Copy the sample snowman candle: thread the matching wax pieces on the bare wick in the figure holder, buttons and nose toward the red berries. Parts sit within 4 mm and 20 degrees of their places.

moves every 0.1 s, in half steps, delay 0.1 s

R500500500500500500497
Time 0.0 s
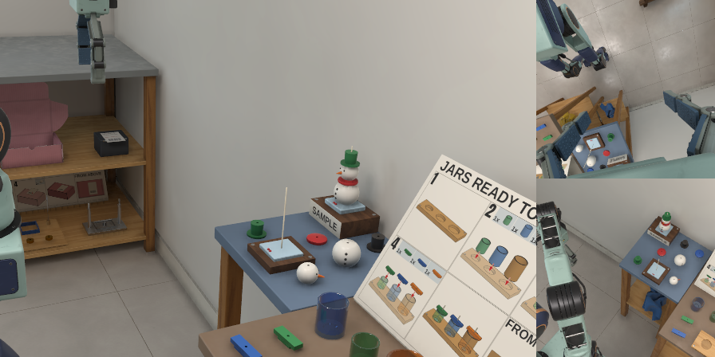C522 R417585582500600500459500591138e403495497

R512504496500498500500
R533510492500496500490
R560518485499492502500
R582526479499488502492
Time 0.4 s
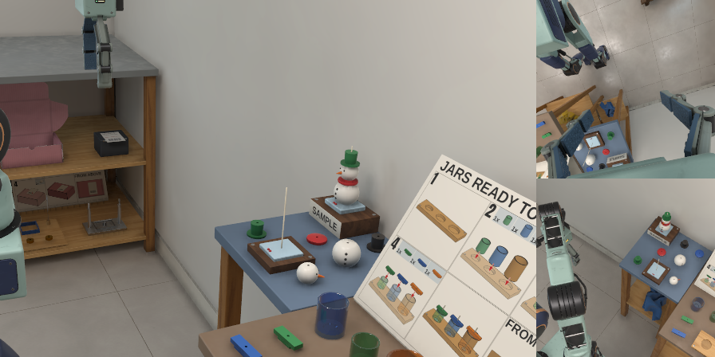C522 R424587580500600500456500590128e404495497

R598530476500488500500
R600530475501488498492
R599530473499486497500
R601530473500486500491
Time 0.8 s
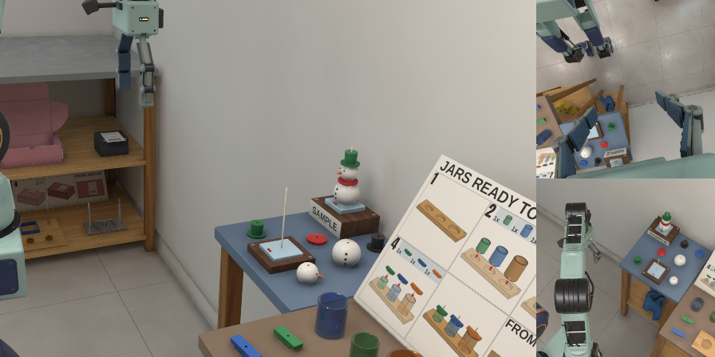C522 R445594575500600500447500585115e410496500

R603530474500486500500
R603532474501486498491
R600532475501486498500
R600530475501486498492
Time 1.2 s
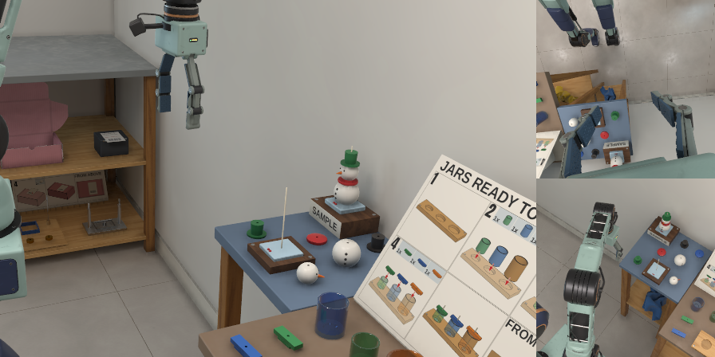C522 R468601569499600500438499579101e419499503

R600530475501488498500
R600530475499488497492
R603532474499486497500
R600534475501486498492
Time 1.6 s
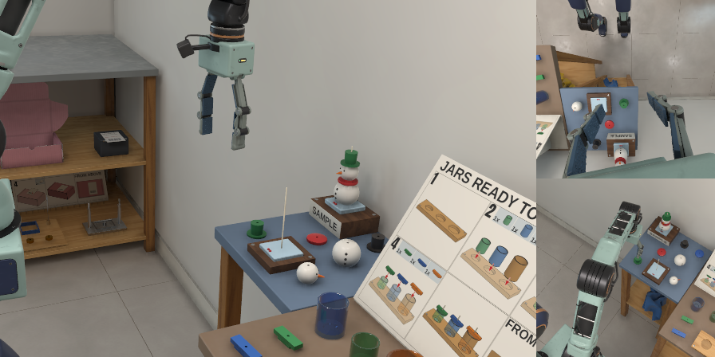C522 R490607564500600500430500572088e432505507

R598534474501486498500
R598534474501486498492
R600536475501486498500
R598538476501488498500
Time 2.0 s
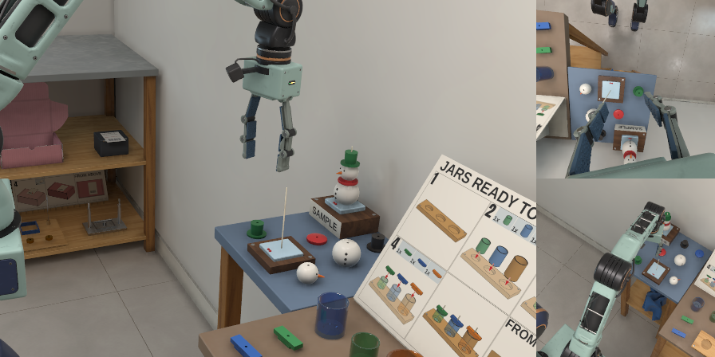C522 R512615558499600500423500564074e446514509

R595542477501488498500
R595544477501486498500
R593548477501486498500
R591554476501486498500
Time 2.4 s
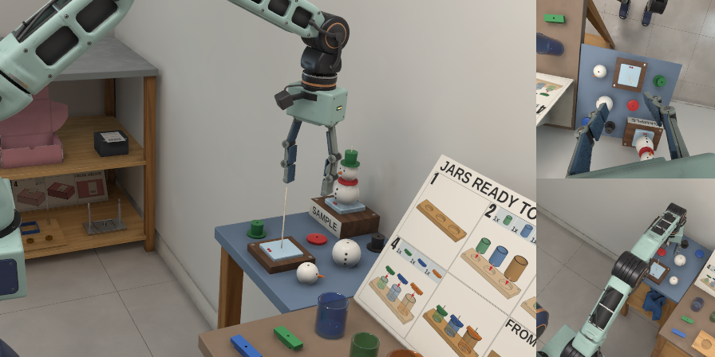C522 R532624553499600500417499556074e461528510

R585564480501486498500
R573570484501486498500
R554566489501488498500
R527554496501492498500
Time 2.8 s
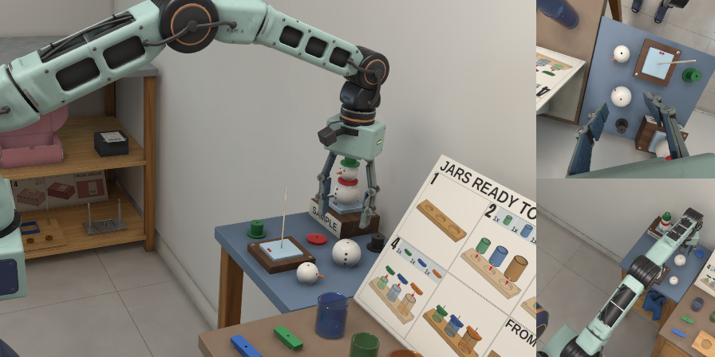C522 R548639549499600500412499547074e473547511

R509532499
R502514501
R500502500499500497500
hold
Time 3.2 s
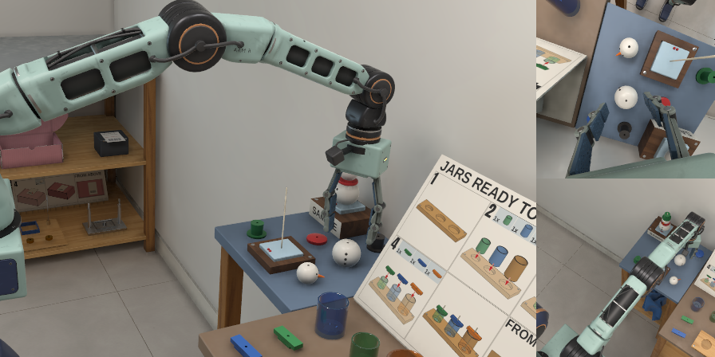C522 R549643549500600500411500546074e474549511

hold
R499510502
R501524503
R499536502
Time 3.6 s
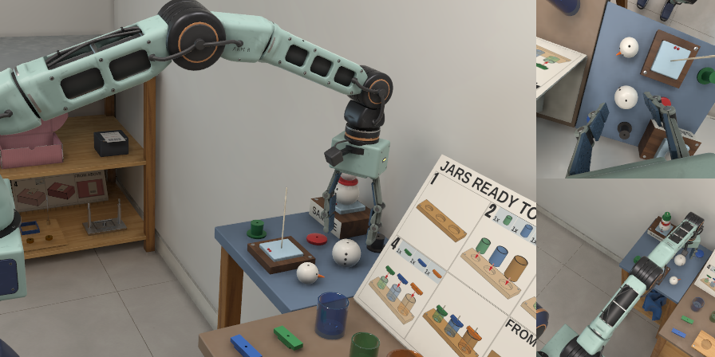C522 R549645549500600500411500546074e474550511

R499542502
R499540502
R500532500
R500516500
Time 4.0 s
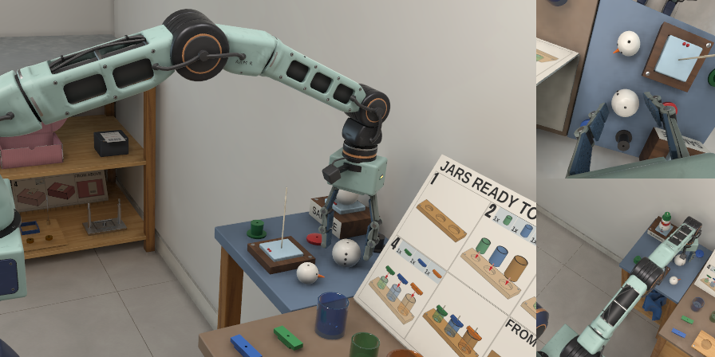C522 R549653549500600500411500546074e476554512

R500506500
hold
R500500500500500500465
hold
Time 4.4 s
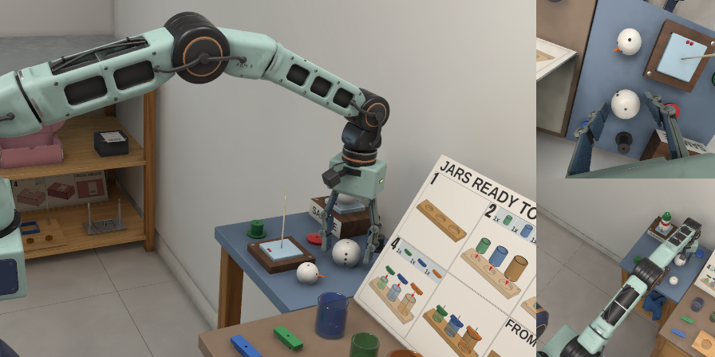C522 R549654549500600500411500546071e476555512

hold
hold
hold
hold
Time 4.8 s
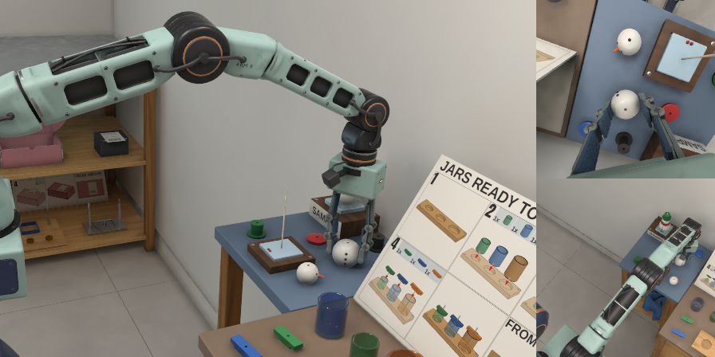C522 R549654549500600500411500546052e476554512

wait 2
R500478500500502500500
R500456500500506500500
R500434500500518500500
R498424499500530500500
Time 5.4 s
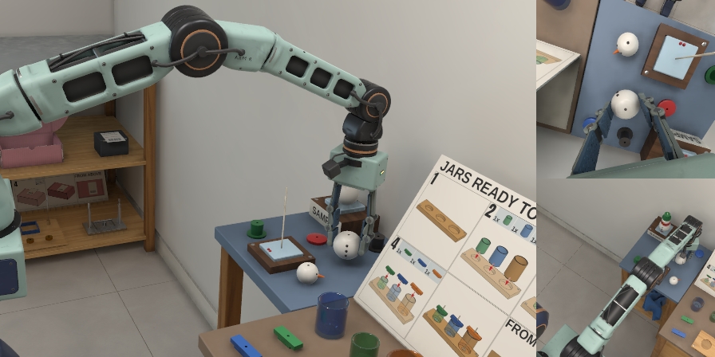C522 R550646549500600500414500551053e474550512

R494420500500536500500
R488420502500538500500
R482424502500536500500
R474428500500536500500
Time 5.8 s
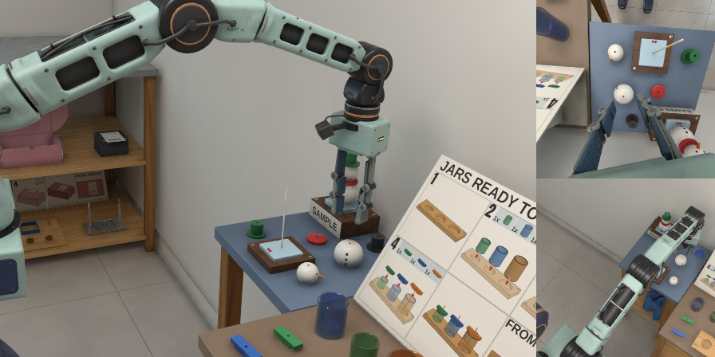C522 R547629549501600500431500573039e469541511

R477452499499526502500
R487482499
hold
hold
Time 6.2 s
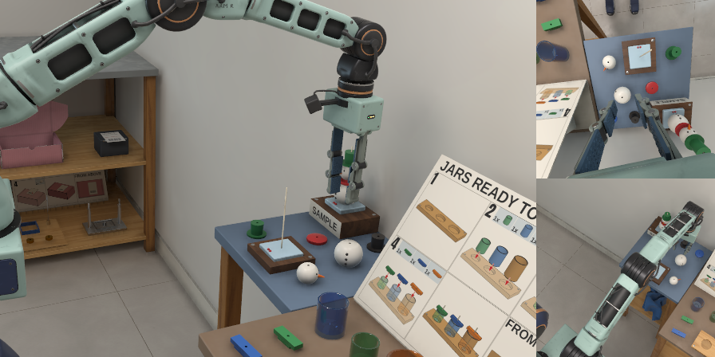C522 R544623549500600500440500580039e467536511

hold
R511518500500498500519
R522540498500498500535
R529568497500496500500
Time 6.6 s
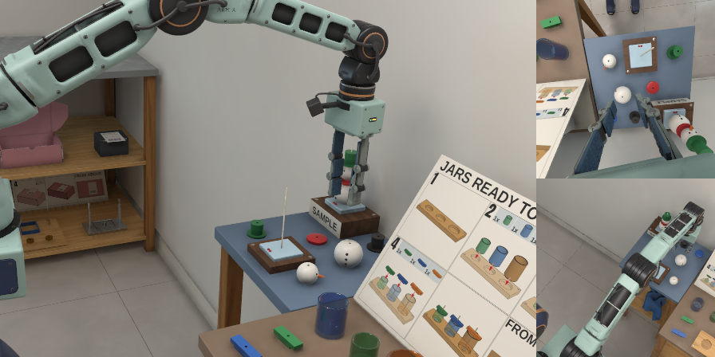C522 R546627549500600500439500579052e469540512

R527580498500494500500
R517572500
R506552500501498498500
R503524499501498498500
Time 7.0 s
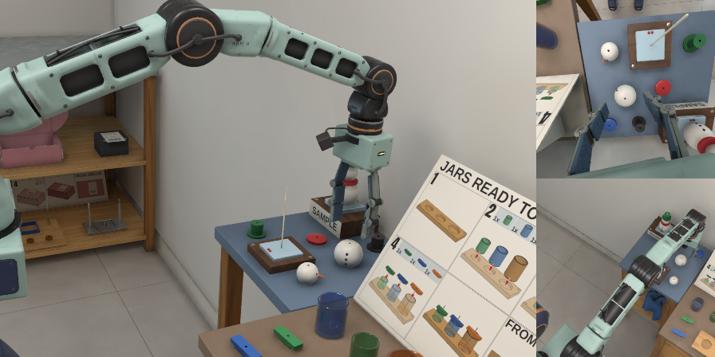C522 R550641549500600500437500578074e473549513

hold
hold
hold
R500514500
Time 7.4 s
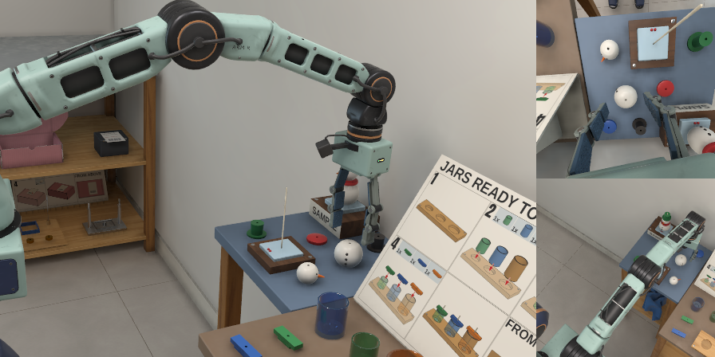C522 R550642549500600500437500577074e474550513

R500530500
R500544500
R500546500
R500542500
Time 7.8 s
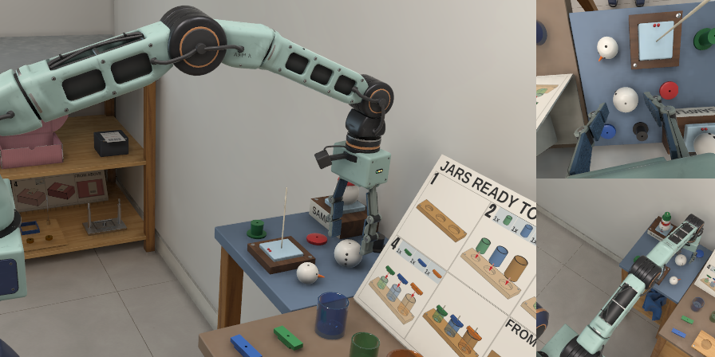C522 R550651549500600500437500577074e475553513

R500528500
R500514500
R500504500
hold
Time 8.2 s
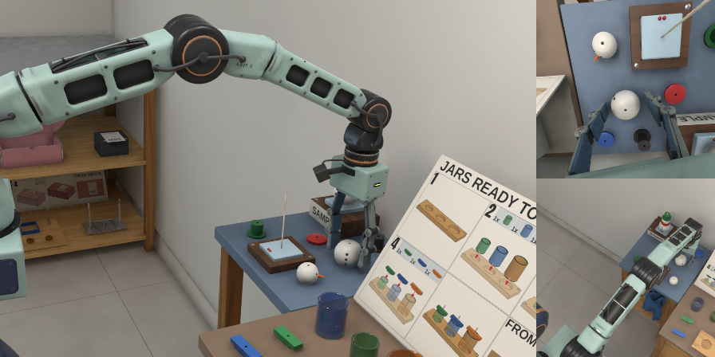C522 R550655549500600500437500577074e475555514

R500498500500500500465
hold
hold
hold
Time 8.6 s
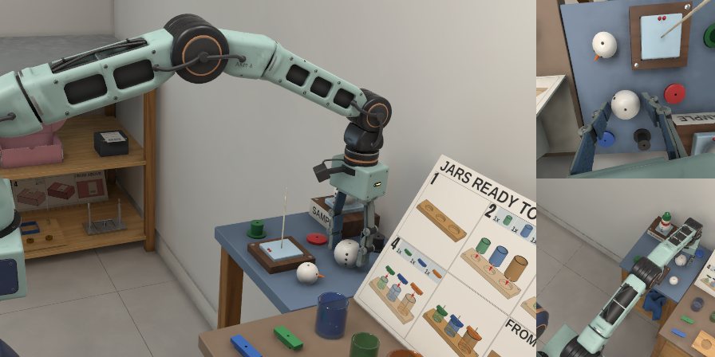C522 R550654549500600500437500577055e475555514

hold
hold
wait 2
R500482500
R500460500500504500500
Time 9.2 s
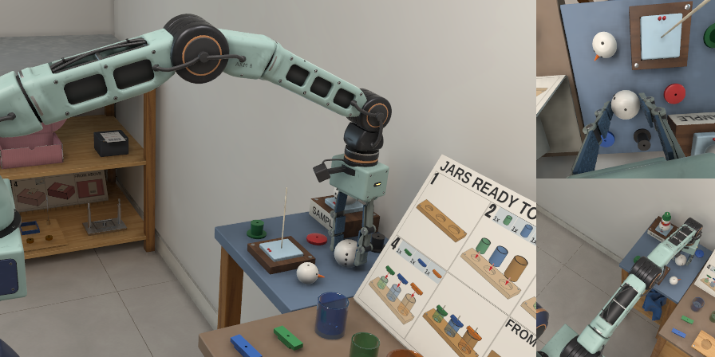C522 R550654549500600500437500577054e475554513

R500436500501516498500
R497424501500528500500
R494416500500532500500
R491418501500534500500
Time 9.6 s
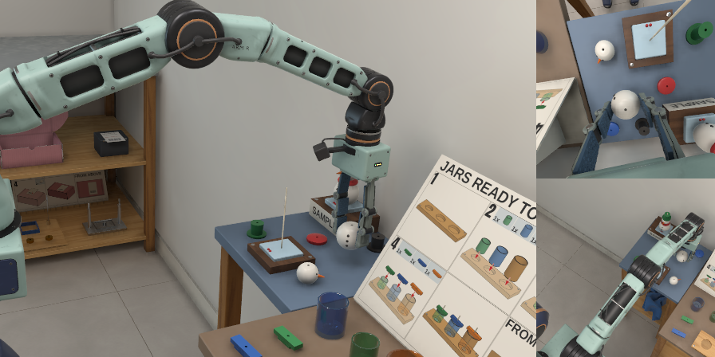C522 R550640549501600500448500586054e472546513

R480418501500534500500
R469424503499534502500
R454432501499534502500
R443442503499532502500
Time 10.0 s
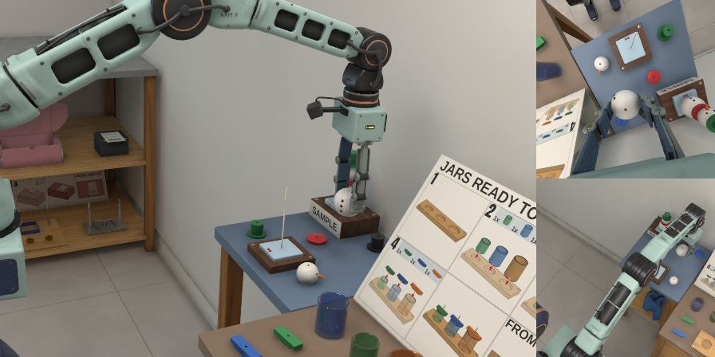C522 R545623549501600500472500596054e465534513

R432458503500532500500
R424470502500534500500
R419478502499534502500
R421482503499532502500
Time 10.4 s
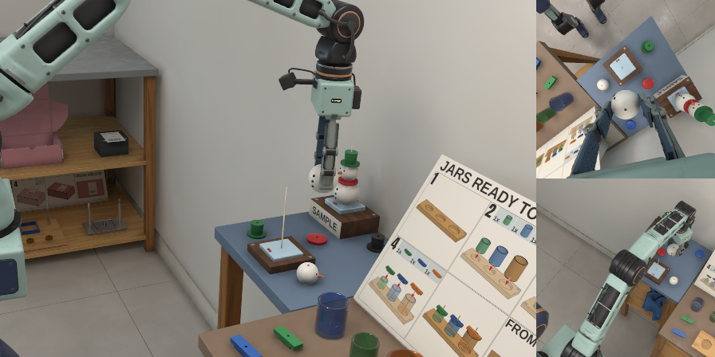C522 R529615550501600500497500600054e451519512

R437490503499524502500
R456496502499518502500
R478500500
hold
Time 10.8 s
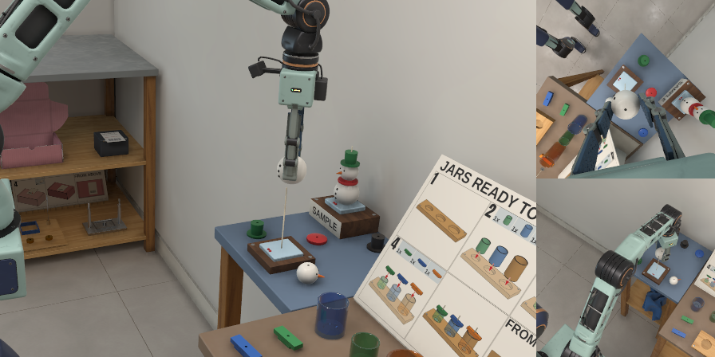C522 R517613550501600500514500599054e444513511

hold
hold
R499510502
R497522501
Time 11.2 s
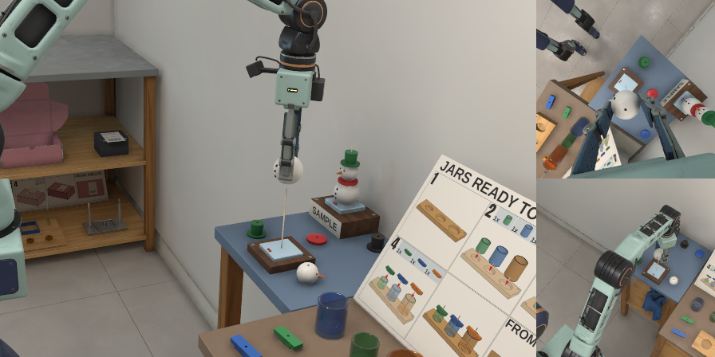C522 R517613550500600500514500599054e444514511

R499530502
R499536502
R498554499
R500574500
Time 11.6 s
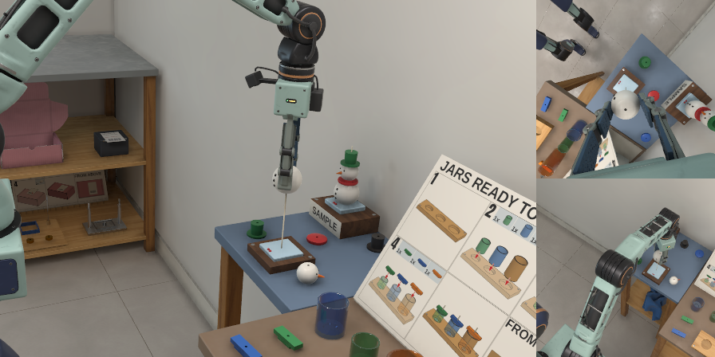C522 R517620550500600500514500599054e447516513

R500584500
R501584498
R501582498
R500574500
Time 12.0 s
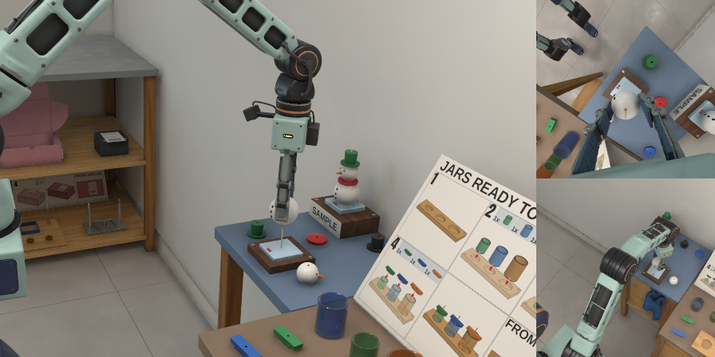C522 R517639550500600500514500599054e452523516

R500552500
R501528498
R499510497
R500502500
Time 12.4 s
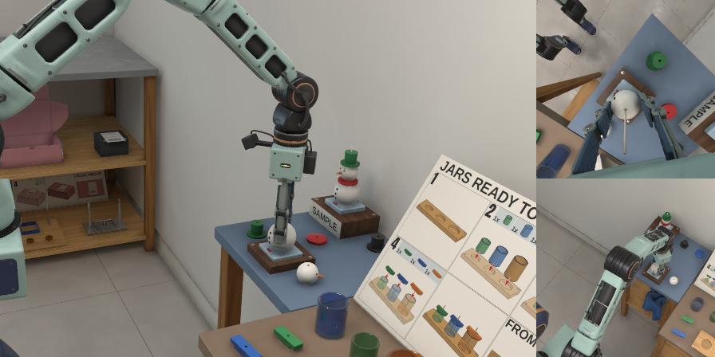C522 R517649550500600500514500599054e455526518

hold
hold
R500500500500500500516
hold
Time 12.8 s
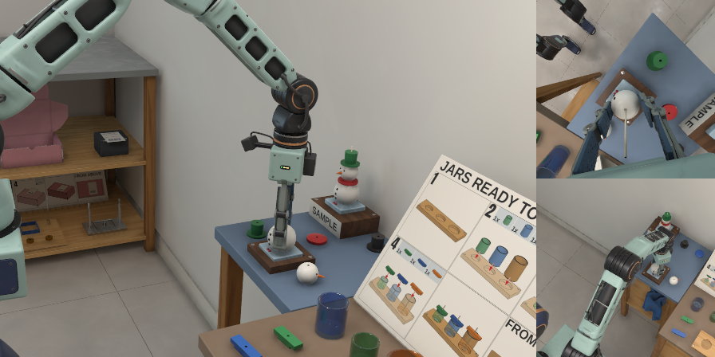C522 R517649550500600500514500599055e455526518

hold
hold
hold
hold
R500478500
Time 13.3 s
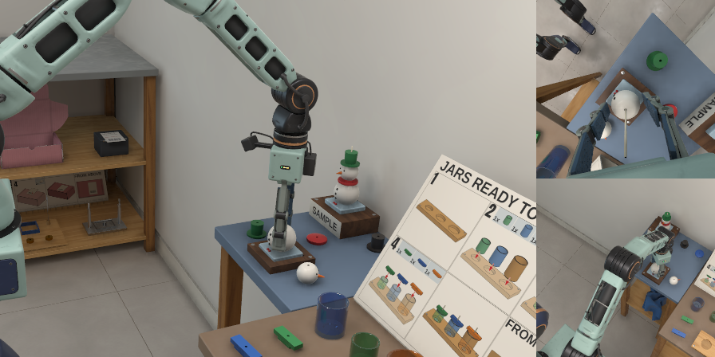C522 R517649550500600500514500599071e455526518

R501456503500496500500
R511448511500476500500
R523458524500452500497
R535480536500440500500
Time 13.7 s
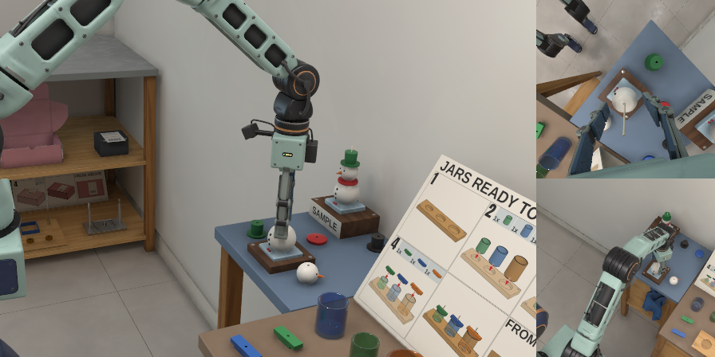C522 R519640552500600500501500600071e454524516

R541504542499436502495
R544520546499436502500
R544528546500438500500
R542532545501442498500
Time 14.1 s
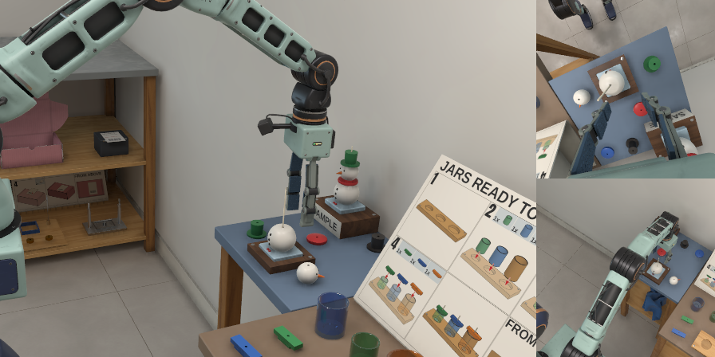C522 R527641561499600500455500589065e462535518

R541534542501450498500
R534532533501472498500
R525530525503490499497
R512518513
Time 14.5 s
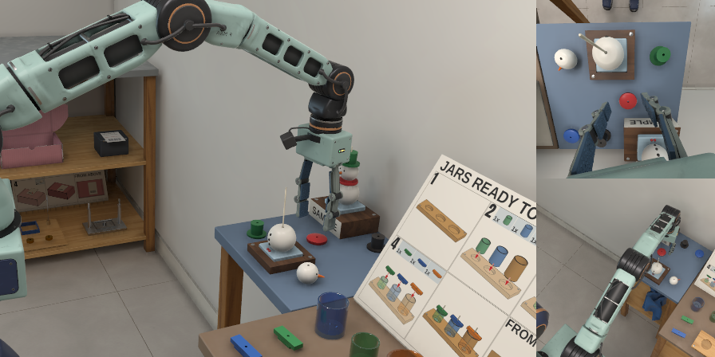C522 R535648569500600499431500572065e468549522

R503506503
hold
R500500500500500500500
hold
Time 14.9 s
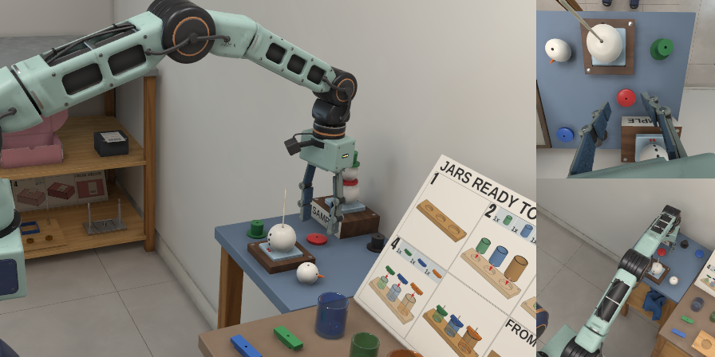C522 R536650570500600500431500572063e469550522

hold
hold
R499516502
R499534502
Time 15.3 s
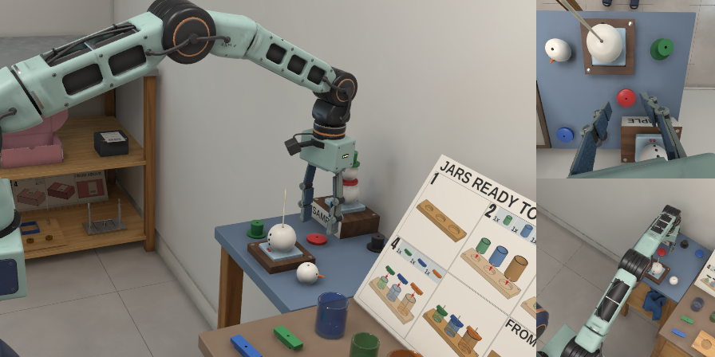C522 R536650570500600500431500572062e469551523

R499540502
R500532500
R500516500
hold
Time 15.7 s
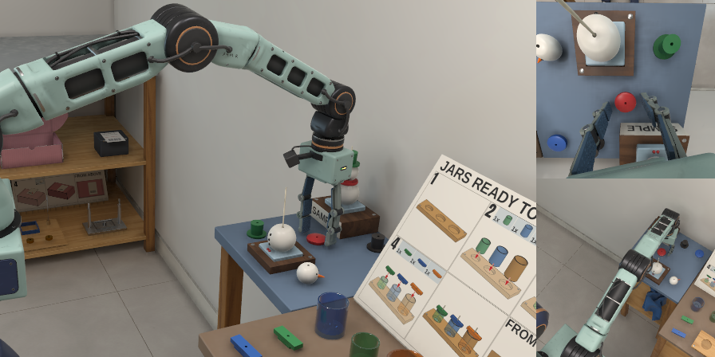C522 R536657570500600500431500572062e470554523

hold
R500500500500500500467
hold
hold
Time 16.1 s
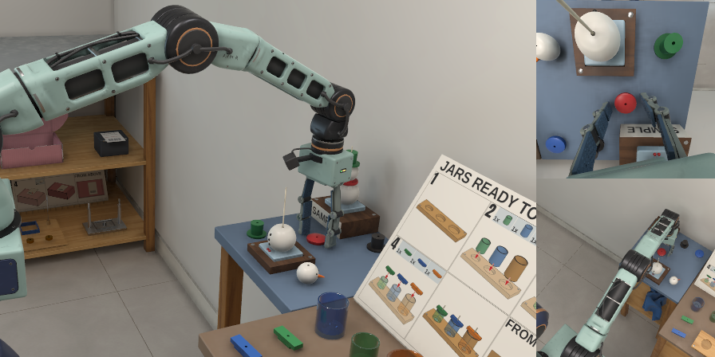C522 R536657570500600500431500572053e470554523

hold
hold
hold
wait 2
R500480500500498500500
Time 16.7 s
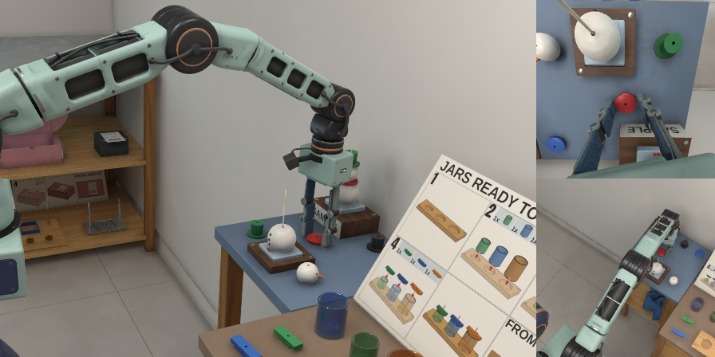C522 R536657570500600500431500572044e470554523

R500458500500496500500
R500430500500484500500
R500410500500472500500
R500400500500468500500
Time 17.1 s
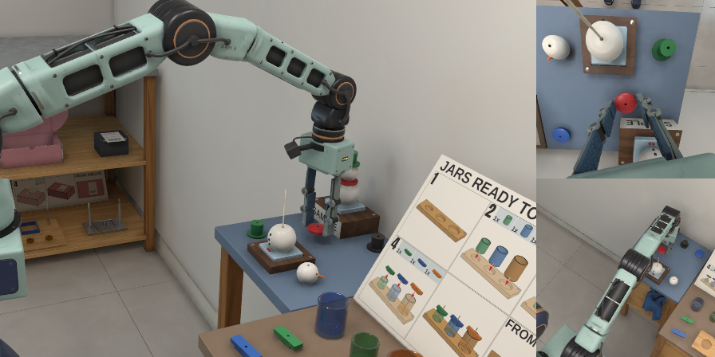C522 R536646571500600500425500566044e468547521

R498400499499466502500
R491408494499466502500
R481416482499468502500
R462434459500468500500
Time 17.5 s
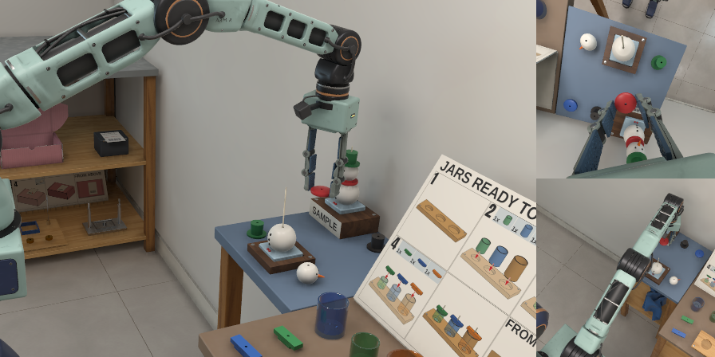C522 R535626570500600500411500545044e464537518

R444454439500466500500
R434472433499466502500
R435484436499468502500
R452494449499476502500
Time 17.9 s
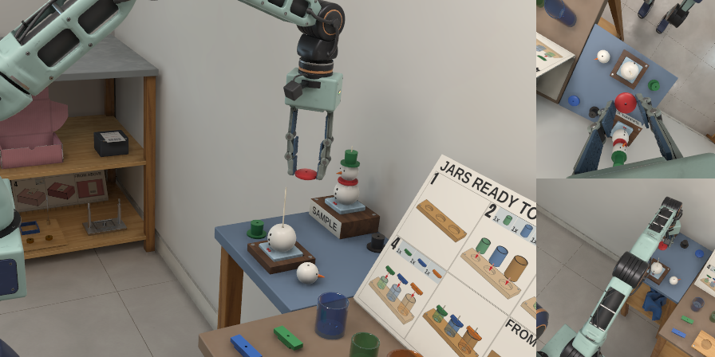C522 R523616557501600501402501521044e454518505

R468498466499484502500
R485502483
hold
R498500499497500501500
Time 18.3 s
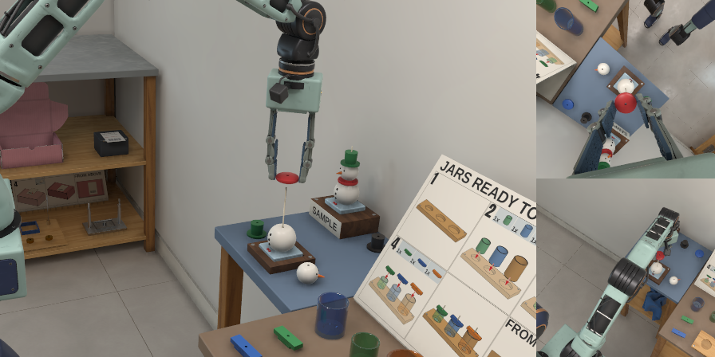C522 R517616550501600501401501511044e451515502

R500500500
hold
hold
hold
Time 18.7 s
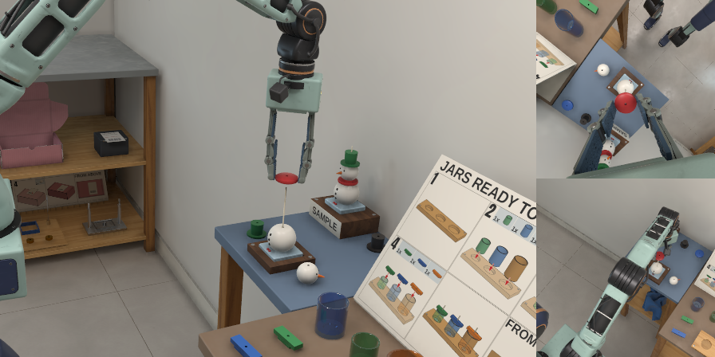C522 R517616550500600499401500511044e451515502

R500510500
R500522500
R501530498
R501532498
R500548500
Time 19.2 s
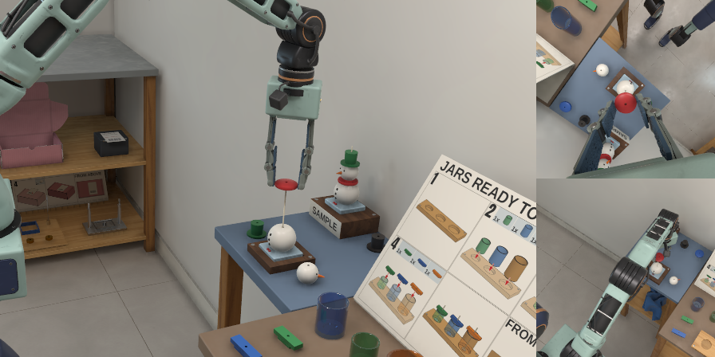C522 R517621550500600499401500511044e452516503

R500566500
R500574500
R498568499
R498550499
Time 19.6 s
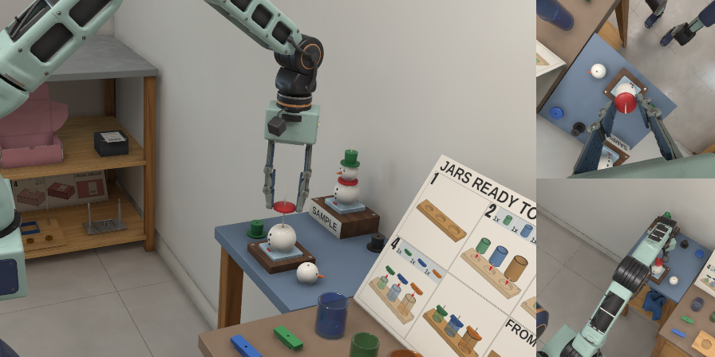C522 R517635550500600499401500511044e457522505

R500530500
hold
R500502500
hold
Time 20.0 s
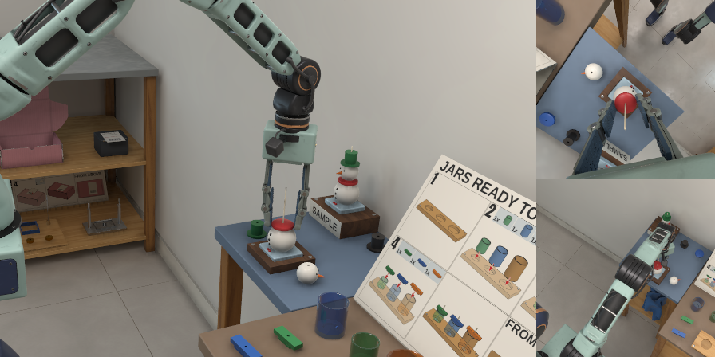C522 R517641550500600500401500511044e458523506

hold
R500500500500500500516
hold
hold
hold
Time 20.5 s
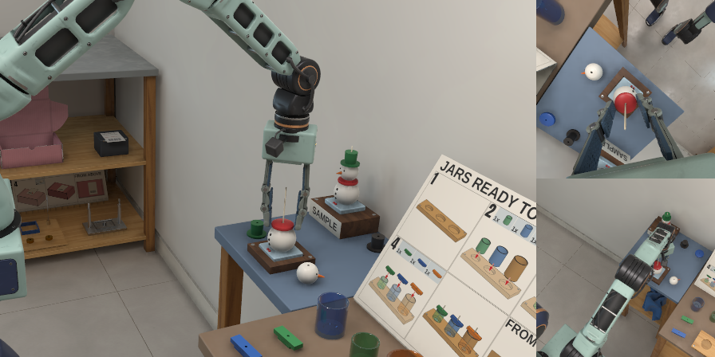C522 R517641550500600500401500511056e458523506

hold
hold
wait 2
R501484496502494501500
R506470491502486501500
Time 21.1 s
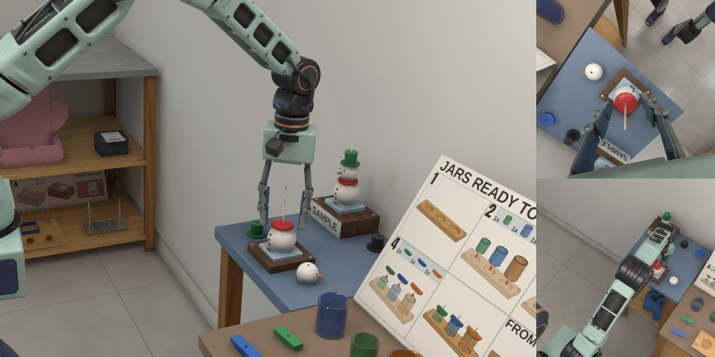C522 R517639550500600500400500509060e458522505

R513474477500468500500
R521490468500450500500
R525504458500442500500
R526514456500442500500
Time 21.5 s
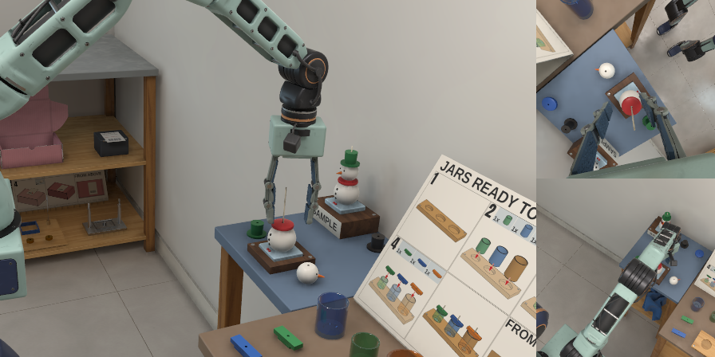C522 R521636544500600500403500477060e460522499

R525518458500442500500
R524520460500442500500
R524520460500440500500
R524522462500442500500
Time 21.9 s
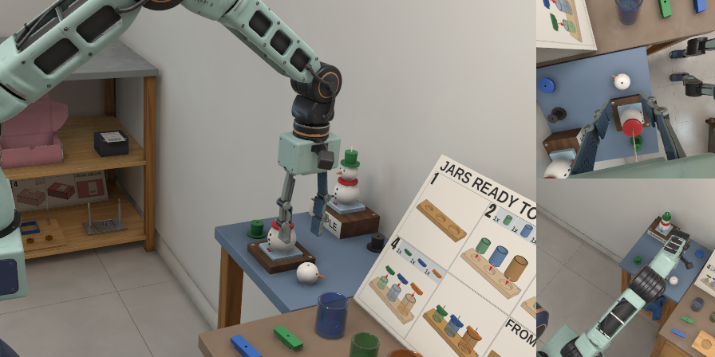C522 R527640535500600500422500437060e465525492

R518524471500448500500
R513524479500458500500
R506516490500476500500
hold
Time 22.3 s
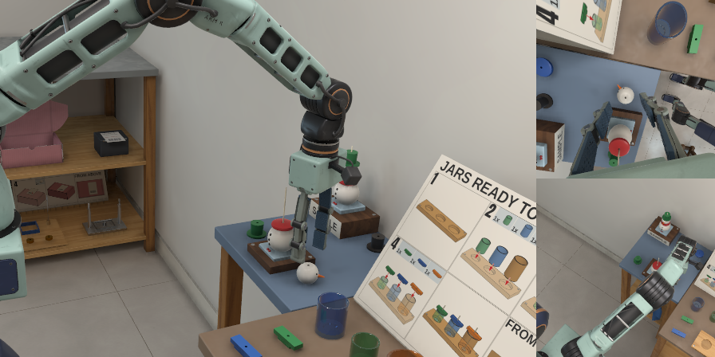C522 R530645530500600500445500416060e468529487

hold
hold
R501514498
R501528498
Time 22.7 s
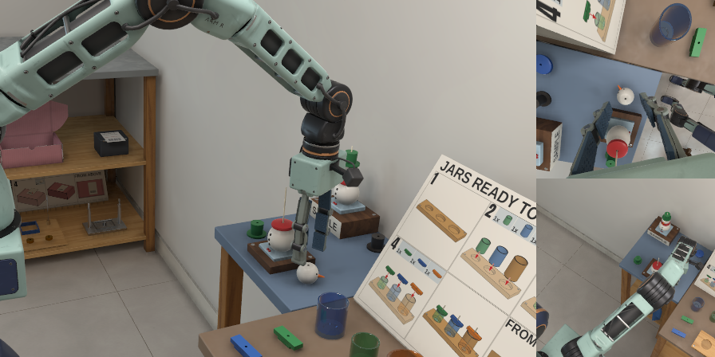C522 R530646530500600500445500416060e468530487

R500538500
R500542500
R500536500
R500524500
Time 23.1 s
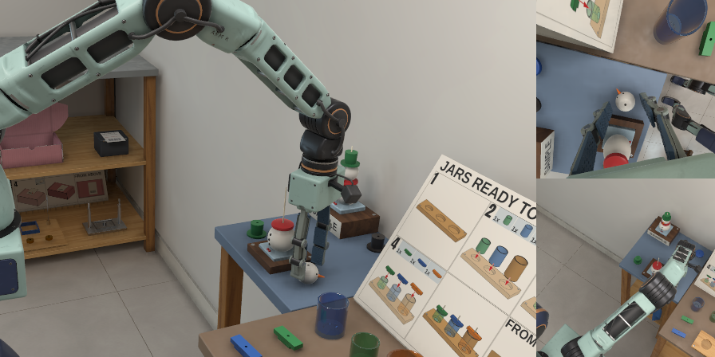C522 R530654530500600500445500416060e471534488

R500512500
hold
hold
R500498500500500500466
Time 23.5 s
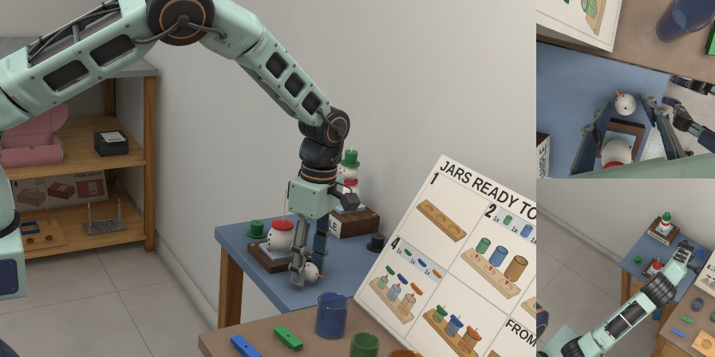C522 R530656530500600500445500416060e472534488

hold
hold
hold
hold
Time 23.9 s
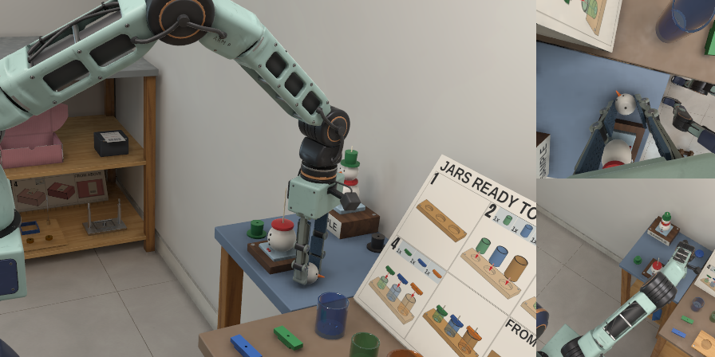C522 R530656530500600500445500416038e472534488

hold
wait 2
R500482500500504500500
R500462500500512500500
R500452500500532500500
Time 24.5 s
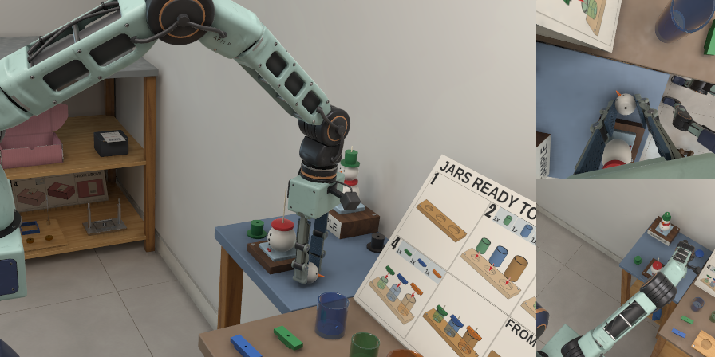C522 R530653530500600500443500418038e470532488

R500452500500552500500
R500452500500562500500
R499452502500564500500
R499452502500562500500
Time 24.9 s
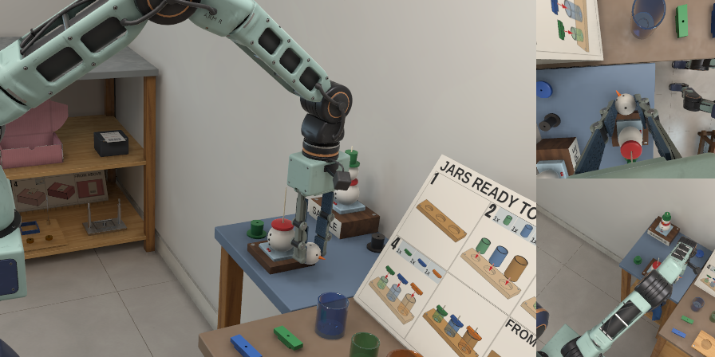C522 R530643530501600500416501446038e465526490

R499452504499562502500
R498454506499564502500
R497454507498562499500
R494454509498564499500
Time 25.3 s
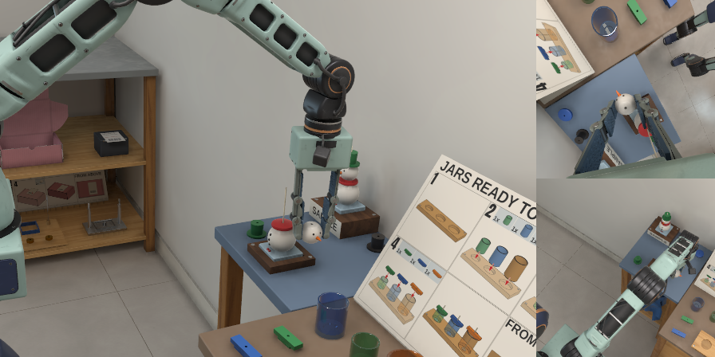C522 R529633531500600500400500490038e460521494

R493454512500564500500
R491456518500564500500
R487458521500562500500
R483464526500564500500
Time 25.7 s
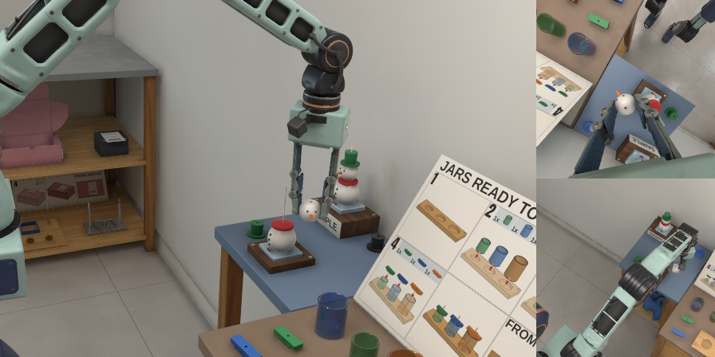C522 R527623534501600500407501537038e455517498

R482470529500564500500
R480478535499562502500
R477482541499564502500
R476488540500564500500
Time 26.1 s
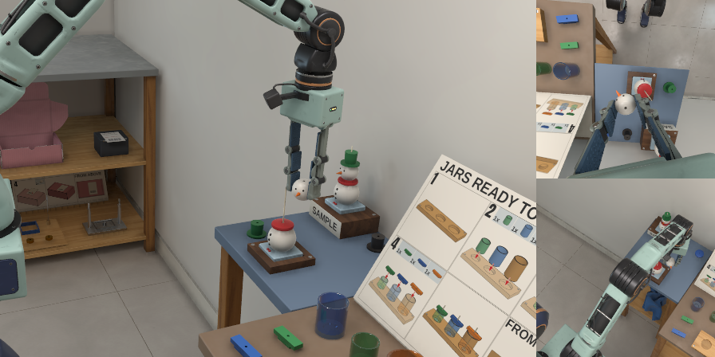C522 R523617541500600500435500576038e450515503

R476488538500562500500
R477490536500558500500
R484494530500548500500
R489498517500528500500
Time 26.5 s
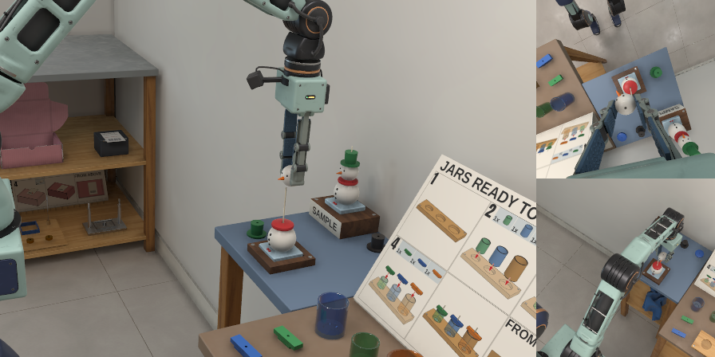C522 R518614549500600500474500597038e446514509

R496500505
hold
hold
R499510502500500500500
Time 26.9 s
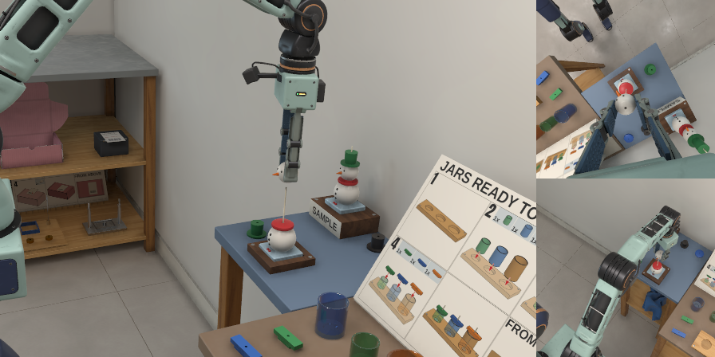C522 R517614550500600500482500598038e446514509

R497520501
R498526499
R500530500
R500544500
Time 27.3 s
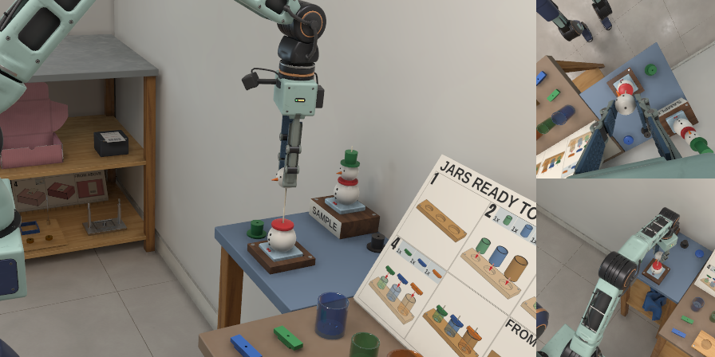C522 R517619550500600500482500598038e447515510

R500560500
R500566500
R500564500
R500544500
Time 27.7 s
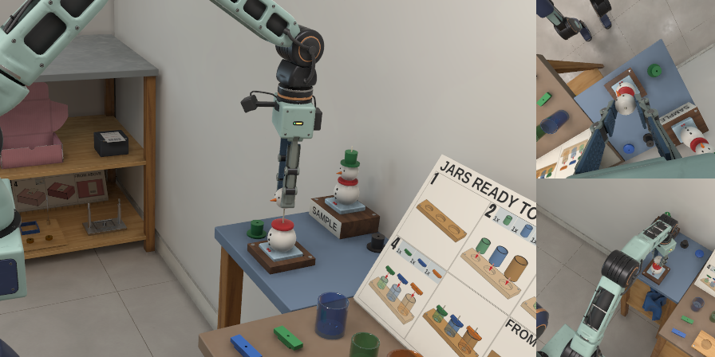C522 R517631550500600500482500598038e451519512

R498526499
R500510500
R500504500
hold
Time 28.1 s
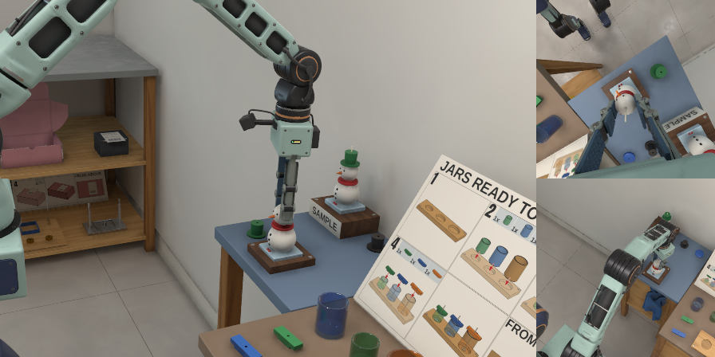C522 R517636550500600500482500598038e452521513

hold
R500500500500502500516
hold
hold
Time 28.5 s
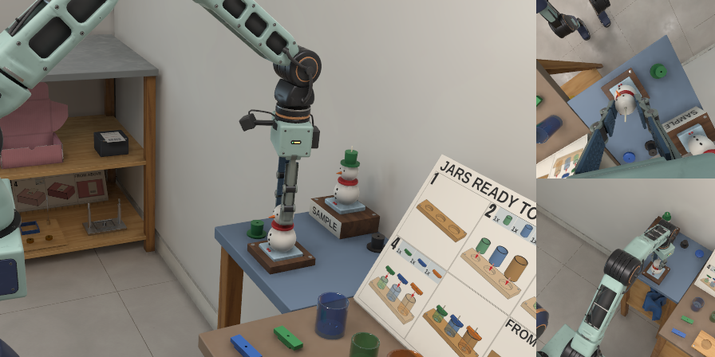C522 R517636550500600500483500599044e452521513

hold
hold
hold
R500480500
R500458500
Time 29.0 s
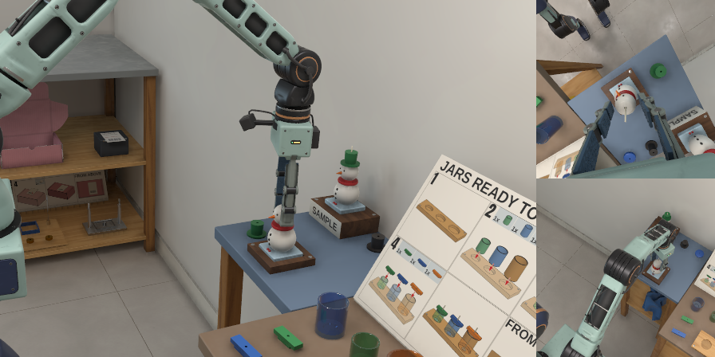C522 R517636550500600500483500599054e452520513

R499430502
R498416506
R492416516
R484430530
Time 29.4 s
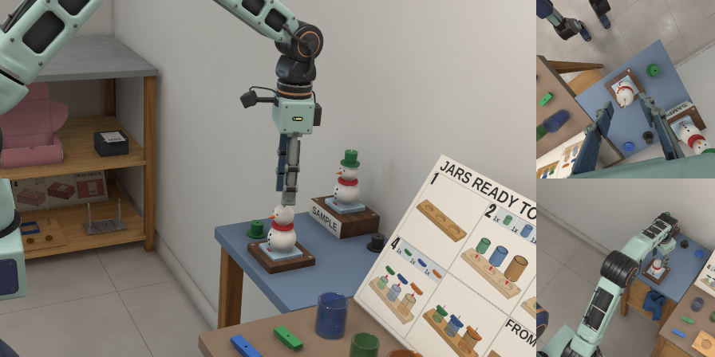C522 R517621551500600500483500599054e446515510

R474466550
R467504562500500500497
R464536570
R467556567
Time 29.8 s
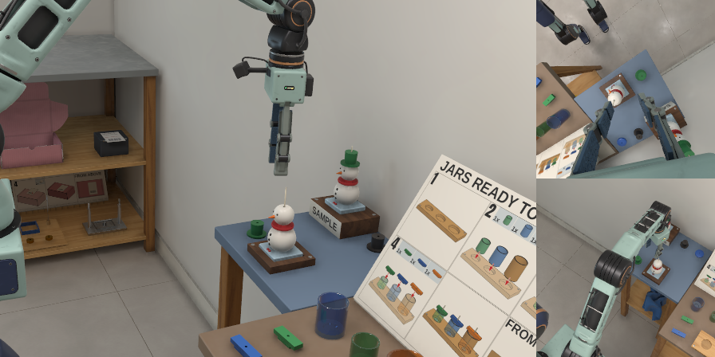C522 R510616562500600500483500599051e444515515

R472576554
R481588538
R490592520
R494588510
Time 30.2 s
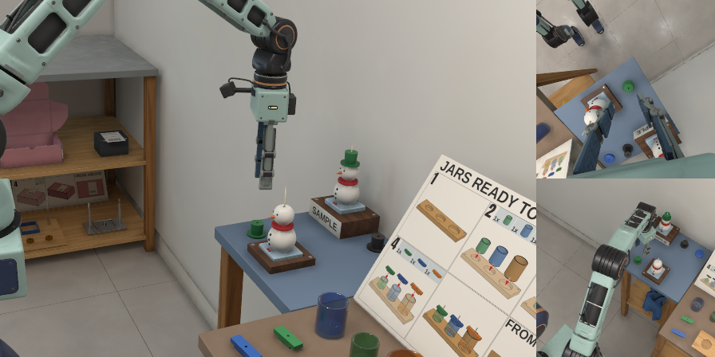C522 R505633573500600500483500599051e447522523

R496572505
R499546502
R500522500
R501506498
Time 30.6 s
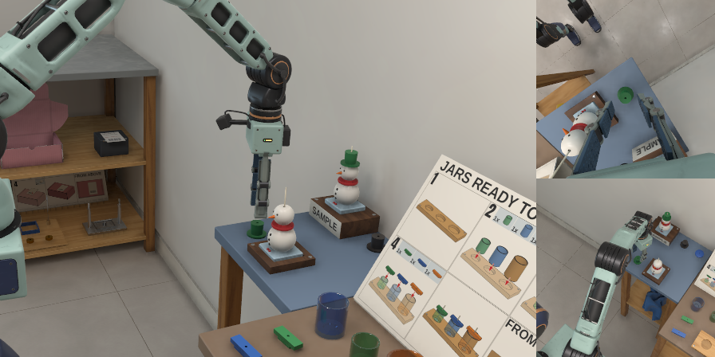C522 R505646574500600500483500599051e450527526

hold
hold
R500520500
R498540499
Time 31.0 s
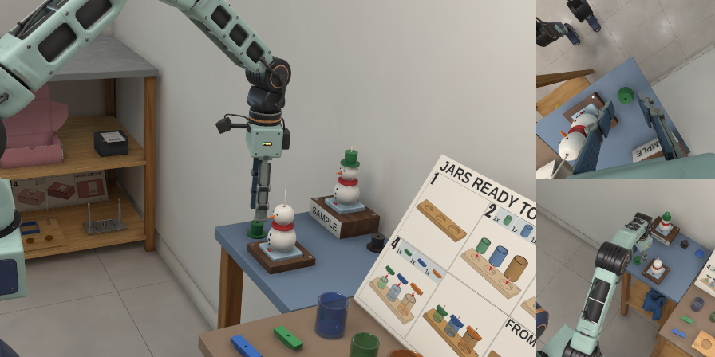C522 R505647574500600500483500599051e450528526

R498546499
R500534500
R500520500
hold
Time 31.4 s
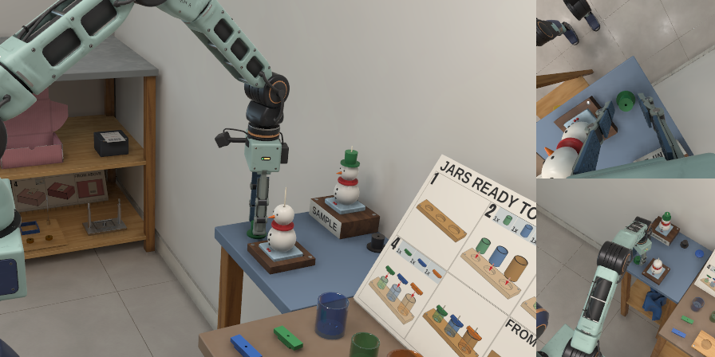C522 R504655573500600500483500599051e452531528

hold
R500500500500500500462
hold
hold
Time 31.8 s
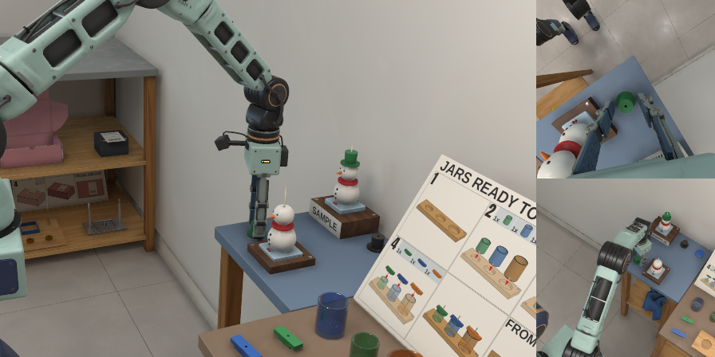C522 R504656574500600500483500599046e452531528

hold
hold
hold
hold
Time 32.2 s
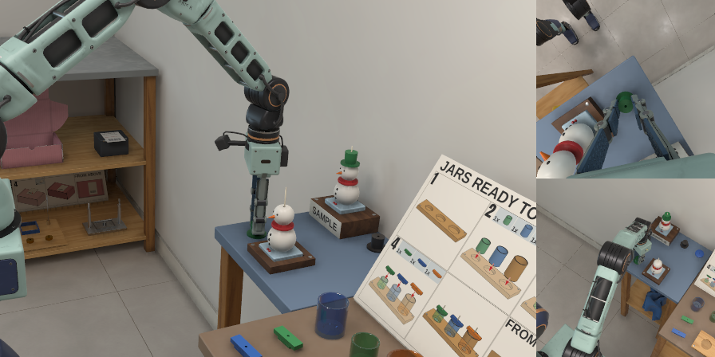C522 R504656574500600500483500599026e452531528

hold
R500480500
R500458500
R500432500
R500414500
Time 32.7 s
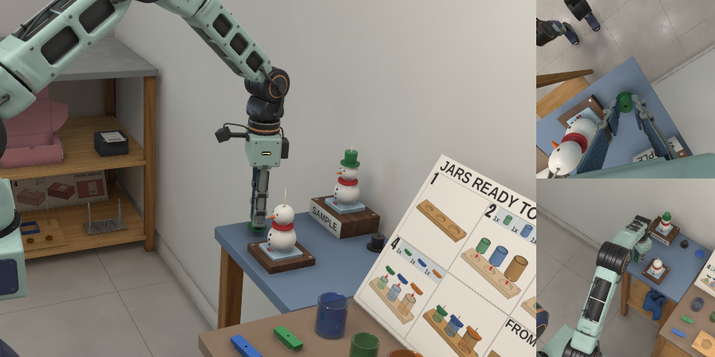C522 R504647574500600501483500599026e450527526

R500402500
R501400498
R505406493
R511412483
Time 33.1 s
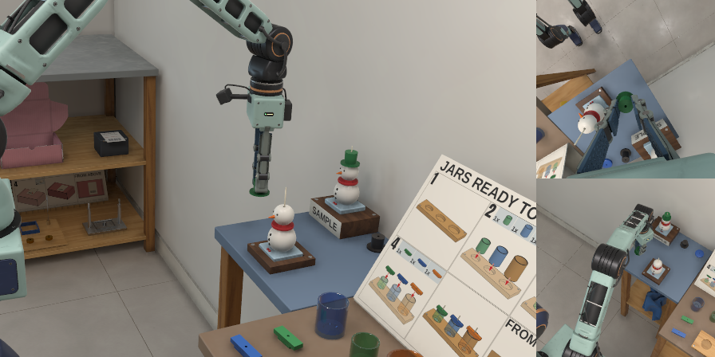C522 R505626573501600501483500599026e444519521

R524434456
R537454433
R545472419
R542482422
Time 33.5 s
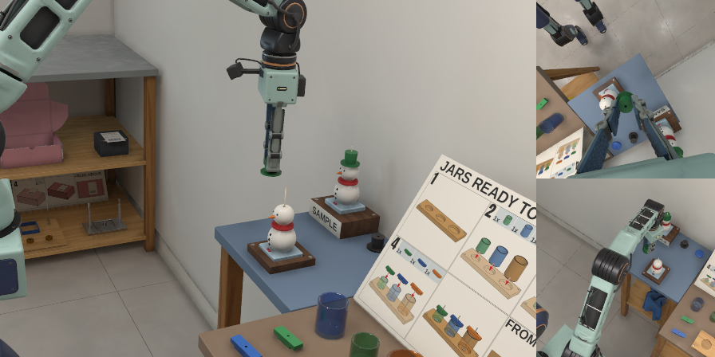C522 R512615560500600501483499599026e444514513

R533492438
R523498459
R510502480
hold
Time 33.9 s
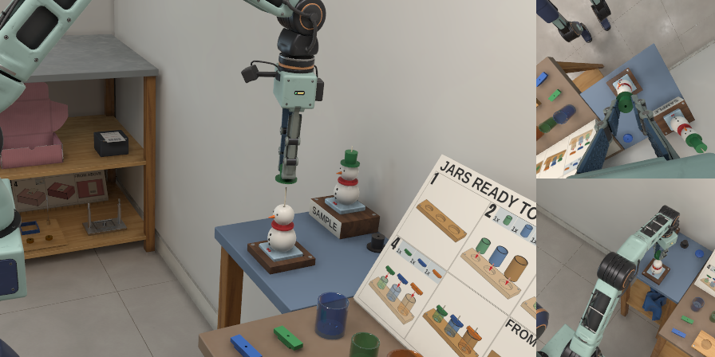C522 R517614550500600500483500599026e446514509

R500500500
hold
hold
R500510500
R500520500
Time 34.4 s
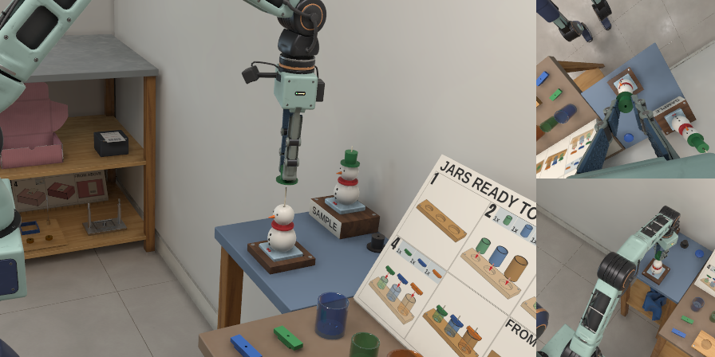C522 R517614550500600500483500599026e446514509

R498526499
R498528499
R500538500
R500548500
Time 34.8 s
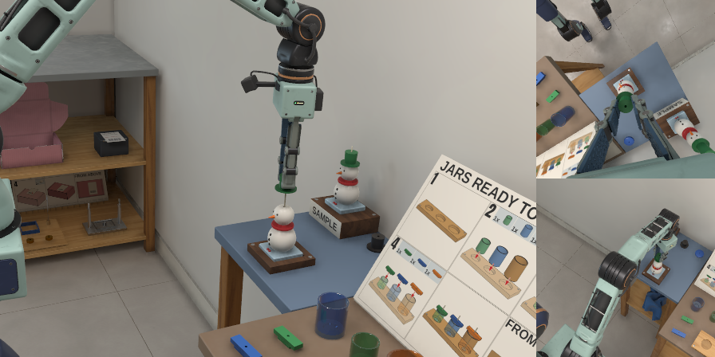C522 R517620550500600500483500599026e447515510

R500540500
R500524500
R500510500
hold
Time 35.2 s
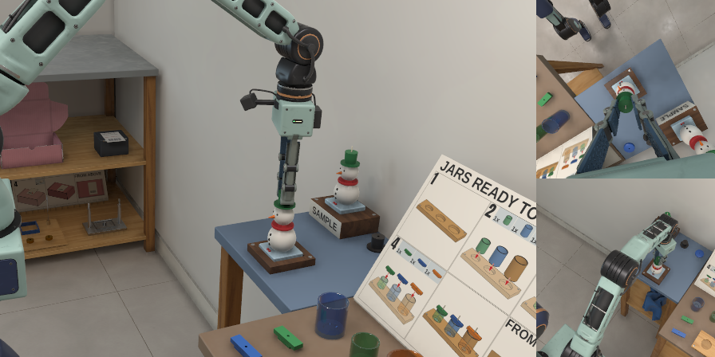C522 R517627550500600500483500599026e449517511

hold
R500500500500498500516
hold
hold
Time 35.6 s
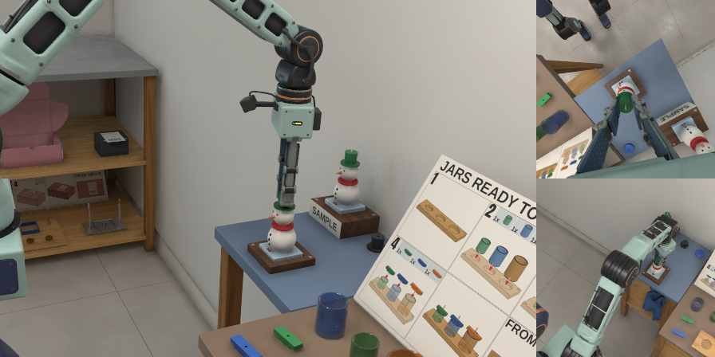C522 R517628550500600500482500598033e449517511

hold
hold
hold
R500476500500502500508
R500450500500502500540
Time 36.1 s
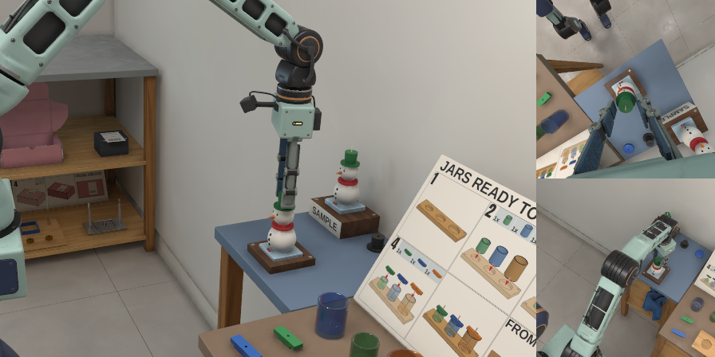C522 R517627550500600500482500598043e449517511

R500422500500500500539
R500414500499498502540
R500422500499500502531
R500446500
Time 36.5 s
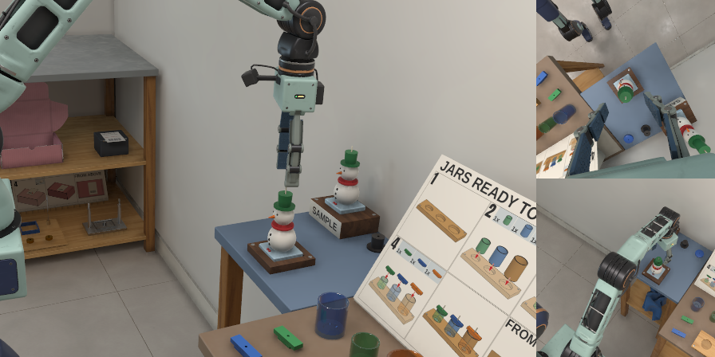C522 R517610550500600500482500598090e444512508

R500474500
hold
hold
hold
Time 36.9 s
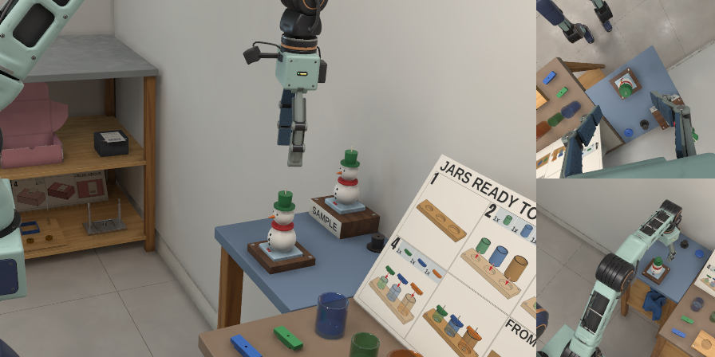C522 R517605550500600500483500599100e444512508

hold
hold
hold
hold
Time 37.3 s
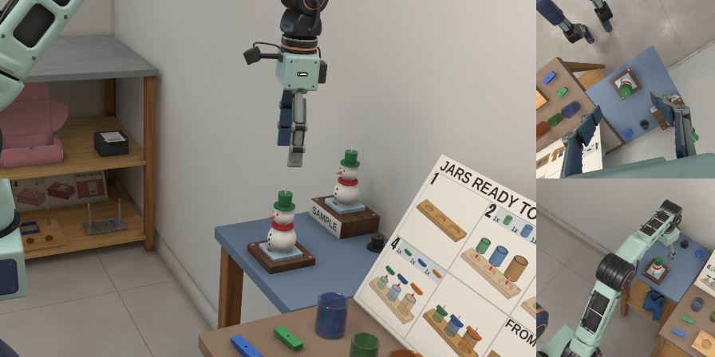C522 R517606550500600500483500599100e444512508

hold
hold
hold
hold
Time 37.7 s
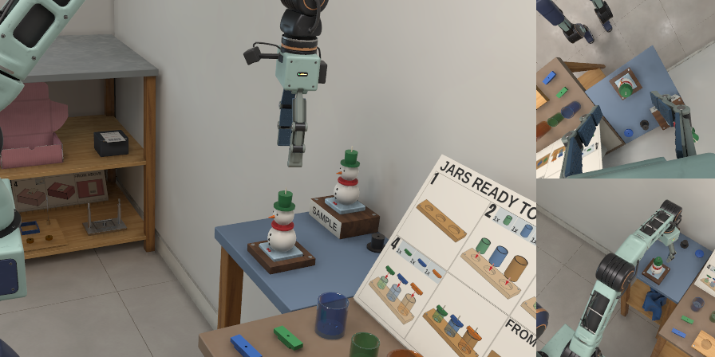C522 R517606550500600500483500599100e444512508

done
